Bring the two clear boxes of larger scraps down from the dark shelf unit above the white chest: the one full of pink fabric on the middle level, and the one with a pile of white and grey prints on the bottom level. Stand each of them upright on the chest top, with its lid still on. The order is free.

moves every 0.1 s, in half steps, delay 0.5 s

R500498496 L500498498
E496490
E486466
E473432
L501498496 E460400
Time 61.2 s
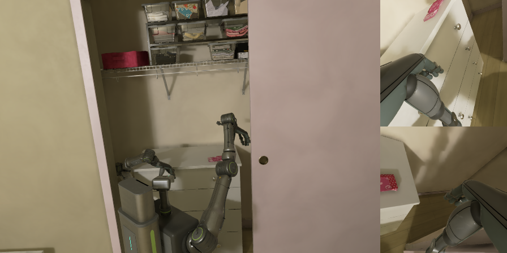C514 R572656700500600500575500567114t518487647i525624648m505625649r485625645l467623622e541665627 L442713707500600500425500434114t518513647i525376648m505376649r485375645l467377622e357696730

E452379
E450374
E455386
E466415
hold
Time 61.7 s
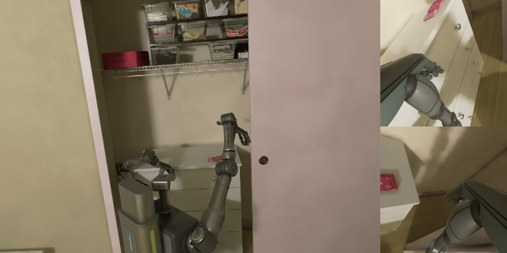C514 R572656700500600500575500567114t518487647i525624648m505625649r485625645l467623622e541665627 L442713707500600500425500434114t518513647i525376648m505376649r485375645l467377622e356695729

hold
hold
hold
hold
hold
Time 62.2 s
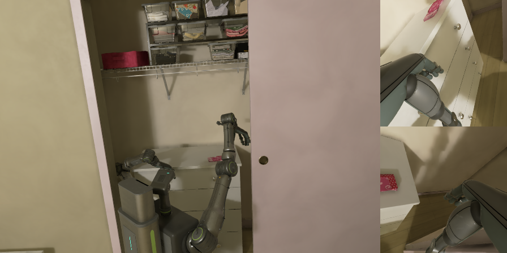C514 R572656700500600500575500567114t518487647i525624648m505625649r485625645l467623622e541665627 L442713706500600500425500434114t518513647i525376648m505376649r485375645l467377622e357696730

hold
L501496497
R498494496 L501492497e504498505
R500488496e499490503 L501486497e503492503
R500478496e499480503 L501476497e501482502
R500470496e498472501 L501468497e500472500
R500460496e498462501 L501460497e500464500
R498452496e498454501 L501452497e501454502
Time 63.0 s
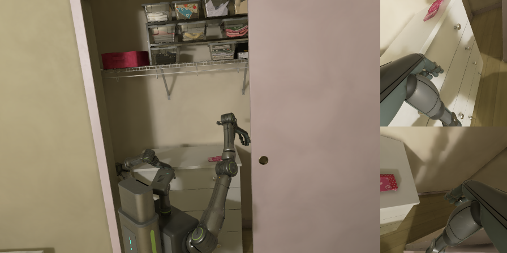C514 R572656700500600500575500567114t518487647i525624648m505625649r485625645l467623622e541665627 L442713706500600500425500434114t518513647i525376648m505376649r485375645l467377622e357696730

R498444496e496444500 L500442496e505450506
R498436496e489432496 L500434496e518450516
R498428496e481418491 L500426496e534454526
R500430496e482418491 L501428497e530452521
R500434496e489430496 L501434497e517450514
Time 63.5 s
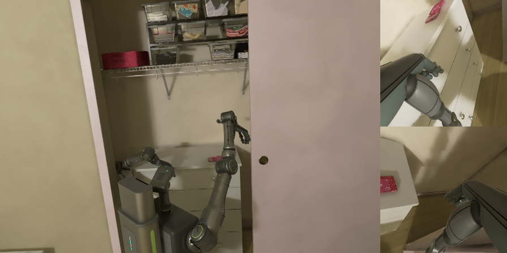C514 R572652700500600500575500567114t518487647i525624648m505625649r485625645l467623622e541661627 L442709707500600500425500434114t518513647i525376648m505376649r485375645l467377622e357692730

R500440496e498442501 L501440497e503446503
R500440496e496440500 L501438497e504446505
R500442496e498444501 L501440497e501446502
R498442496e496440500 L501440497e503446503
R498444496e499446503 L501442497e497444499
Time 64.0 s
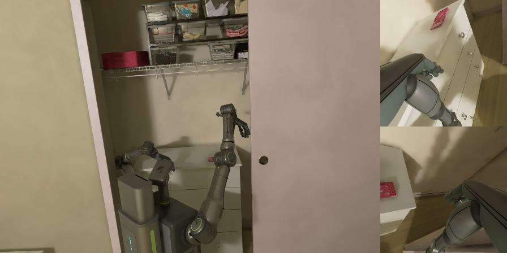C514 R572640700500600500575500567114t518487647i525624648m505625649r485625645l467623622e539648626 L442696706500600500425500434114t518513647i525376648m505376649r485375645l467377622e361682733

R498442496e498442501 L500440496e500444500
R500442496e501444502 L500442496e497442497
R500440496e497440499 L500438496e501444502
R500440496e498442501 L501440497e500444500
R500438496e496436500 L501436497e504444505
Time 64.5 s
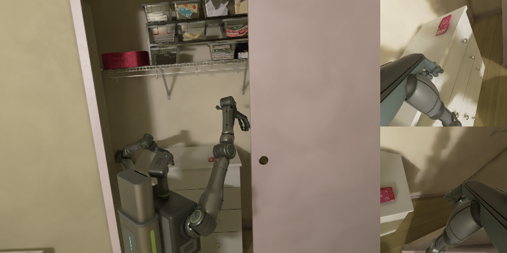C514 R572628700500600500575500567114t518487647i525624648m505625649r485625645l467623622e539636626 L442685707500600500425500434114t518513647i525376648m505376649r485375645l467377622e362671733

R498440496e498440501 L501438497e498442501
R498438496e496436500 L500436496e503444503
R497440495e496440502 L500438496e500442500
R499440494e498442501 L500440496e498444501
R499442494e501444502 L501442497e497444497
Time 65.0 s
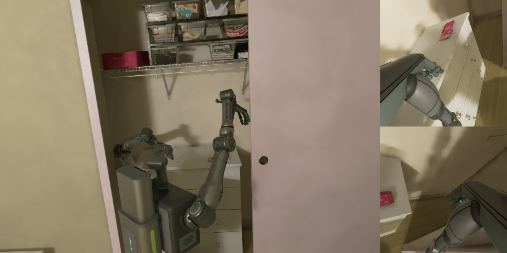C514 R572617700500600500575500567114t518487647i525624648m505625649r485625645l467623622e539625626 L442674707500600500425500434114t518513647i525376648m505376649r485375645l467377622e362660733

R500440496e496438500 L501440497e501446502
R500440496e496440500 L501440497e501444502
R498442496e498442501 L500440496e497442499
R500440496e498442501 L500438496e500444500
R500440496e496440502 L500436496e501444502
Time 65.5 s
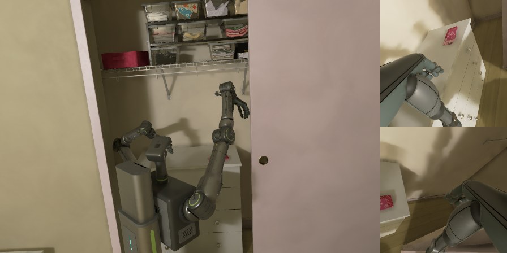C514 R572605700500600500575500567114t518487647i525624648m505625649r485625645l467623622e539613626 L442662707500600500425500434114t518513647i525376648m505376649r485375645l467377622e362648733

R499438494e493436499 L501436497e504444505
R497440495e496440502 L501440497e501444502
R497442495e498442501 L500440496e498444501
R500442496e499444503 L500440496e497444499
R500440496e496438500 L500438496e501444502
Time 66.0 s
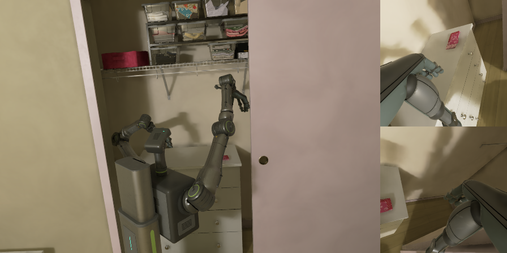C514 R572594700500600500575500567114t518487647i525624648m505625649r485625645l467623622e539602626 L442651707500600500425500434114t518513647i525376648m505376649r485375645l467377622e361637733

R499440494e498440501 L500440496e498444501
R499440494e496440500 L500440496e501444502
R497442495e498442501 L500440496e500444500
R500442496e496442502 L501440497e501444502
R500440496e496438500 L501438497e502444504
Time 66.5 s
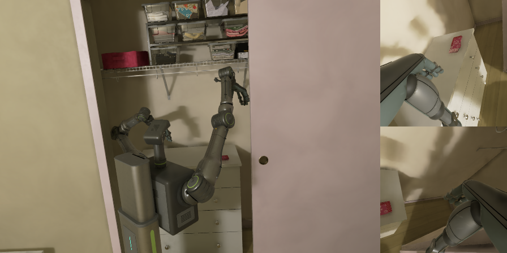C514 R572583700500600500575500567114t518487647i525624648m505625649r485625645l467623622e539591626 L442639707500600500425500434114t518513647i525376648m505376649r485375645l467377622e362625733

R499442494e498440501 L501438497e500444500
R497442495e498442501 L500440496e497444499
R497446495e504452505 L500444496e488442492
R497454495e511464510 L500452496e471436480
R499462494e511470510 L500460496e473444479
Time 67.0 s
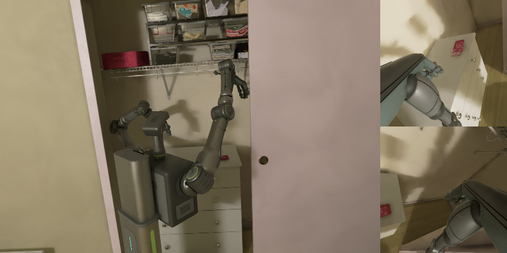C514 R572571700500600500575500567114t518487647i525624648m505625649r485625645l467623622e539579626 L442628707500600500425500434114t518513647i525376648m505376649r485375645l467377622e361614733

R500472496e507476506 L500468496e480460485
R500480496e499480503 L500478496e493476494
hold
hold
hold
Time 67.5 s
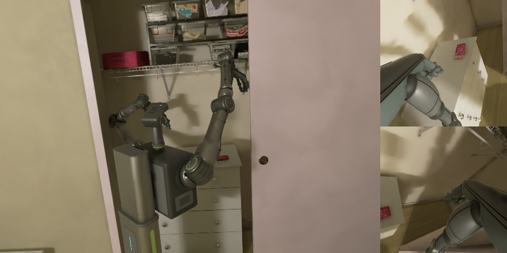C514 R572560700500600500575500567114t518487647i525624648m505625649r485625645l467623622e540569627 L442617707500600500425500434114t518513647i525376648m505376649r485375645l467377622e360602732

L500496496
hold
hold
hold
R499498494 Li500499500
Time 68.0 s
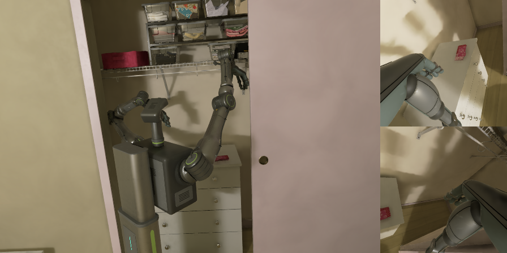C514 R572557700500600500575500567114t518487647i525624648m505625649r485625645l467623622e542567627 L442614707500600500425500434114t518513647i525376648m505376649r485375645l467377622e357596730

Lt500506498i500492497m500496498r500499499
Lt498516493i500485492m500489494r500492496l500496498
Lt499524486i500475483m500479486r500487492l499489493
Lt501524481i500478482m500478484r500477484l497480483
Lt504516486i500485485m500481484r500477482l497478480
Lt501508491i500493491r500486487l498485485
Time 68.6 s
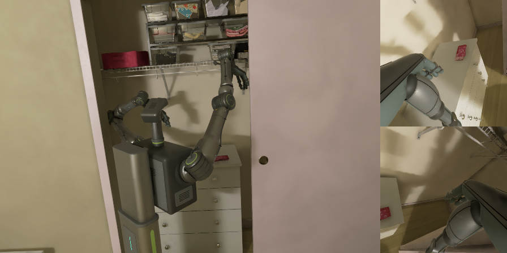C514 R572557700500600500575500567114t518487647i525624648m505625649r485625645l467623622e541566627 L442614707500600500425500434114t518513647i525376648m505375649r485375645l467377622e357596730

Li500497496r500494493
Lt498501498m500499498r500498497l499496495
R500502500 L503496497498500501500t499497501i500504503m500504503r500503503l501503503
R504512514504498500500 L511494499493500499500t499493505i500508507m500507507r500507507l502507507
R510526531507496501500 L521494502483502497500t500491509i500510509m500510509r500510510l503510510
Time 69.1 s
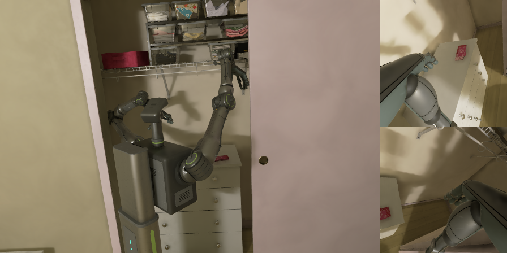C514 R572557700500600500575500567114t518487647i525624648m505625649r485625645l467623622e541566627 L442614707500600500425500434114t520542627i525348628m505348629r485349626l465357606e357596730

R515544551512492503500 L529492506474502497500t500489510i500511510m500511510r500511510l502507508
R514560564515490504500 L537488509465502496500t500489509i500511509m500511509r500511509l501506507
R511580572518488505500 L543486511458502495500t500490506i500511508m500511508r500511508l500507507
R507598572519488509500 L547484511454502495500t500493504i500505504m500506504r500506504l500505504
R495614562519486509500 L549484510451504494500t500496502i500505503m500505503r500504503l500505504
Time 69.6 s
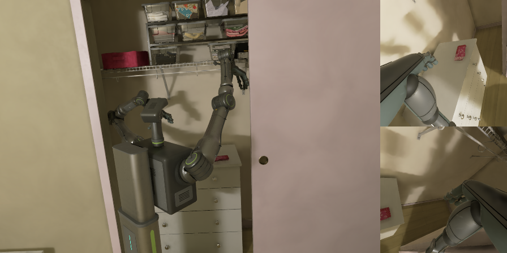C514 R572557701500600501574500567114t518487647i525624648m505625649r485625645l467623622e541566627 L443613707500600498425499434114t518540628i525352631m505350631r485351627l465357606e358597731

R486624546520486510500 L548484509451504494500t500497502r500502501
R476632529518486511500 L547482507449504495500t500497502i500502501
R469638514518488511500 L546480505449502495500t500494501i500507502m500504501
R465640501518488511500 L547480502448502498500t500504497i500500501m500501500
R461642492518488511500 L547478501448504498500t500501500i500499500
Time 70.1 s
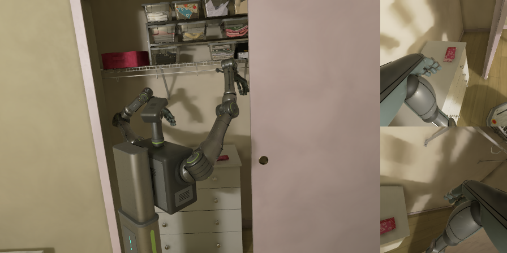C514 R574572715497599510570495572114t518487647i525624648m505625649r485625645l467623622e547579632 L451611708503596473424484437114t518524640i525366643m505365643r485365640l467368616e367604738

R460640481519488513500 L546478499446504498500t500490503i500502500m500502500
R458640471519488513500 L544476495446504498500t500475506i500511502m500506501
R458636462517488514500 L543472493447504500500t500503499i500498499m500499500
R458634453516488515500 L544470491448504502500t500505499i500495499
R460632446514488516500 L543468489448504502500t500513497i500493498
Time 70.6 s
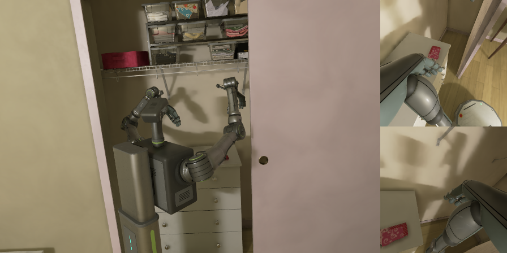C514 R569598722489597523564489576114t518487647i525624648m505625649r485625645l467623622e557613638 L460607708505581441422466447114t518522641i525370645m505369645r485367640l467370618e379615745

R463632438513490514500 L544466486447504505500m500498500
R464630433511490515500 L542464485447504505500
R466626427509490516500 L541462483448504506500
R469624424507492515500 L543460483448504506500
R472622420505492515500 L543458483446504507500
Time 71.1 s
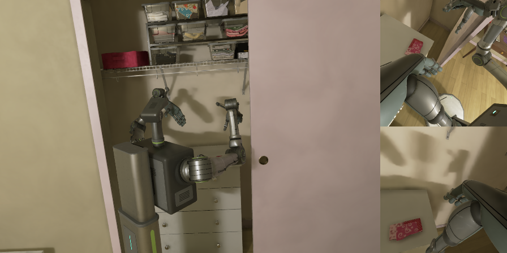C514 R561624717479592534559484579114t518487647i525624648m505625649r485625645l467623622e557650637 L469601707503555417421450465114t518516644i525370645m505369645r485367640l467370618e392625750

R473622418504492514500 L544458482447504509500
R476620414502494514500 L544456480447504509500
R479620411500494513500 L545454479447506509500
R480618410498496514500 L545452477447506509500
R485618410495496513500 L545452479448506511500
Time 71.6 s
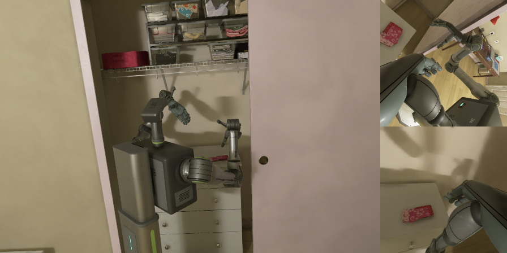C514 R554649704469586540556483581114t518487647i525624648m505625649r485625645l467623622e549682627 L477593704499522403422439487114t518520643i525369644m505368645r485367640l467370618e406634752

R487618409492498512500 L547450478448506511500
R489616410490500511500 L547450478448506511500
R492618411488502512500 L547448478448506511500
R495618414485504511500 L545448479448506511500
R500620414483506510500 L546448481448508511500
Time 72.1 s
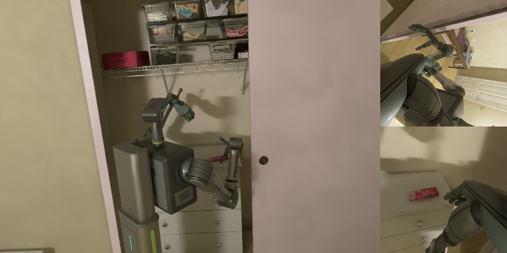C514 R549672688460582540555486583114t518487647i525624648m505625649r485625645l467623622e539706613 L485583700495487401426434513114t518520643i525369644m505368645r485367640l467370618e418642752

R506620418480508509500 L546446481448508511500
R511622420476510509500 L544446482448508511500
R519622423473510508500 L545446483448508511500
R523622426470512507500 L543448484448510511500
R531622428467512504500 L542448487447510509500t500501500
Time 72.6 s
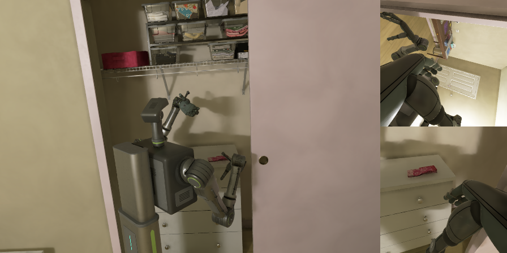C514 R547696671454581535556496582114t518487647i525624648m505625649r485625645l467623622e529722595 L494572697493453412432438539114t518520643i525369644m505368645r485367640l467370618e430650749

R537622432465514505500 L541448490449512508500
R543622436462514504500 L540448490449512508500
R548622438462514504500 L539446493449512508500
R552618441461512502500 L537446494448512506500
R555612444461512502500 L536446497448512506500
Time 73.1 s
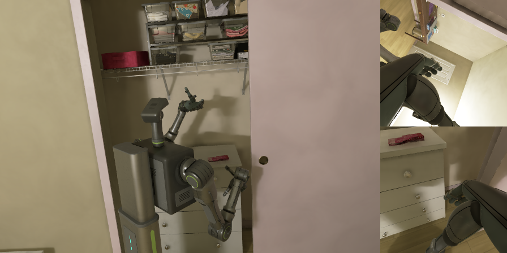C514 R550720656451583525562513578114t518487647i525624648m505625649r485625645l467623622e522732578 L503560696492425434439451563114t518520643i525369644m505368645r485367640l467370618e443658744

R553600449466512503500 L533448500450512506500
R548586456470512501500 L531446501449512504500
R540570464474510501500 L528446504449512504500
R530554471480508500500 L527444505448512502500
R520534482487504500500 L526444508448514502500
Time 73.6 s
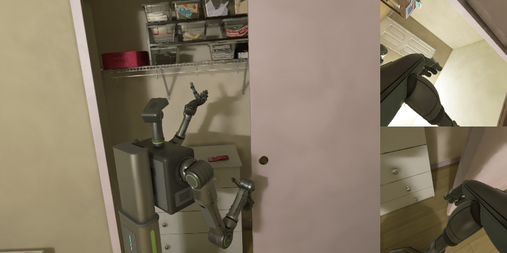C514 R559744643449586508567533566114t518487647i525624648m505625649r485625645l467623622e521735568 L511549696492407465447474581114t518521643i525369644m505368645r485367640l467370618e456664737

L524444509448514502500
L522442510448512502500
L518444509450512501500
R497498499 L512452508459510501500
L509464505470508501500
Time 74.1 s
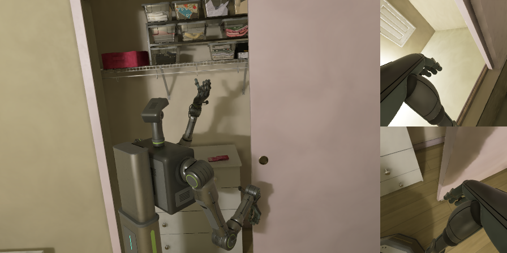C514 R567759635448585496571546554114t518487647i525624648m505625649r485625645l467623622e526735564 L518538699493400499454503589114t518521643i525369644m505368645r485367640l467370618e470668728

L508474503477504502500
L503476503480504500500
L503478501482504499500
L503472501478506499500
L506462504469508499500
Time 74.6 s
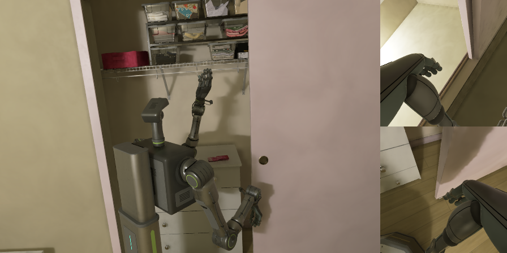C514 R568761634448585494571547553114t518487647i525624648m505625649r485625645l467623622e526735564 L522528703496405532462531587114t518521643i525369644m505368645r485367640l467370618e483665718

L510454507458510500500
L513448509452512500500
L518446509450514501500
L520448510450514501500
L523450511448514502500
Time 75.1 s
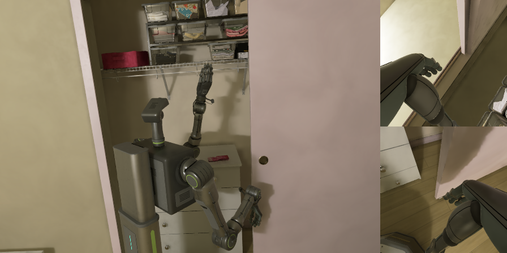C514 R568761634448585494571547553114t518487647i525624648m505625649r485625645l467623622e526735564 L524524705497411545464543583114t518521643i525369644m505368645r485367640l467370618e489662714

L524452513447514500500
L526452512447514500500
L527454512448514498500
L527456512448514498500
L527458512447514496500
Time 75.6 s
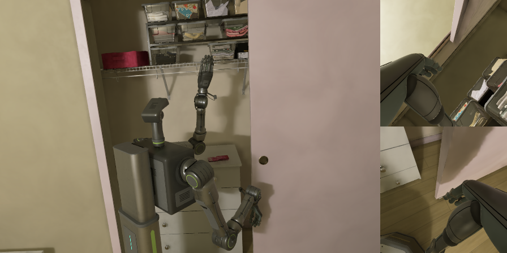C514 R568761634448585494571547553114t518487647i525624648m505625649r485625645l467623622e526735564 L528515709502429571470567568114t518521643i525369644m505368645r485367640l467370618e499651706

L527458512448514493500
L527460512447512491500
L527460512448510489500
L528460509448510489500
L528462509448510487500
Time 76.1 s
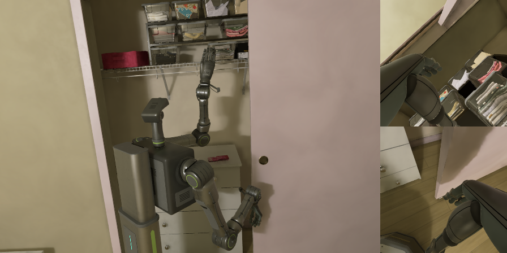C514 R568761634448585494571547553114t518487647i525624648m505625649r485625645l467623622e526735564 L534508713510458590476587543114t518521643i525369644m505368645r485367640l467370618e507634698

L526462508449508486500
L523466507452508487500
L520470506457506487500
L516476506462504489500
L511482506469504490500
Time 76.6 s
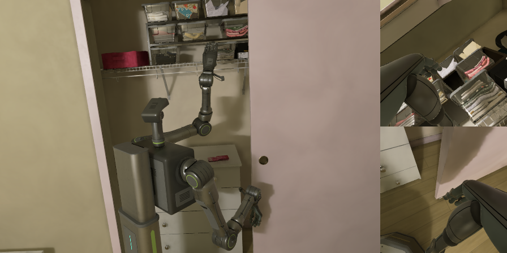C514 R568761634448585494571547553114t518487647i525624648m505625649r485625645l467623622e526735564 L541502716516490598484598513114t518521643i525369644m505368645r485367640l467370618e510613690

L508488503477502493500
L503492503
L500496500493502499500
hold
L496498500
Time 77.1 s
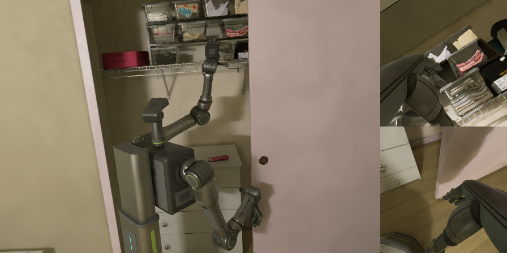C514 R568761634448585494571547553114t518487647i525624648m505625649r485625645l467623622e526735564 L547498717521518596492598483114t518521643i525369644m505368645r485367640l467370618e508593683

hold
hold
hold
hold
L492496502
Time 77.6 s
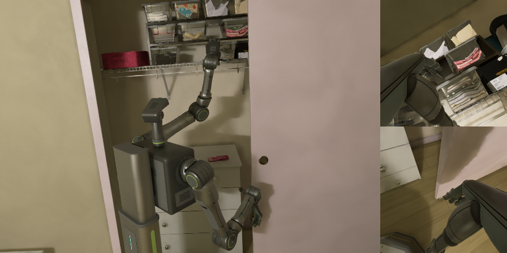C514 R568761634448585494571547553114t518487647i525624648m505625649r485625645l467623622e526735564 L548497717523526594494597475114t518521643i525369644m505368645r485367640l467370618e507586681

R497496499 L489496501
hold
hold
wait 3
E494514
E485536
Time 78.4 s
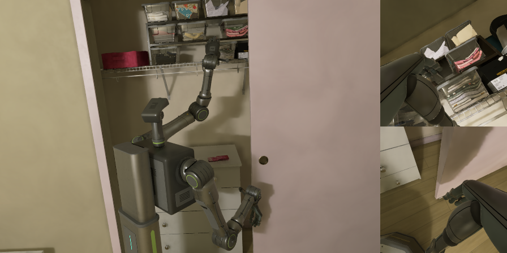C514 R568761634448585494571547553114t518487647i525624648m505625649r485625645l467623622e526735564 L547497717523526594494597475114t518521643i525369644m505368645r485367640l467370618e506586681

E477555
E478554
E485537
hold
hold
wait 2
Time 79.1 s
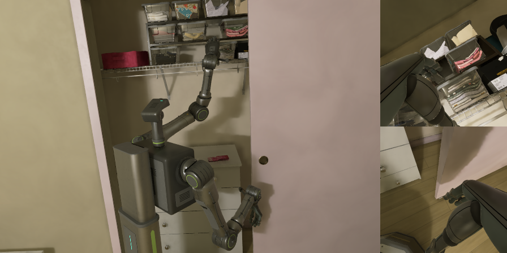C514 R568761634448585494571547553114t518487647i525624648m505625649r485625645l467623622e526735564 L547497717523526594494597475114t518521643i525369644m505368645r485367640l467370618e506586681

hold
hold
L500496521
L505494541
L511492566
L514490582
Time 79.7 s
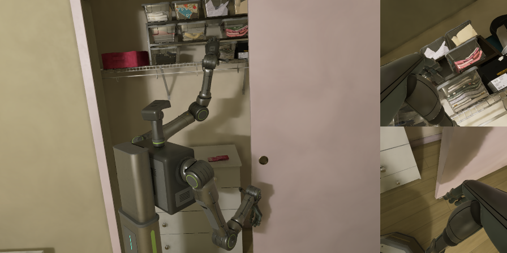C514 R568761634448585494571547553114t518487647i525624648m505625649r485625645l467623622e526735564 L547497717523526594494597475114t518521643i525369644m505368645r485367640l467370618e506586681

L516490595
L519490603
L521492603
L519496600
L518498589
L513500578
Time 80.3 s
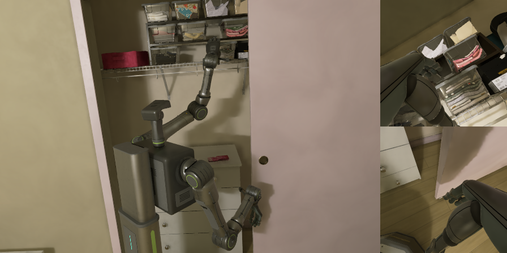C514 R568761634448585494571547553114t518487647i525624648m505625649r485625645l467623622e526735564 L549496725522526594493597475114t518521643i525369644m505368645r485367640l467370618e504584685

L510502561
L505506548
L501512530
L497516515
L497518506
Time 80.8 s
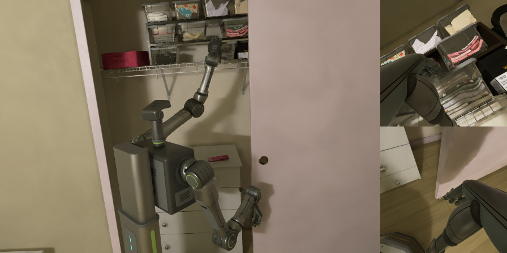C514 R568761634448585494571547553114t518487647i525624648m505625649r485625645l467623622e526735564 L554495745522526594493596475114t518521643i525369644m505368645r485367640l467370618e499581691

L497516502
L496514493l499501500
L496512481
L497510467i500503502l499503502
R498498501 L497508455i500505503
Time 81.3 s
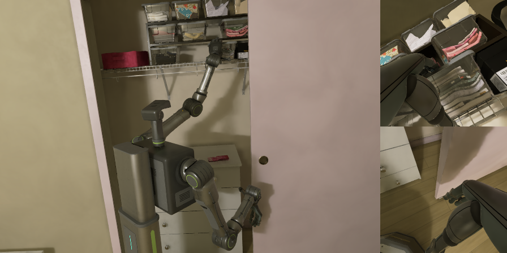C514 R568760634448585494571547553114t518487647i525624648m505625649r485625645l467623622e526735564 L556496754523526594494597475114t518521643i525369644m505368645r485367640l467370617e498581695

L497506448
L497506444i500507503m500502500l499502501
L497504444i500508503l499502501
L496502449i500508503m500503500
L497494463i500509503l499502500
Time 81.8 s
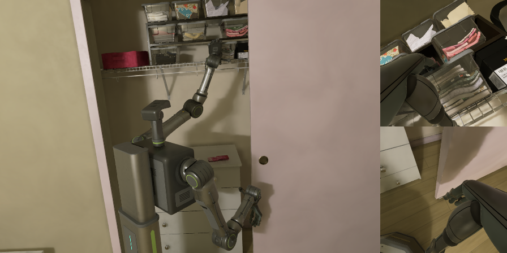C514 R568760634448585494571547553114t518487647i525624648m505625649r485625645l467623622e526735564 L555498752522526594493597475114t518521643i525365643m505367645r485367640l467369616e499583695

L497484479l499501500
Li500508502l498499498
L497488495l498495496
Ll497492494
Li500503501m500499500l498493495
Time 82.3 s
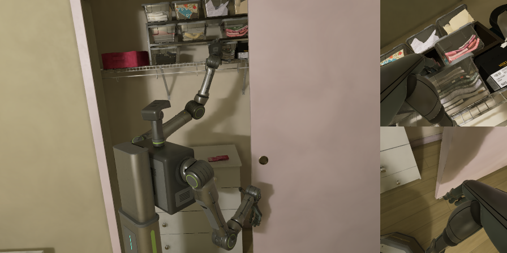C514 R568760634448585494571547553114t518487647i525624648m505625649r485625645l467623622e526735564 L555498742523526594493597475114t518521643i525366643m505367645r485367640l467373620e501585691

Ll500495496
Li500502501l500496497
hold
L496500498502500499500t500503498i500498499m500497498r500497498l500496497
L496500498505498497500t501507495i500493495m500493495r500494495l500495496
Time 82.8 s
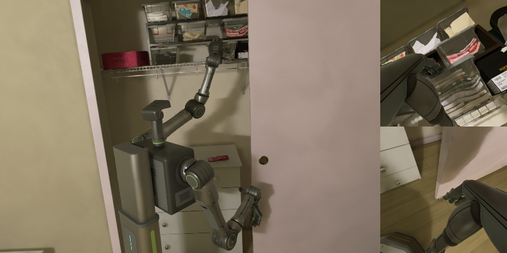C514 R568760634448585494571547553114t518487647i525624648m505625649r485625645l467623622e526735564 L555496740523526594494597475114t518520643i525371645m505369645r485367640l467374620e501583689

L497500499511498496500t500509494i500488491m500490493r500491493l499490492
L501500502516496495500t500511494i500486490m500489492r500491493l499491492
L503500505520492495500t500508496r500492494
L505502509523488496500t500505497l499495495
L508502509526486496500l499496496
L509504511526484496500l499496496
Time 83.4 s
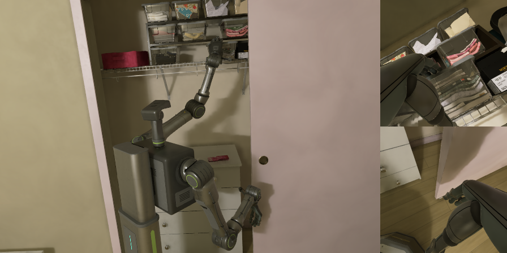C514 R568760634448585494571547553114t518487647i525624648m505625649r485625645l467623622e526735564 L555496739523525594494597476114t518524641i525369643m505365643r485364638l467370617e502583689

L509504511526484496500l499496496
L507504512526484496500
L508504514526484496500
L508504514527484498500
L507504519527484498500
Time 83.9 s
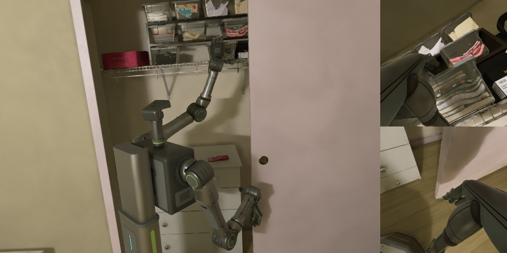C514 R568760634448585494571547553114t518487647i525624648m505625649r485625645l467623622e526735564 L556496741518512598498599488114t518535634i525355633m505354635r485354630l467362611e504590691

L505504525525488499500
L504504530523492500500
L499504533521496500500
L497502530516498500500
hold
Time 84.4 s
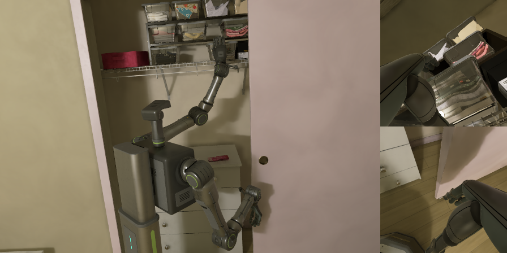C514 R568760634448585494571547553114t518487647i525624648m505625649r485625645l467623622e526735564 L558496743507495600501600505114t518535634i525355633m505354635r485353630l466359609e506596692

hold
hold
hold
Lt500498501i500500501m500502501r500501501l500502502
Lt500494503i500504504m500505504r500505504l500506505
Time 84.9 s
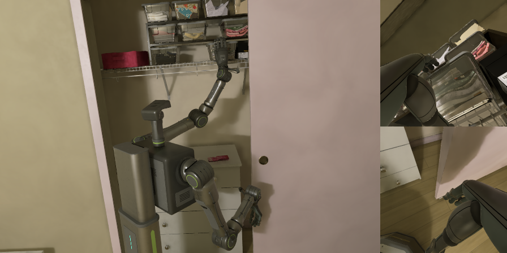C514 R568760634448585494571547553114t518487647i525624648m505625649r485625645l467623622e526735564 L559496749501480598500598520114t518535634i525355633m505354635r485353630l466359609e505600696

Lt500491505i500508506m500508506r500508507l500508507
Lt500489506i500510508m500510508r500510508l500509507
Li500511508m500511508r500511508l500508506
Lt500495503i500511507m500511507r500511507l500508505
Lt500496503i500501500m500511506r500511506l500504503
Lt500495503m500511503r500511503
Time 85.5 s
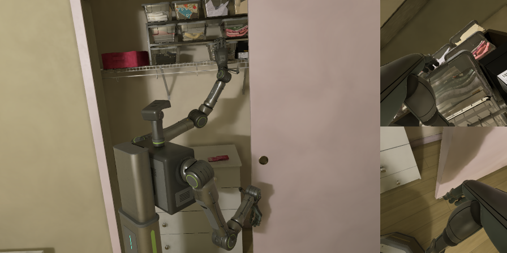C514 R568760634448585494571547553114t518487647i525624648m505625649r485625645l467623622e526735564 L559496750501478597500597522114t518533635i525355635m505356636r485355631l466363612e504601696

Lt500493504m500511501r500511501l499500500
Lt500492504m500511500r500499500
Lt500496501i500503501m500501500r500502501l500501501
Lt500481504i500510504m500503501l500502501
Lt501464505i499518506m500510502
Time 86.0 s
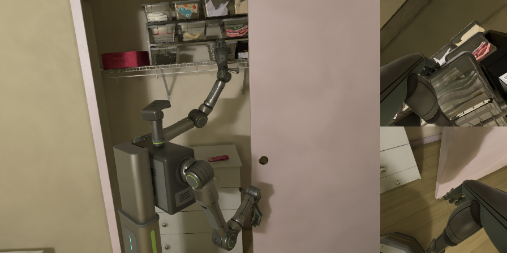C514 R568760634448585494571547553114t518487647i525624648m505625649r485625645l467623622e526735564 L559495749501477597500597523114t518521642i525366644m505372648r485372643l467376621e504601696

Lt501451502i499524506m500516501r501507502l500503502
Lm500516501
Lt501451502i499523505m500517500
Lr500508502l500505503
Li500521506
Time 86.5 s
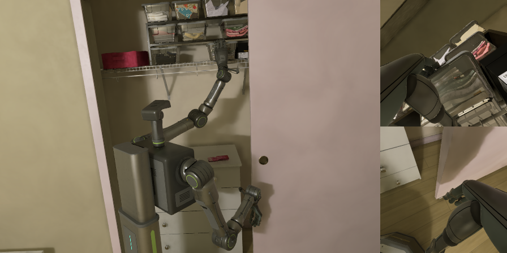C514 R568760634448585494571547553114t518487647i525624648m505625649r485625645l467623622e526735564 L559495749501478597500597522114t518516645i525367643m505377649r485373644l467375621e504601696

Lm501517501
Lr501508502
Lt501453502i499523506m501518501
Lr501509502
Lt500453502i499524506
hold
Lt499454502
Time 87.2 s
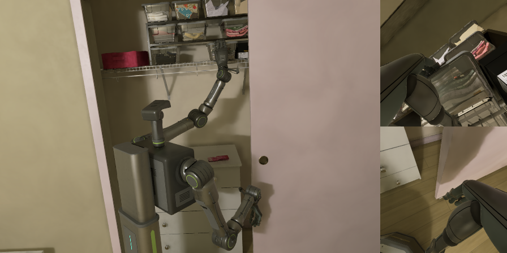C514 R568760634448585494571547553114t518487647i525624648m505625649r485625645l467623622e526735564 L559496750501479598499598521114t518514646i525370644m504378649r485373644l467376622e504600696

hold
Li499523506
Ll501504502
hold
Ll500505503
Ll500506503
Lr500510502
Lt498454502i500523506m500519501l500504502
Ll500503501
Lr501509502
Ll500503501
Lt498455502l500502501
hold
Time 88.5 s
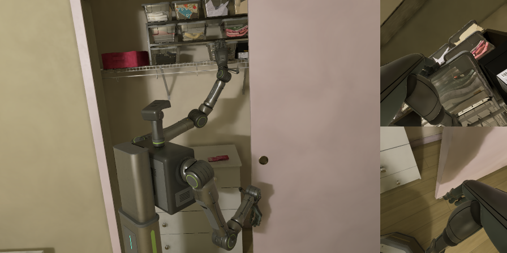C514 R568760634448585494571547553114t518487647i525624648m505625649r485625645l467623622e526735564 L559496750501479598499598521114t519513646i525369644m505377649r485373644l467377622e504600696

Li499522506l500503502
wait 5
Lt498456502r501510503
hold
hold
Lt497456502r501512503
hold
Lm501520501l500504502
hold
L495494499
L495490499
L495486499t497456502
L494484497t497456502i500521505m501519500
hold
hold
Li500519505
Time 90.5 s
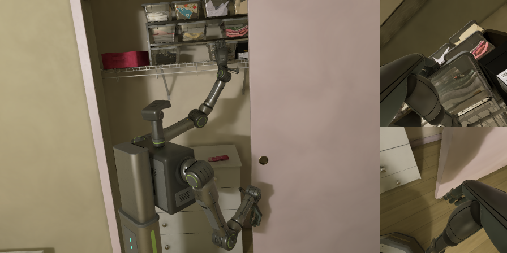C514 R568760634448585494571547553114t518487647i525624648m505625649r485625645l467623622e526735564 L559496750501479598499598521114t518513646i525369644m505377649r485373644l467376622e504600696

Lt496456502
L494494497
hold
hold
E503510
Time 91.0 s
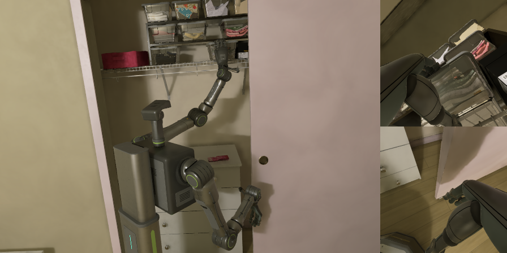C514 R568760634448585494571547553114t518487647i525624648m505625649r485625645l467623622e526735564 L559495750501480598500598520114t518514646i525371644m505378649r485374644l467377622e504598695

E509535
E518568
Ll500504502 E526597
E529611
Lt495457502 E528604
E520577
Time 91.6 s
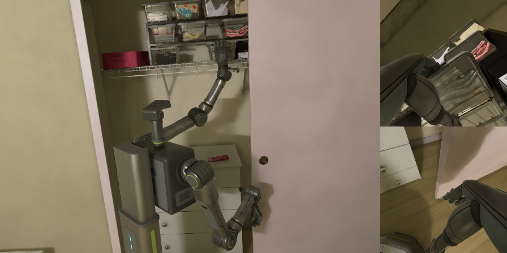C514 R568760634448585494571547553114t518487647i525624648m505625649r485625645l467623622e526735564 L559494750501480598500598520114t518514646i525371644m505378649r485374644l467377622e504598695

Lr500512503
Li500518505
Lr501512503
hold
hold
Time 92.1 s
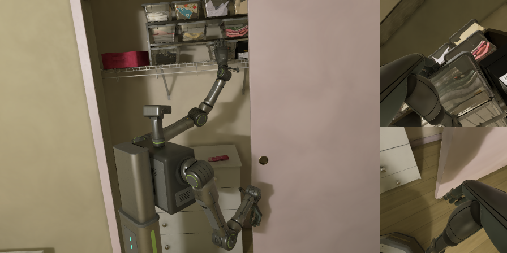C514 R568761634448585494571547553114t518487647i525624648m505625649r485625645l467623622e526735564 L559494750501480598500598520114t518514646i525371644m505378649r485374644l467377622e504598695

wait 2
L484496487
L473496474l500504502
L461496459506502500500t494457502m501519501
L452494448506504498500
L445496440506506498500
L440496433506508498500
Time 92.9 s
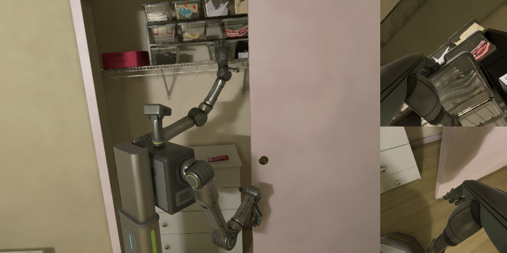C514 R568761634448585494571547553114t518487647i525624648m505625649r485625645l467623622e526735564 L559494750501480598500598520114t518514646i525370644m505378649r485374644l467377622e504598695

L436496430506510500500
L436496428506512500500
L434496425506514500500t494458502
L434496423506514498500
L433496421506516498500m501519500r501513503
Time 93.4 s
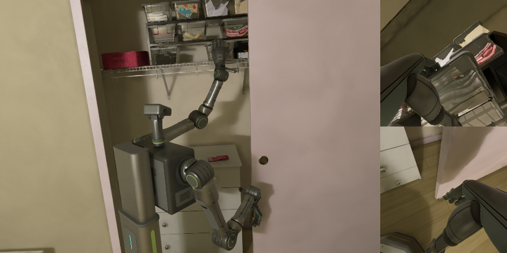C514 R568760634448585494571547553114t518487647i525624648m505625649r485625645l467623622e526735564 L554494743503480598501598520114t518514646i525370644m505378650r485374644l467377622e505603696

L432494419504518499500
L431494417504520499500i500517505
L433494415504522499500
L436496411506522498500l500504502
L437496409506526498500
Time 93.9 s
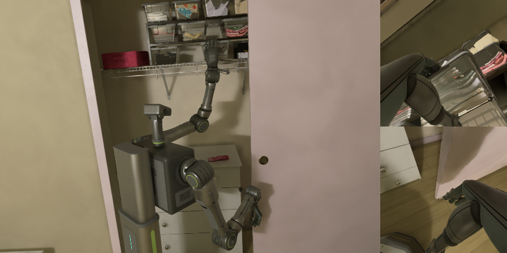C514 R568760634448585494571547553114t518487647i525624648m505625649r485625645l467623622e526735564 L542494729512480597502598520114t518514646i525370644m505378650r485374644l467377622e506609696

L441496403506528498500
L442496400504532499500
L449496397504534499500t493458502
L455496395504538499500l500505503
L465496398506540498500
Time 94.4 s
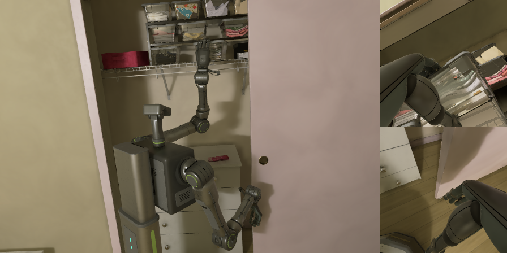C514 R568760634448585494571547553114t518487647i525624648m505625649r485625645l467623622e526735564 L531494713525480595505598520114t518514646i525370644m505378650r485374644l467377622e508610694

L472496399506542498500
L481496407505542496500l500506503
L488498414503542497500
L498514434503542497500t494458502
L507536457504542499500
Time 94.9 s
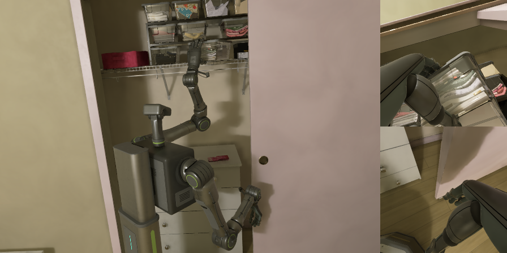C514 R568760634448585494571547553114t518487647i525624648m505625649r485625645l467623622e526735564 L522494694544480587509598518114t518514646i525370644m505378650r485374644l467377622e509604690

L513572484502536499500i499517504
L515606505502528499500
L515630518500518500500
L514640520500514500500r501513503
L513642523
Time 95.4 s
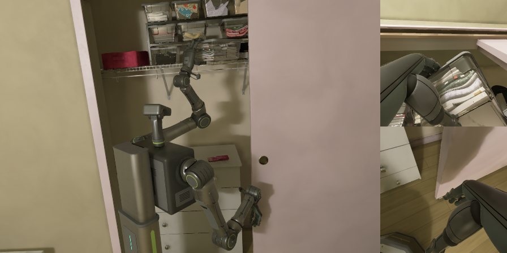C514 R568760634448585494571547553114t518487647i525624648m505625649r485625645l467623622e526735564 L520495675567480572514598514114t518514646i525370644m504378650r485374644l467378623e510598685

L512642525502508499500
L511640534
L511640541501504497500
L512638547501502497500
L514636553
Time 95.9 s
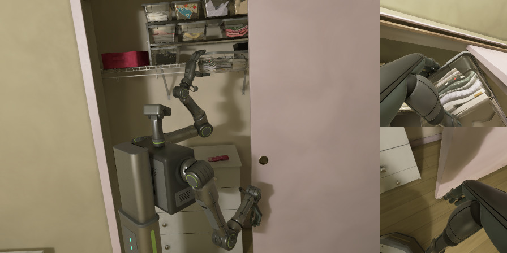C514 R568761634448585494571547553114t518487647i525624648m505625649r485625645l467623622e526735564 L524515674579482558515598511114t518514646i525371644m504378650r485374644l467378623e513618686

L512634560502498495500i500515504
L508632565504496494500
L502628572504494494500
L495626575506492493500
L485624579506490493500r501514503
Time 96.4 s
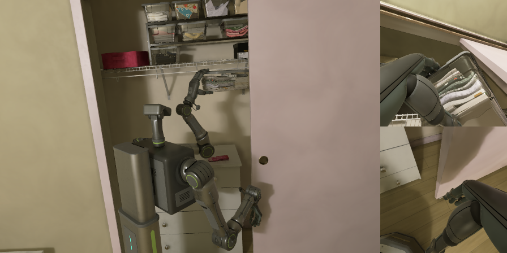C514 R568761634448585494571547553114t518487647i525624648m505625649r485625645l467623622e526735564 L528543681581483555514599510114t518514646i525371644m504378650r484374644l467378623e512653680

L477622578505488492500
L466620578504486494500
L457616577504484494500
L447614574504484494500r502514503
L438610573506482493500
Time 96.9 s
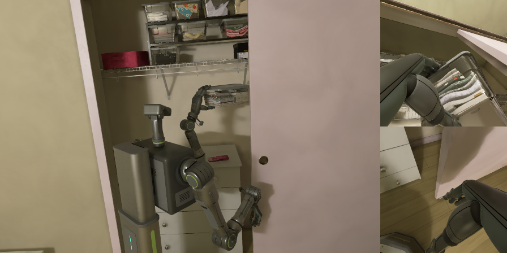C514 R568761634448585494571547553114t518487647i525624648m505625649r485625645l467623622e526735564 L530569694580482558515598511114t518514646i525371644m504378650r484374644l467378623e499687673

L430608568505480496500
L424606564505480496500
L419604557503480497500
L417604552503478497500
L416598543504478499500
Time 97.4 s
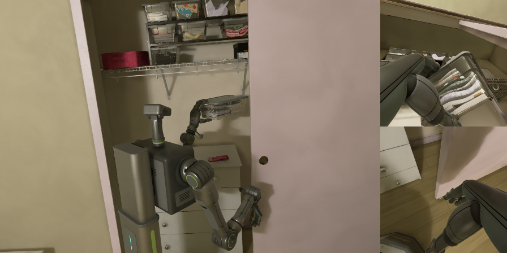C514 R568760634448585494571547553114t518487647i525624648m505625649r485625645l467623622e526735564 L524593709574480564516598513114t518514646i525371644m504378650r484374645l467378623e476713673

L419592534504480499500
L424584525504480499500
L427576517503482497500
L433570511503482497500r501514503
L436566506504484499500
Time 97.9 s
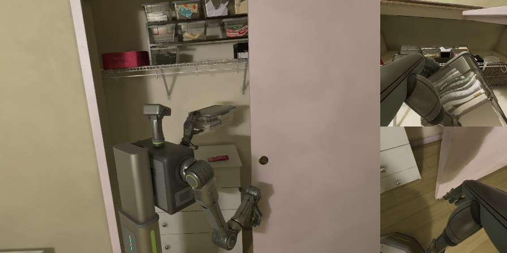C514 R568760634448585494571547553114t518487647i525624648m505625649r485625645l467623622e526735564 L509615723565479573515598515114t518514646i525371644m504378650r485374644l467378623e447729673

L440562500504484499500
L441560497504486499500i501515504
L442560495503486497500
L444560494503486497500
L445562491504486499500
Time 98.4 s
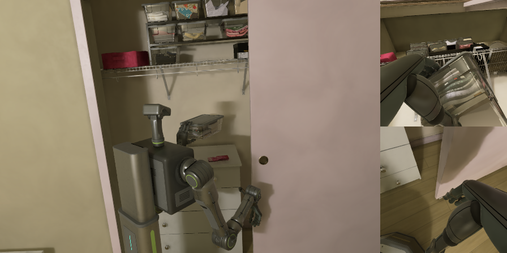C514 R568760634448585494571547553114t518487647i525624648m505625649r485625645l467623622e526735564 L494633730555479581512598517114t518514646i525371644m504378650r485374645l467378623e422737666

L444566488506486498500
L443570486506486498500m502520500
L442580482506486498500i500514504
L443588479506484498500
L448592477506486498500
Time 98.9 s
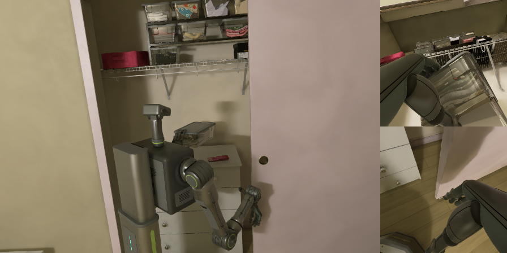C514 R568760634448585494571547553114t518487647i525624648m505625649r485625645l467623622e526735564 L482647730547480586510598517114t518514646i525371644m504378650r485374645l467378623e407740652

L455590479506488498500
L467582483506490498500
L476574488
L486562492504496499500
L492550495502498499500
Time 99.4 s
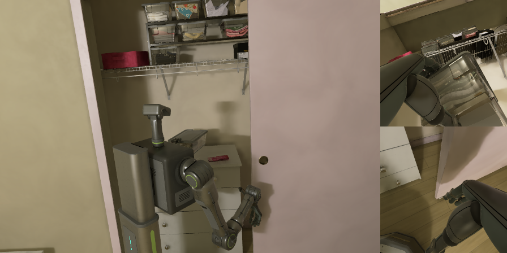C514 R568760634448585494571547553114t518487647i525624648m505625649r485625645l467623622e526735564 L471663728539480590508598518114t518514646i525371644m505378650r485375645l467378623e395739635

L497540497500500500500t502449502i499525506m500520499r501507502l500499499
L497530497498500501500t502445503i499527507
L499522498498500501500
hold
Lt501445503i499529507
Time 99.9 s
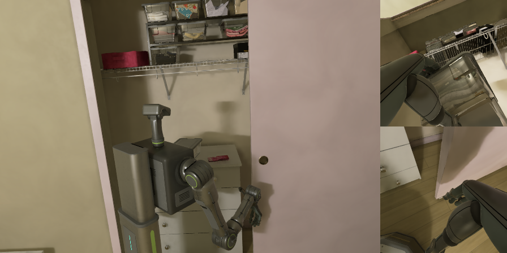C514 R568760634448585494571547553114t518487647i525624648m505625649r485625645l467623622e526735564 L464680725533480592507598519114t518514646i525371644m505378650r485375645l467378623e390737622

hold
hold
Lt501448503i499530507l500500501
Lt501462505i499520506m500512499r500502499l500497498
Lt502492502i500501499m500494494r500491493l500493496
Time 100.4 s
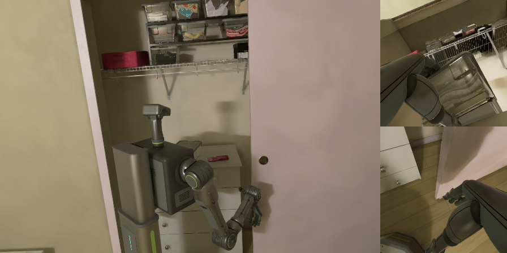C514 R568760634448585494571547553114t518487647i525624648m505625649r485625645l467623622e526735564 L464686724533480592506598519114t518513647i525370644m505377649r485373644l467376621e389736621

Lt500516491i500489492m500478487r500483490l499487491
Lt499524487i500489491m500481488r500487492l500488491
Lt498526485i500488491m500484490r500490493l499491492
Lt499511493i500494496m500495496r500495495l499494494
Lt500502498i500499499r500497497
Lt501498501
L497496497500504500500
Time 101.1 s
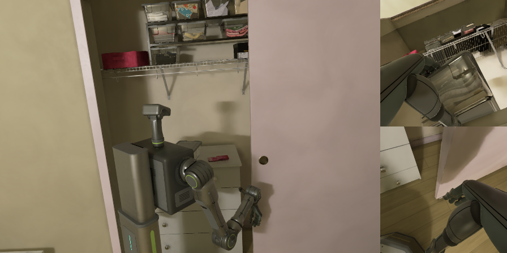C514 R568761634448585494571547553114t518487647i525624648m505625649r485625645l467623622e526735564 L464686725533481592506598518114t519513647i525364641m504368643r485364638l467368616e389736621

L495496493498510501500
L491496488498516501500
L490496487496518501500
L488494485496520501500
L490492485496522501500
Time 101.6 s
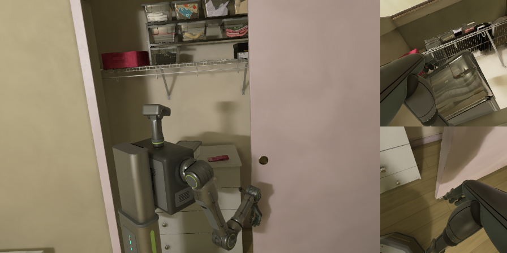C514 R568760634448585494571547553114t518487647i525624648m505625649r485625645l467623622e526735564 L464687725533482593506598517114t518535634i525354633m504354634r485354631l466360609e390736620

L489492483496522501500
L489490483496522501500
L489480483497516503500
L491466482495508504500
L493454483495498504500
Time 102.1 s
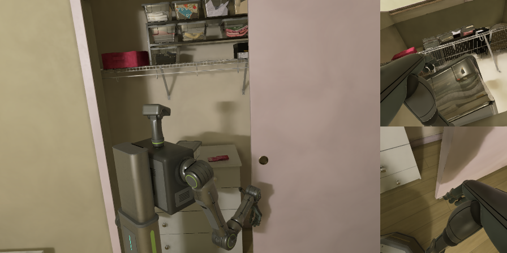C514 R568760634448585494571547553114t518487647i525624648m505625649r485625645l467623622e526735564 L463686723542484589507599514114t518535634i525355633m504354634r485354631l466360609e384735620

L497446486493488503500
L504448499494482502500
L510452515496482501500
L515464533498484501500
L518474547498486501500
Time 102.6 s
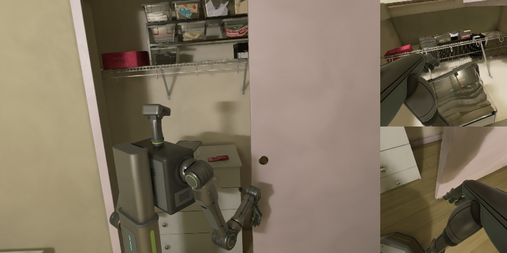C514 R568760634448585494571547553114t518487647i525624648m505625649r485625645l467623622e526735564 L462683719552487584507599511114t518535634i525355633m504354634r485354631l466360609e376733621

L521484554500488500500
L522490558500488500500
L523494560500490500500
L522496562500490500500
L521498560500492500500
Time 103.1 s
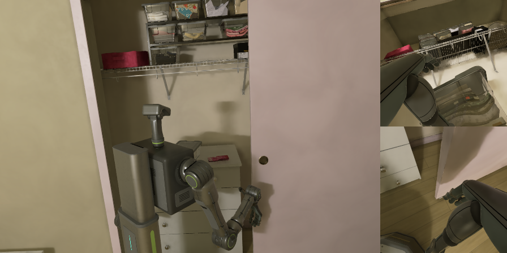C514 R568760634448585494571547553114t518487647i525624648m505625649r485625645l467623622e526735564 L463674722543491590504600508114t518535634i525355633m504354634r485354631l466360609e383735620

L521498560502492499500
L519498555502492499500t500498501
L517496545
L506492515500494500500t499498501
L492488479
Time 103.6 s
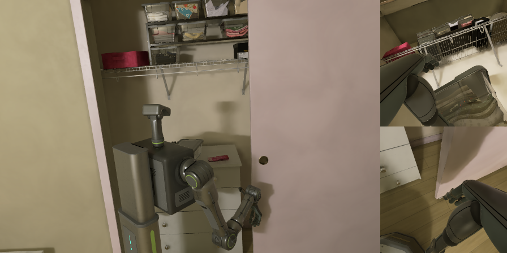C514 R568760634448585494571547553114t518487647i525624648m505625649r485625645l467623622e526735564 L467673733537492592504600507114t518536634i525355633m504354634r485354631l466360609e388738635

L483484451
L477482436t500501500
L482484447
hold
hold
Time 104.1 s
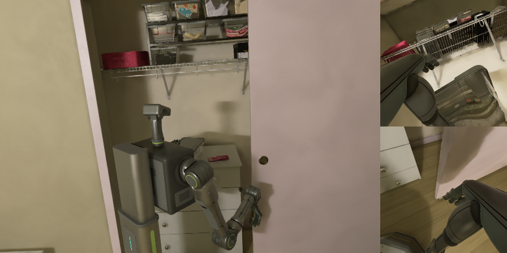C514 R568760634448585494571547553114t518487647i525624648m505625649r485625645l467623622e526735564 L470672742533491594504600508114t518534634i525355633m504354634r485354631l466360609e390738647

hold
hold
hold
hold
hold
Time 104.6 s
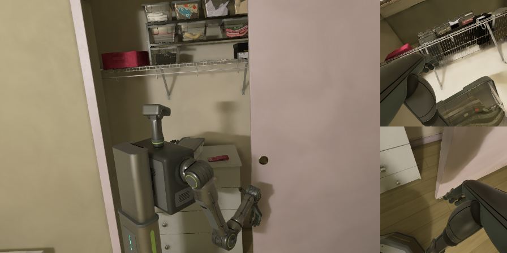C514 R568760634448585494571547553114t518487647i525624648m505625649r485625645l467623622e526735564 L467670733532491594503600508114t517535635i525355633m504354634r485354631l466360609e392739635

L501500497
L503500497
hold
hold
hold
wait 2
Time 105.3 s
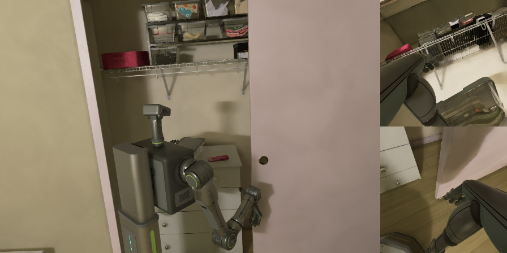C514 R568760634448585494571547553114t518487647i525624648m505625649r485625645l467623622e526735564 L467670733533491594503600508114t517535635i525355633m504354634r485354631l466360609e392739635

R499492498e500492500 L499490498e497492503
R499480498e500482500 L499480498e497482503
R499466498e502468499 L497466499e499468503
R499452498e502456499 L497452497e499456503
R499440498e503446501 L497438497e500448506
R500430500e505442502 L499430498e501444508
R498432501e505440502 L499432498e501442508
R498436501e503440501 L499436498e502442506
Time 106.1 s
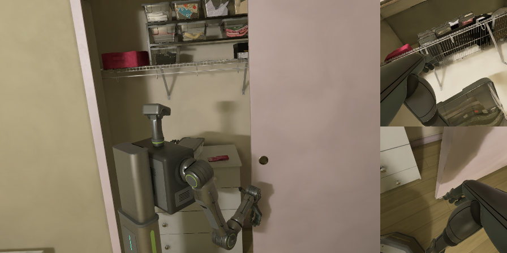C514 R568760634448585494571547553114t518487647i525624648m505625649r485625645l467623622e526734564 L468669733533491594503600508114t517535635i525355633m504354634r485354631l466360609e393738635

R497440499e500442500 L499440498e501442502
R499440498e502442499 L499440498e501442502
R499438498e502442499 L499438498e500442504
R499442498e502442499 L499440498e499442503
R500440500e502442499 L499440498e499442503
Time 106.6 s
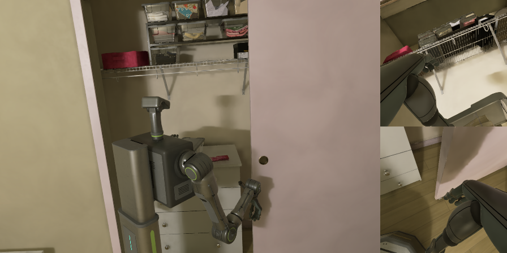C514 R568749634448585494571547553114t518487647i525624648m505625649r485625645l467623622e527724564 L467658733533491594503600508114t517535635i525355633m504354634r485354631l466360609e393728635

R499440498e502442499 L499440498e499442503
R499440498e502442499 L499440498e499442503
R499440498e502442499 L499440498e499442503
R499442498e500442500 L499440496e499442503
R497440499e500442500 L499440496e499442503
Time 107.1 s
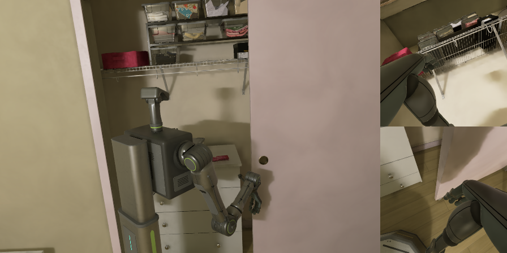C514 R568737634448585494571547553114t518487647i525624648m505625649r485625645l467623622e527713564 L468647733533491594503600508114t517535635i525355633m504354634r485354631l466360609e393717636

R497442499e500442500 L497442499e499442503
R498442501e500442500 L497442499500500500500e499442503
R500442500e502442499 L497442499e499442503
R500444500e502442499 L499444498e500442500
R499452498e497444499 L499452498e498442494
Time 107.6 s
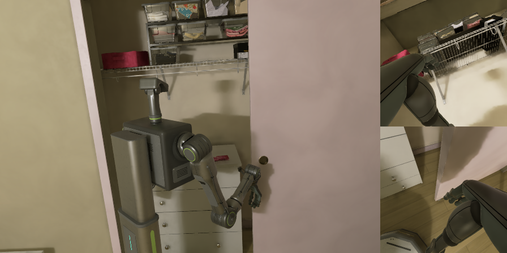C514 R568726634448585494571547553114t518487647i525624648m505625649r485625645l467623622e527701564 L468635733533491594503600508114t517535635i525355633m504354634r485354631l466360609e393706636

R499466498e497456497 L499466498e500454494
hold
R499490498
L499496498
hold
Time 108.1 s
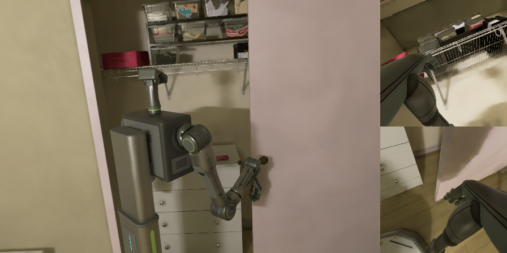C514 R568715634448585494571547553114t518487647i525624648m505625649r485625645l467623622e527690564 L467624733533491594503600508114t517535635i525355633m504354634r485354631l466360609e393695635

hold
hold
L512484504503498497500t501498501i500501502m500502502r500503502l500503503
L527470513503496492500t501494503i500505505m500506505r500506505l500506505
L547452522506494487500t500490505i500508507m500509507r500509507l500506505
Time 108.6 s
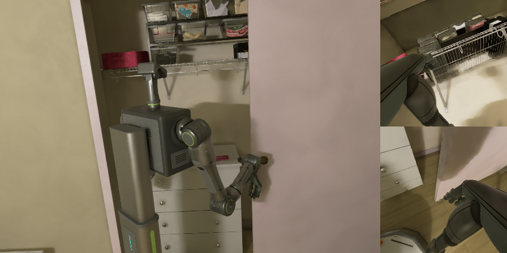C514 R568711634448585494571547553114t518487647i525624648m505625649r485625645l467623622e526685564 L467620733533491594503600508114t517535635i525355633m504354634r485354631l466360609e393689634

L560440528505494485500t500489506i500511507m500510507r500510508l500505504
L574424531506492483500m500505504r500506504l500504503
L584412534505492481500t500495503i500506503m500505503r500505503
L590402534505490479500t500499501i500502501m500501500r500502501
L593396530505490481500t500489502i500511504m500507502
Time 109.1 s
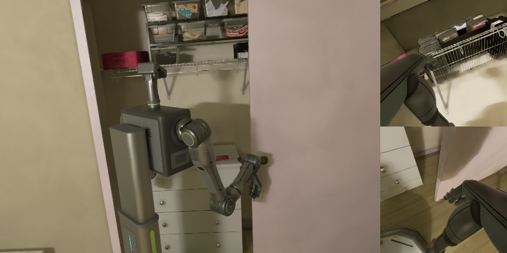C514 R568710634448585494571547553114t518487647i525624648m505625649r485625645l467623622e526685564 L470618734532490594505599509114t518531636i525357637m504357637r485358634l466365613e395689636

L594390526504492481500t500503498i500501501m500502502
L592386522502492484500t500501500
L591384518499494487500t500491503i500501500m500501500
L589382513498494490500t500501500i500498499m500499499
R497498499 L586380507496496491500t500503499
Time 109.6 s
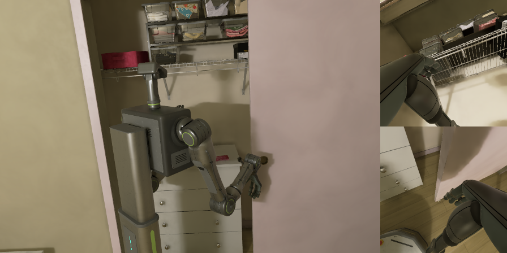C514 R568711634448585494571547553114t518487647i525624648m505625649r485625645l467623622e526685564 L485603741525483595517598513114t518521642i525368643m504366643r485367640l466369617e419690649

L584378502497496493500t500507498m500498500
L583376493496498495500i500499500
L581376488494498496500
L579374482493500498500
L577374479492502501500
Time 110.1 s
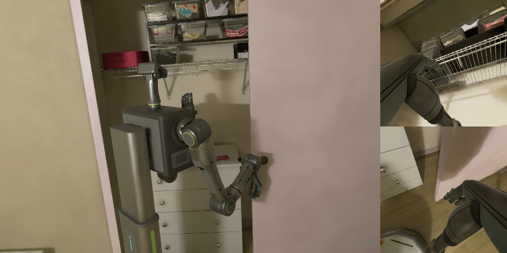C514 R568711634448585494571547553114t518487647i525624648m505625649r485625645l467623622e526685564 L503581746518480596525596515114t518516644i525370644m504369645r485367640l466370617e449681663

L573374474493502503500
L573374472491504504500
L570372471491504505500
L569370469490506506500
L567370468490506508500
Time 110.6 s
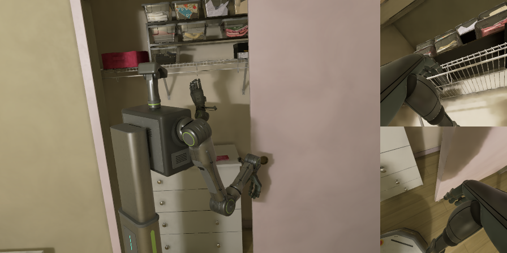C514 R568711634448585494571547553114t518487647i525624648m505625649r485625645l467623622e526685564 L519558745515483597528595512114t518520643i525368644m504367645r485367640l466370617e474665672

L564370466489508511500
L562370467490508513500
L561368470488510513500
L560366472488510513500
L558366473488510513500
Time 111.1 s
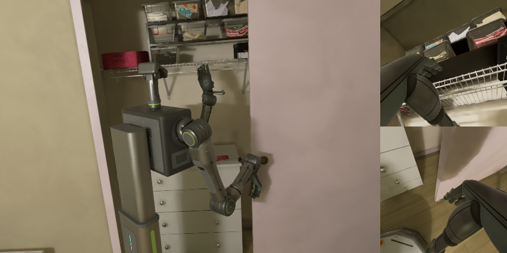C514 R568711634448585494571547553114t518487647i525624648m505625649r485625645l467623622e526685564 L534534740518490598526597505114t518520643i525368644m504367645r485367640l466370617e493644678

L554364475487512516500
L553364475487512516500
L551362476486512518500
L548362475486512518500
L547364473486514518500
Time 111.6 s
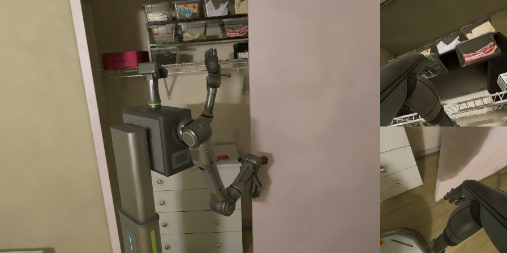C514 R568711634448585494571547553114t518487647i525624648m505625649r485625645l467623622e526685564 L548509734524500597517598496114t518520643i525368644m504367645r485367640l466370617e506617683

L544368474486514518500
L540380476487512516500
L534394478489510515500
L527414481490510513500
L519432484491508510500
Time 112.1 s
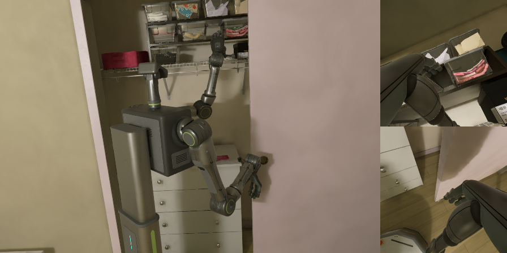C514 R568711634448585494571547553114t518487647i525624648m505625649r485625645l467623622e526685564 L560483729530512595505599486114t518520643i525368644m504367645r485367640l466370617e513585687

L510458492
L503478497
hold
hold
hold
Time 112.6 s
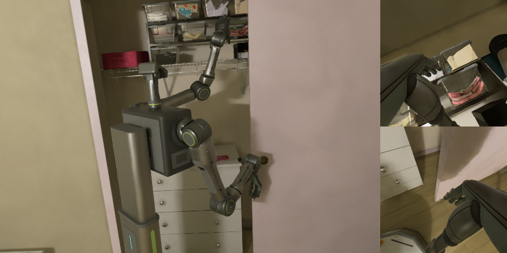C514 R568711634448585494571547553114t518487647i525624648m505625649r485625645l467623622e526685564 L568463723534524591492597478114t518520643i525368644m504367645r485367640l466370617e511553684

L494498502
E499498
E491481
E477452
E461420
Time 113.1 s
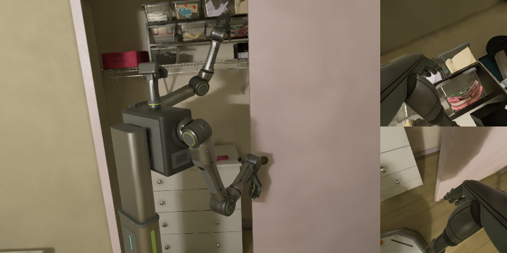C514 R568711634448585494571547553114t518487647i525624648m505625649r485625645l467623622e526685564 L570459723535526590490597476114t518520643i525368644m504367645r485367640l466370617e510545682

E452400
E452400
E462422
hold
hold
hold
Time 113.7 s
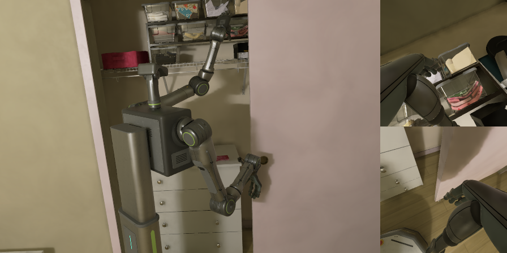C514 R568711634448585494571547553114t518487647i525624648m505625649r485625645l467623622e526685564 L570459723535526590490597476114t518520643i525368644m504367645r485367640l466370617e510545682

hold
hold
hold
hold
L501496519
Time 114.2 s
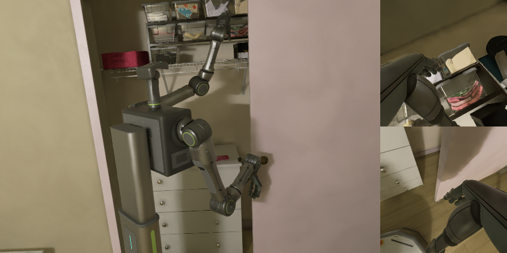C514 R568711634448585494571547553114t518487647i525624648m505625649r485625645l467623622e526685564 L570459723535526590490597476114t518520643i525368644m504367645r485367640l466370617e510545682

L508492539
L516490563
L522488578500502500500
L527488592
L532488598
L535490598
L534494594
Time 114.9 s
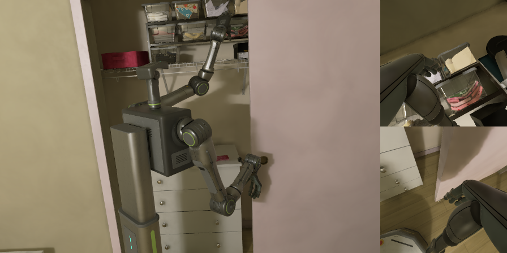C514 R568711634448585494571547553114t518487647i525624648m505625649r485625645l467623622e526685564 L571459725535526590490597476114t518520643i525368644m504367645r485367640l466370617e509545683

L531496584
L526500573
L516502560
L507506547
L500512530
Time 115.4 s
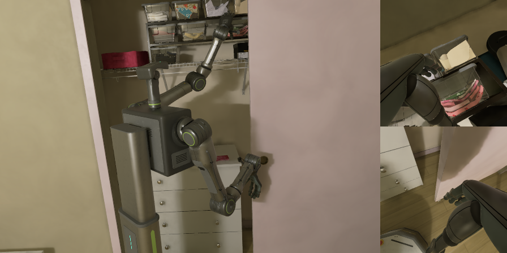C514 R568711634448585494571547553114t518487647i525624648m505625649r485625645l467623622e526685564 L577457742535527590490596475114t518520643i525368644m504367645r485367640l466370617e505537687

L495518516
L495518506
L494518502l500502501
L492514496l500503502
L491514487
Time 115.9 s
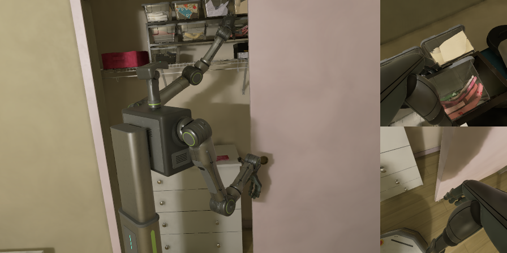C514 R568711634448585494571547553114t518487647i525624648m505625649r485625645l467623622e526685564 L583457756535526590490596476114t518520643i525368644m504367645r485367640l466370617e500528687

L485512476l499503503
L479510468i499503502l499502502
L473508463i499504502l499505504
L472508458i499506502m500501500l500506505
L472506458l500506504
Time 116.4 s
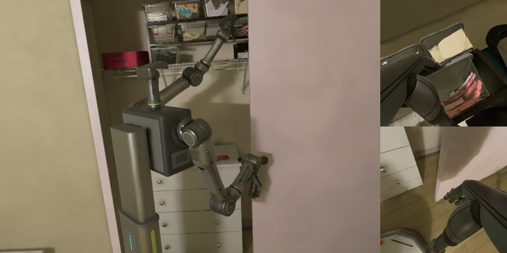C514 R568711634448585494571547553114t518487647i525624648m505625649r485625645l467623622e526685564 L583459757536526590489597476114t518521643i525366643m504367645r485367640l467368615e501531689

L472506458i500507502
L476508463i500506502l499503502
L478506467
L482496476
L489486485i500507503
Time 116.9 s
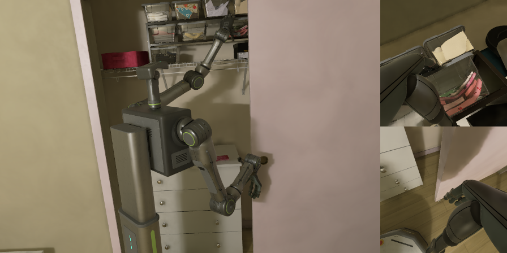C514 R568711634448585494571547553114t518487647i525624648m505625649r485625645l467623622e526685564 L580459752536526590489596476114t518521643i525365643m504367645r485367640l466368616e503537691

Ll499499499
L494488495l499497498
Ll500497498
Ll500496497
Ll500496497
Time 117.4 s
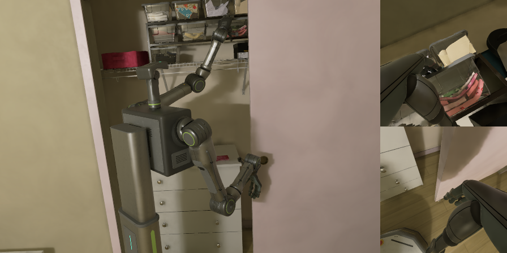C514 R568711634448585494571547553114t518487647i525624648m505625649r485625645l467623622e526685564 L576459745536526590490597476114t518520643i525367643m504367645r485367640l467373619e504541691

Li500502501
hold
L496500498502500499500t500503498i500498498m500497498r500497498l500496497
L496500498506500498500t500506496i500494495m500494496r500494496l499493494
L497500500511498495500t501509494i500488491m500491493r500491493l500493494
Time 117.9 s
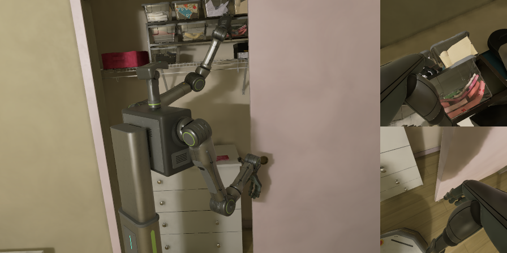C514 R568711634448585494571547553114t518487647i525624648m505625649r485625645l467623622e526685564 L575457745536526590490596476114t518520643i525370645m504368645r485367640l467373620e504539690

L501500502517496493500t502511494i500486490m500490492r500492493l499489491
L504500505521492492500t499508495m500492494r500492494l499491493
L508502507521488492500t499505497i500495497
L510502507524484492500l499496496
L511504509524482492500l499497497
L511504509524482492500
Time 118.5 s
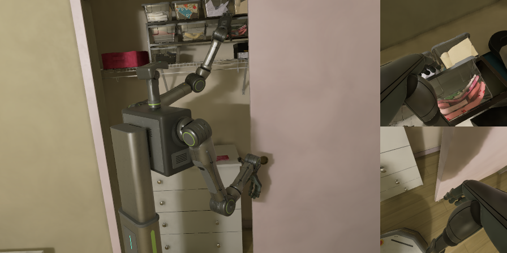C514 R568711634448585494571547553114t518487647i525624648m505625649r485625645l467623622e526685564 L575457744536523591492597479114t518528638i525362638m504360639r485360635l468368616e504541690

L511504509524482492500
L513504511525482494500
L513504511525484494500
L512502516526484496500
L508502521525486497500
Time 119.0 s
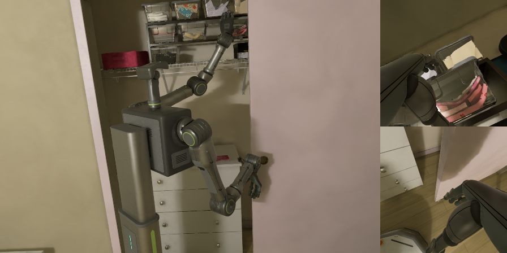C514 R568711634448585494571547553114t518487647i525624648m505625649r485625645l467623622e526685564 L578457746528507596498600493114t518535634i525354634m504354635r485353631l466358607e506546690

L506502528525490497500
L502504530520494497500
L500504530516498498500
hold
hold
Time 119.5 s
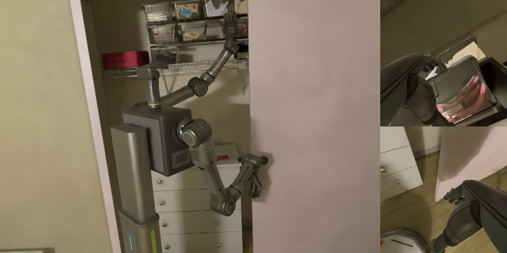C514 R568711634448585494571547553114t518487647i525624648m505625649r485625645l467623622e526685564 L581457749517490598502599510114t518535634i525354634m504354635r485353630l466358607e508547688

hold
hold
hold
hold
hold
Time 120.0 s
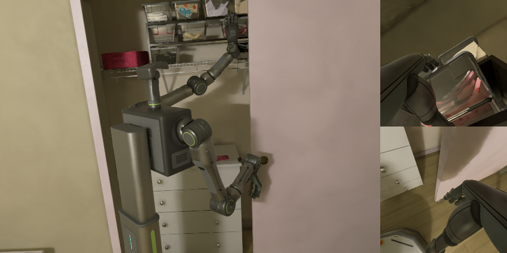C514 R568711634448585494571547553114t518487647i525624648m505625649r485625645l467623622e526685564 L582457754513478597503598522114t518535634i525354634m504354635r485353630l466358607e507545689

hold
L489500498
L484500499
hold
hold
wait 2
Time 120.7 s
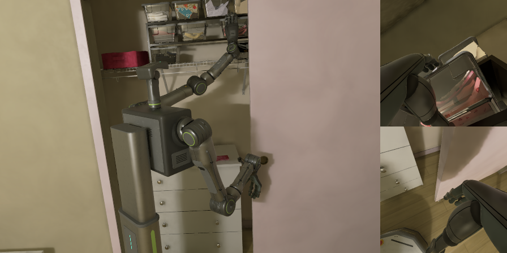C514 R568711634448585494571547553114t518487647i525624648m505625649r485625645l467623622e526685564 L582457754513478597503597522114t518535634i525354634m504354635r485353630l466358607e507545689

hold
Lt500497502i500504503m500504503r500505503l501502502
Lt500493504i500507506m500507506r500508506l501505505
Lt500490506i500510508m500510508r500511508l501508508
Lt500490506i500511508m500511508r500511508l500510508
Li500512507m500511507r500511507l500510508
Lt500496502i500506503m500511506r500511506l500510507
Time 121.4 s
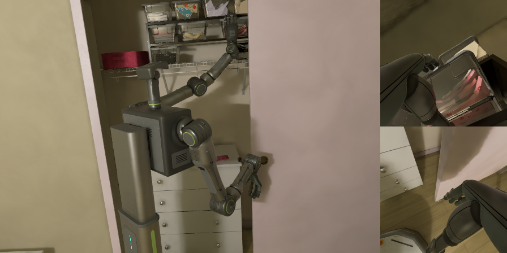C514 R568711634448585494571547553114t518487647i525624648m505625649r485625645l467623622e526685564 L581457754513478597503597522114t518535634i525354634m504354635r485353630l466358607e507547690

Lt500497502i500500499m500511504r500511504l500510506
L495504504500500500500t500495503m500511502r500511502l500509506
Lt500492505m500511501r500499500l500508504
Lt500490504m501500500
Lt500495501i500502501m500501500r500503501l500500501
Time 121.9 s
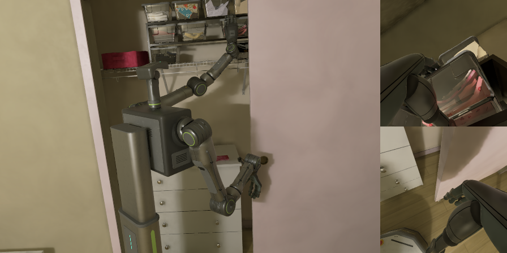C514 R568711634448585494571547553114t518487647i525624648m505625649r485625645l467623622e526685564 L581457754513477597503597522114t518523641i525365643m504368645r485368641l466369617e507547690

Lt500481504i499510504m500507501r500504501l500499500
L494502502t501465504i499518505m500515501r501507502
Lt501452502i499523505m501519500r501508502l500502501
Lt501452502i500520504m501518500r501509502
Lt501452502i500519505m501519500l500503502
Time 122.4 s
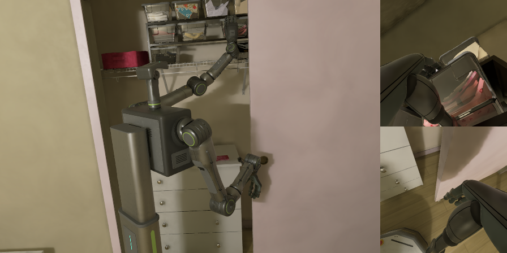C514 R568710634448585494571547553114t518487647i525624648m505625649r485625645l467623622e526685564 L581457753513477597503597522114t518518645i525366642m504378649r485373644l467379623e507546690

hold
hold
Li499520505r500509502
Lm500520501
Lt501450502i499524506m500522500r500506502l500502501
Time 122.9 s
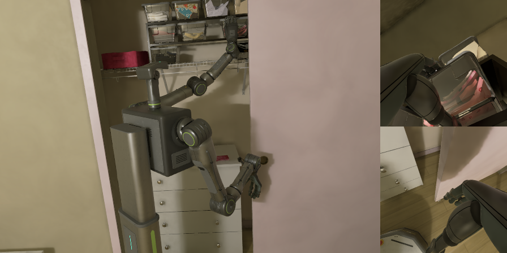C514 R568710634448585494571547553114t518487647i525624648m505625649r485625645l467623622e526685564 L581457754513478597502598522114t518514646i525372644m504378649r485374644l466377622e507546690

Lt501446503i499527507l500505503
hold
Lt501445503r501507502
L490500500
hold
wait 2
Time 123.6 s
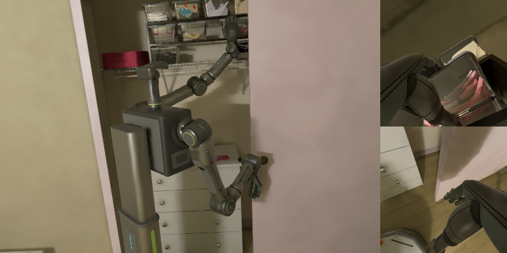C514 R568711634448585494571547553114t518487647i525624648m505625649r485625645l467623622e526685564 L581457754513479597502598521114t518513646i525371645m504377649r485373644l466378623e507546690

hold
hold
Lr500507502
hold
hold
hold
hold
hold
Lr501507502
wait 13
L490498500
L490494500
L489490498
L489486498
L489486495
hold
hold
hold
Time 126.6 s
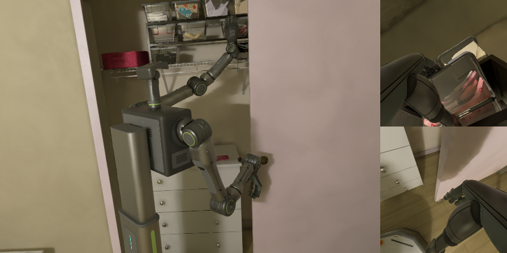C514 R568711634448585494571547553114t518487647i525624648m505625649r485625645l467623622e526685564 L582457754513479597502598521114t518515646i525371645m504378649r485374644l466379623e506546690

Lt500443503
L489496495t499443503i500526506
hold
Ll501503502 E503504
E516524
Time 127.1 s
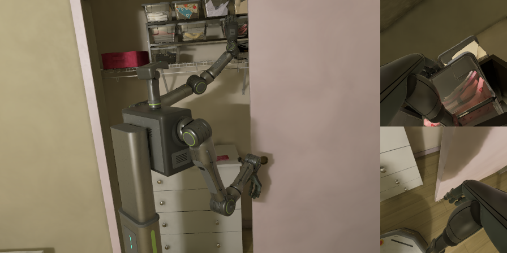C514 R568711634448585494571547553114t518487647i525624648m505625649r485625645l467623622e526685564 L582456754513479597503598521114t519515646i525372645m504378649r485375645l466379624e506543689

E536555
Lm501520499l500502501 E557587
E568603
E565599
Lt498442503 E548573
hold
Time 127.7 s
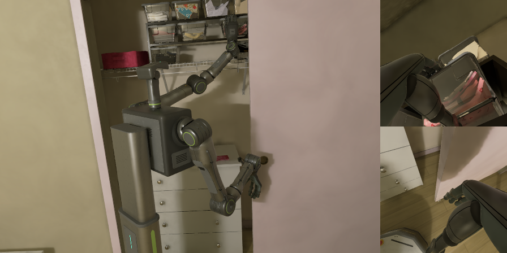C514 R568711634448585494571547553114t518487647i525624648m505625649r485625645l467623622e526685564 L582456754513479597503598520114t519515646i525372646m504379649r485375645l467380624e506543689

hold
Ll499502501
hold
hold
hold
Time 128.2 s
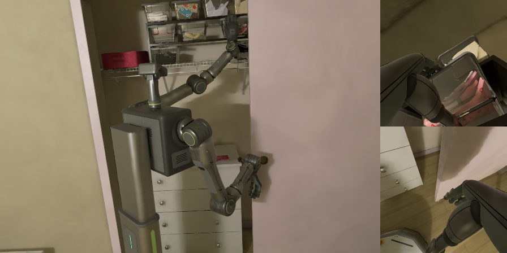C514 R568711634448585494571547553114t518487647i525624648m505625649r485625645l467623622e526685564 L582456754513479597503598520114t519516646i525372646m504378649r485375645l467380624e506543689

hold
L481498484
L474498472
L463498456506504498500l500501501
L453498444506506498500
L446496434506510498500
L440496427506514498500
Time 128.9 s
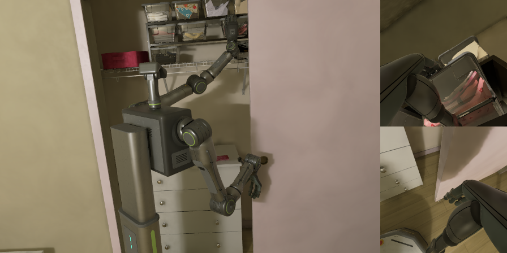C514 R568711634448585494571547553114t518487647i525624648m505625649r485625645l467623622e526685564 L581456754513479597503598520114t519516646i525372646m504378649r485375645l467380624e506543689

L435496425506518498500l500503502
L434496425505520496500
L431496424505524496500t498441503i499526506
L429496424503526497500
L427496423504530499500
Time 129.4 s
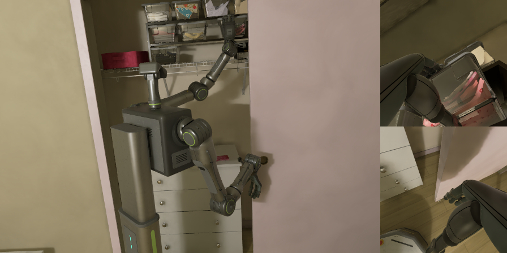C514 R568711634448585494571547553114t518487647i525624648m505625649r485625645l467623622e526685564 L576456745517479596503598520114t518515646i525372646m504378649r485375645l467379623e508555692

L425496423504530499500t499441503r501505501
L423496426505532496500l499502501
L422496430505534496500
L422496435503536497500
L421496439503536497500
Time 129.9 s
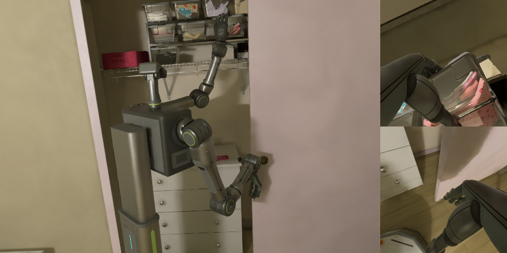C514 R568711634448585494571547553114t518487647i525624648m505625649r485625645l467623622e526685564 L564456731531479593507598519114t518516646i525371646m504378649r485375645l467380624e509567694

L420496443503536497500t500441503
L421496447503536497500
L420496452503538497500
L421496455503538497500
L420496458503538497500
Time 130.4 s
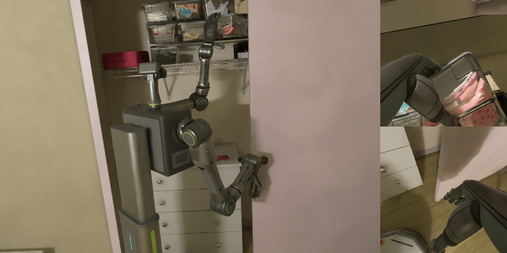C514 R568711634448585494571547553114t518487647i525624648m505625649r485625645l467623622e526685564 L552456717552479583511598518114t518516646i525371646m504378649r485375645l467380624e507572697

L421496462503538497500t500440503l499501501
L419496464503540497500
L420496466503540497500
L419496471503540497500i499526506
L419496477503540495500l500503502
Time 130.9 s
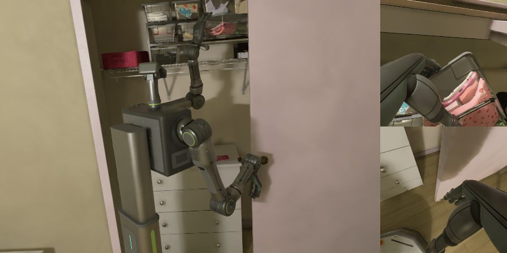C514 R568711634448585494571547553114t518487647i525624648m505625649r485625645l467623622e526685564 L538456706570479568515598514114t518516646i525371646m504378649r485375645l467380624e502571706

L419496483503540495500
L421498491501540496500
L419502502501542496500
L421512514501542496500
L423542528503540495500l499502501
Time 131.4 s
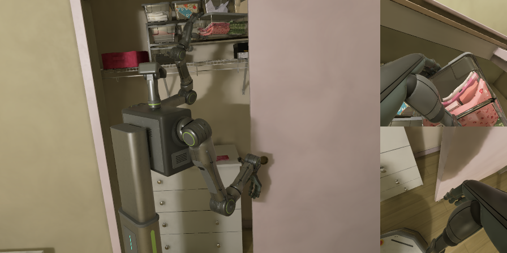C514 R568711634448585494571547553114t518487647i525624648m505625649r485625645l467623622e526685564 L524456699586479547518598510114t518516646i525371646m504378649r485375645l466379623e490565720

L428574539503538495500
L441606543503532495500
L455626540500526494500t501440503l499501501
L469638531500520494500
L478644525502516493500i500526506
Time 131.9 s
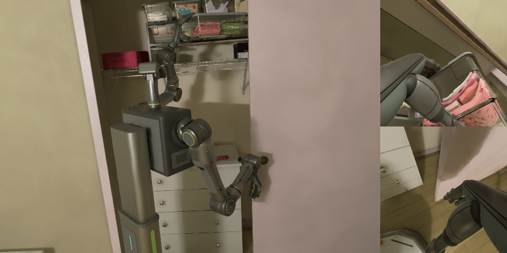C514 R568711634448585494571547553114t518487647i525624648m505625649r485625645l467623622e526685564 L509457698595479522521598504114t518516646i525371646m504378649r485375645l467380624e465561738

L483646521502512493500
L483648521502510493500l500503502
L483648521
L483650519500504494500i499525506
L484650517500502494500l499502501
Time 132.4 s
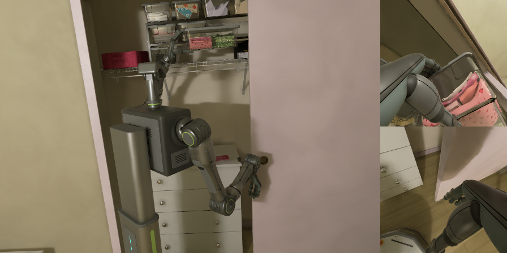C514 R568710635448585494571547553114t518487647i525624648m505625649r485625645l467623622e526685564 L499479706597477504523597500114t518516646i525371646m504378649r485375645l466378623e428578751

L485650514500500492500
L485650513500498492500
L482648511502496491500t500439503
L482642509502494491500
L481634505500492492500
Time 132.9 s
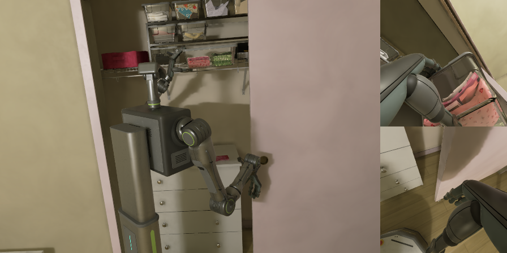C514 R568710634448585494571547553114t518487647i525624648m505625649r485625645l467623622e526685564 L496508710597475498525597499114t519516646i525371646m504378649r485375645l467380624e403602750

L482624503500490492500
L484612500500488492500
L485604498500486492500
L484600494500484492500
L483598492500482494500m502521500
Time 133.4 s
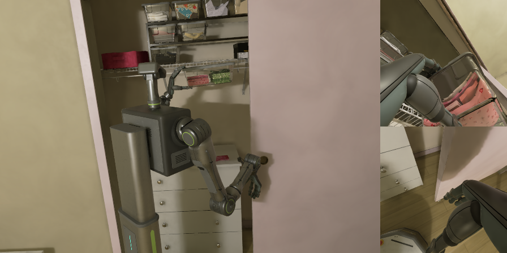C514 R568710634448585494571547553114t518487647i525624648m505625649r485625645l467623622e526685564 L492536713596472500528596500114t519516646i525371646m504378649r485375645l467380624e389628739

L481596491502478493500t499439503
L478594489502476493500m502521499
L476592488502470493500
L473594485502466493500
L467594484503460495500l499501500
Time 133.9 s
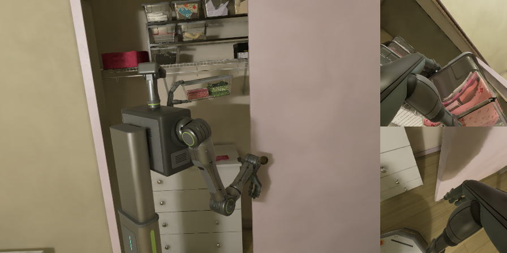C514 R568710634448585494571547553114t518487647i525624648m505625649r485625645l467623622e526685564 L489559715595469508531595502114t519516646i525371646m504378649r485375645l467380624e383652720

L462594484503456495500
L455590488503452495500
L449586489503450497500
L440584494501450498500l499500500
L431582496502450499500
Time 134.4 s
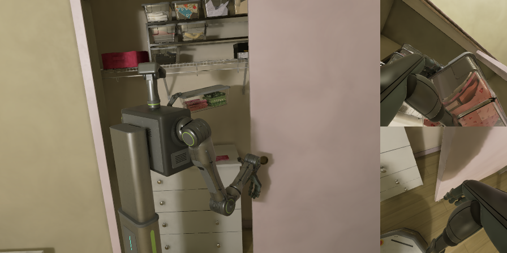C514 R568710634448585494571547553114t518487647i525624648m505625649r485625645l467623622e526685564 L484579714591467526532594509114t518516646i525371646m505378650r485375645l467380624e379672695

L418582502500450500500
L405582508500450500500
L396582512500452500500t500438502m501521499
L388582517498454501500
L386582521498456501500
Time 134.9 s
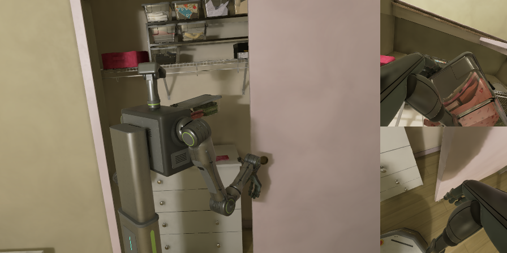C514 R568710634448585494571547553114t518487647i525624648m505625649r485625645l467623622e526685564 L474597714577467554527594519114t519516646i525371646m505378650r485375645l467380624e377684661

L384580524498456501500
L385582526500458500500t499439502
L385582526500458500500
L387586525502460499500
L390590524502460499500
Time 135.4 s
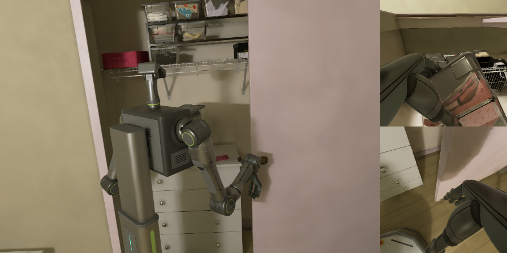C514 R568710634448585494571547553114t518487647i525624648m505625649r485625645l467623622e526685564 L455615717557470576518595524114t519515646i525371645m504378650r485374644l467380624e365681638

L397598525501462498500
L403604523501464498500t499438502
L413612522499468498500
L424620519498472501500
L438622515498476501500
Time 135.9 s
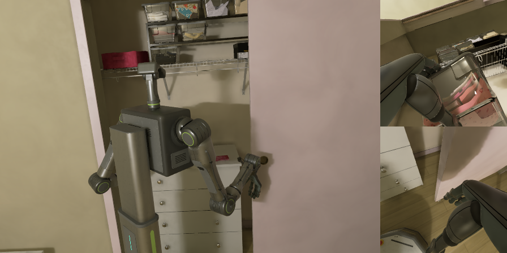C514 R568710634448585494571547553114t518487647i525624648m505625649r485625645l467623622e526685564 L432632723535473590510596525114t519515646i525370645m504378650r485374644l467380624e351673629

L451620511498480501500
L463612508498484499500
L475604507498488499500
L485590504
L490576503
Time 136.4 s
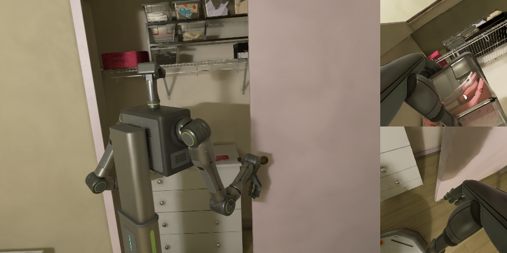C514 R568710634448585494571547553114t518487647i525624648m505625649r485625645l467623622e526685564 L413654727516475596504597525114t519515646i525370645m504378650r485374644l467380624e348670626

L494552500
L498528499502498499500
hold
hold
hold
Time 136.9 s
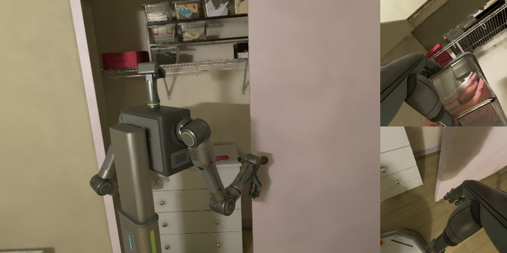C514 R568710634448585494571547553114t518487647i525624648m505625649r485625645l467623622e526685564 L407675729507478597502598522114t519515646i525370645m504378650r485374644l467380624e354674626

hold
L499508498502500501500
L499520498500500500500
L499528496498500501500
L499526496498500501500
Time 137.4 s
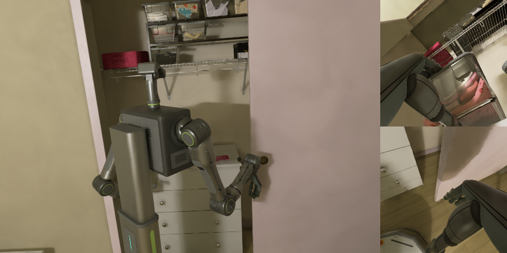C514 R568710634448585494571547553114t518487647i525624648m505625649r485625645l467623622e526685564 L406681729506480598502598520114t519515646i525370645m504378650r485374644l467379624e357676627

L499518498
hold
Lt501439502i499527506
hold
hold
Lt501440502
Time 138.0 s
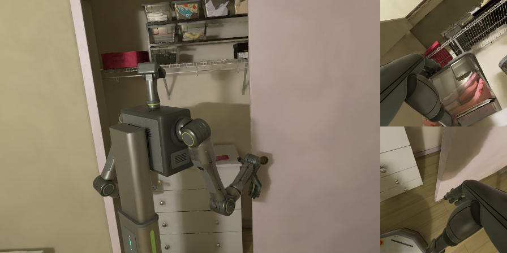C514 R568710634448585494571547553114t518487647i525624648m505625649r485625645l467623622e526685564 L406684729506480598501598520114t517514646i525370645m505377649r486373644l467379623e358677627

Lt500452504i499522506m501518500r500506501
Lt500482504i500508503m500507501r500502501l500501500
Lt500501500i500500501m500500501r500499500l500499500
Li500500499m500499500
Li500501500r500500499
Lt500499500m500500499r500500499l500501501
Lt500501500i500499499m500498499r500498498l500501501
Lt500506497i500495496m500495496r500494496l500494496
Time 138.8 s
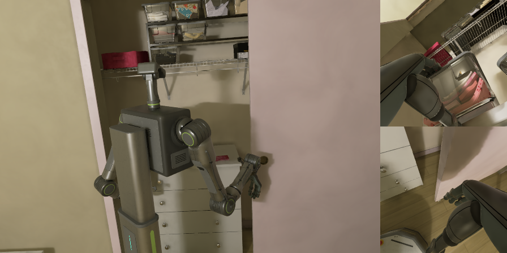C514 R568710634448585494571547553114t518487647i525624648m505625649r485625645l467623622e526685564 L406686729506479598501598521114t518514647i525368644m505376649r485372644l467378623e359677628

Lt500512494i500491492m500491493r500490493l500492494
Lt500511493i500489491m500488491r500490493l500487490
Lt500510493i500490491m500489492r500491493l499488490
Lt501509494i500490492m500490493r500491493l499489491
Lt498507496i500494495r500494495
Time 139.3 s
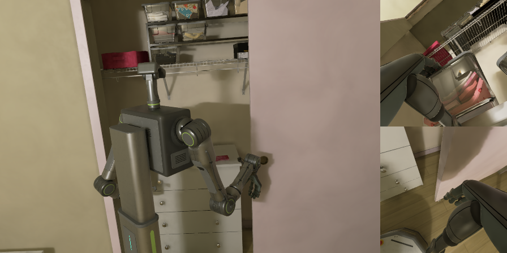C514 R568711634448585494571547553114t518487647i525624648m505625649r485625645l467623622e526685564 L406686729506481598501598519114t518516646i525366643m504373648r485370642l467377622e358677627

Lt500504497i500498498r500498498
L499498496i500501501
L498496484498504499500i500503502r500501501
L498492469494508500500i500503503
L498478461492510500500i500503503
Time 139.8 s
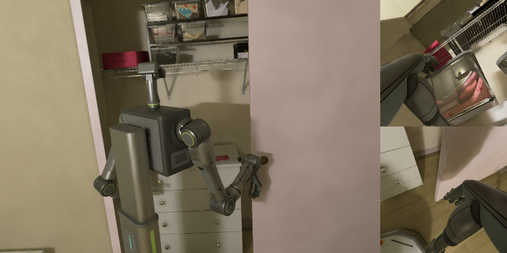C514 R568710634448585494571547553114t518487647i525624648m505625649r485625645l467623622e526685564 L406686729506482598501598518114t518531637i525352631m504358637r485356632l466360609e358677627

L497464459490510501500i500503503
L497450468490508501500
L498442478490504501500
L500444500492498500500
L502450520494490502500
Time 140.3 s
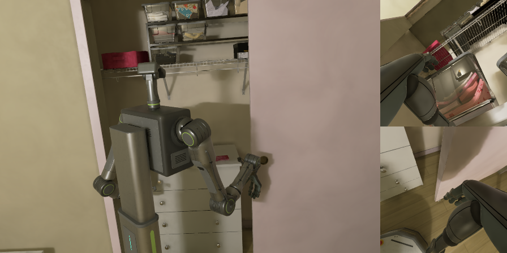C514 R568711634448585494571547553114t518487647i525624648m505625649r485625645l467623622e526685564 L406686728508483598502599517114t518535634i525351631m504354635r485354630l466359608e358676625

L504464536498484501500
L505476546500480500500
L505486555500478500500
L506490559500478500500
L506494560500478500500
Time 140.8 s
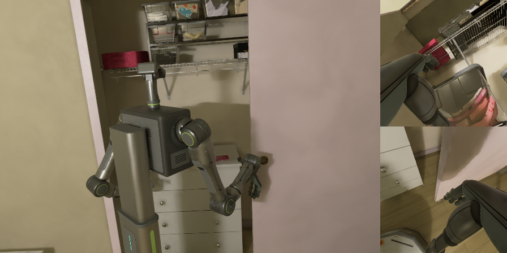C514 R568710634448585494571547553114t518487647i525624648m505625649r485625645l467623622e526685564 L406678723512490599502600510114t518535634i525354633m504354635r485354630l466359608e352671616

L506496559502478499500t499499501
L505498555502480499500t499498501
L505498546500482500500
L501494518500486500500t500498501
L500490485
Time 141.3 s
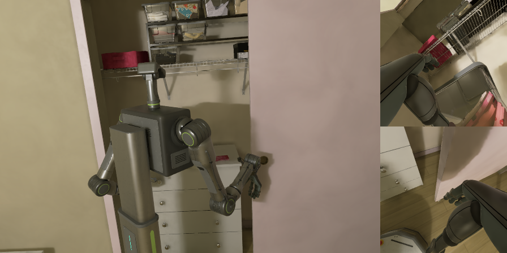C514 R568710634448585494571547553114t518487647i525624648m505625649r485625645l467623622e526685564 L406673732500492600500600508114t518536633i525354634m504354635r485354630l466359608e353673622

L497484453t500500501
L498480432t500501500
L497478416
L497476405
L496476404
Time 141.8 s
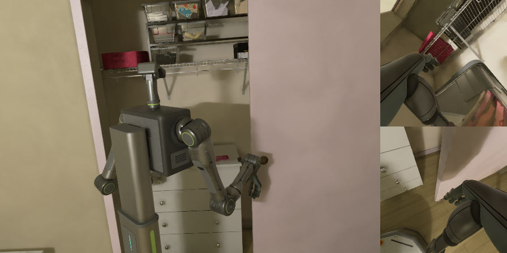C514 R568711634448585494571547553114t518487647i525624648m505625649r485625645l467623622e526685564 L407673742487491599499600509114t517535634i525354634m504354635r485354630l466359608e358677633

L497474405
L497476416
L497480428
L499486451
hold
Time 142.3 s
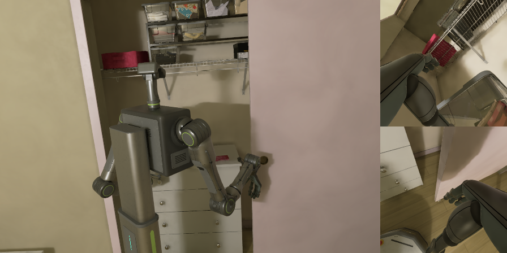C514 R568710634448585494571547553114t518487647i525624648m505625649r485625645l467623622e526685564 L406670730485492598499600508114t517535635i525354634m504354635r485354630l466359608e359676619

L499496488
hold
hold
hold
hold
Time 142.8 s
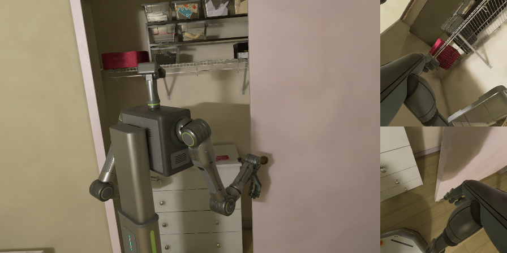C514 R568710634448585494571547553114t518487647i525624648m505625649r485625645l467623622e526685564 L406666715485492598499600508114t517535635i525354634m504354635r485354630l466359608e362671601

hold
L501498498
L506498498
hold
hold
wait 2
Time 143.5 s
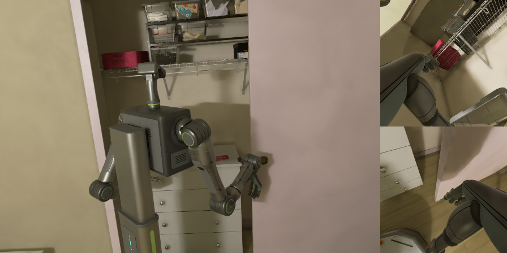C514 R568710634448585494571547553114t518487647i525624648m505625649r485625645l467623622e526685564 L406665713485491598499600509114t517535635i525354634m504354635r485354630l466359608e363671600

hold
hold
hold
hold
hold
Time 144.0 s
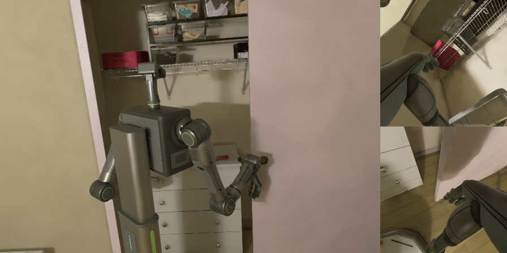C514 R568711634448585494571547553114t518487647i525624648m505625649r485625645l467623622e526685564 L407665713485491598499600509114t517535635i525354634m504354635r485354630l466359608e363671599

hold
hold
hold
hold
hold
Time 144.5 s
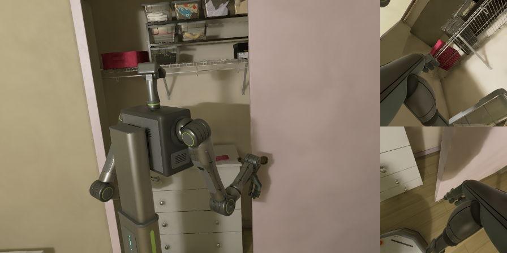C514 R568711634448585494571547553114t518487647i525624648m505625649r485625645l467623622e526685564 L407665713485491598499600509114t517535635i525354634m504354635r485354630l466359608e363671599

done
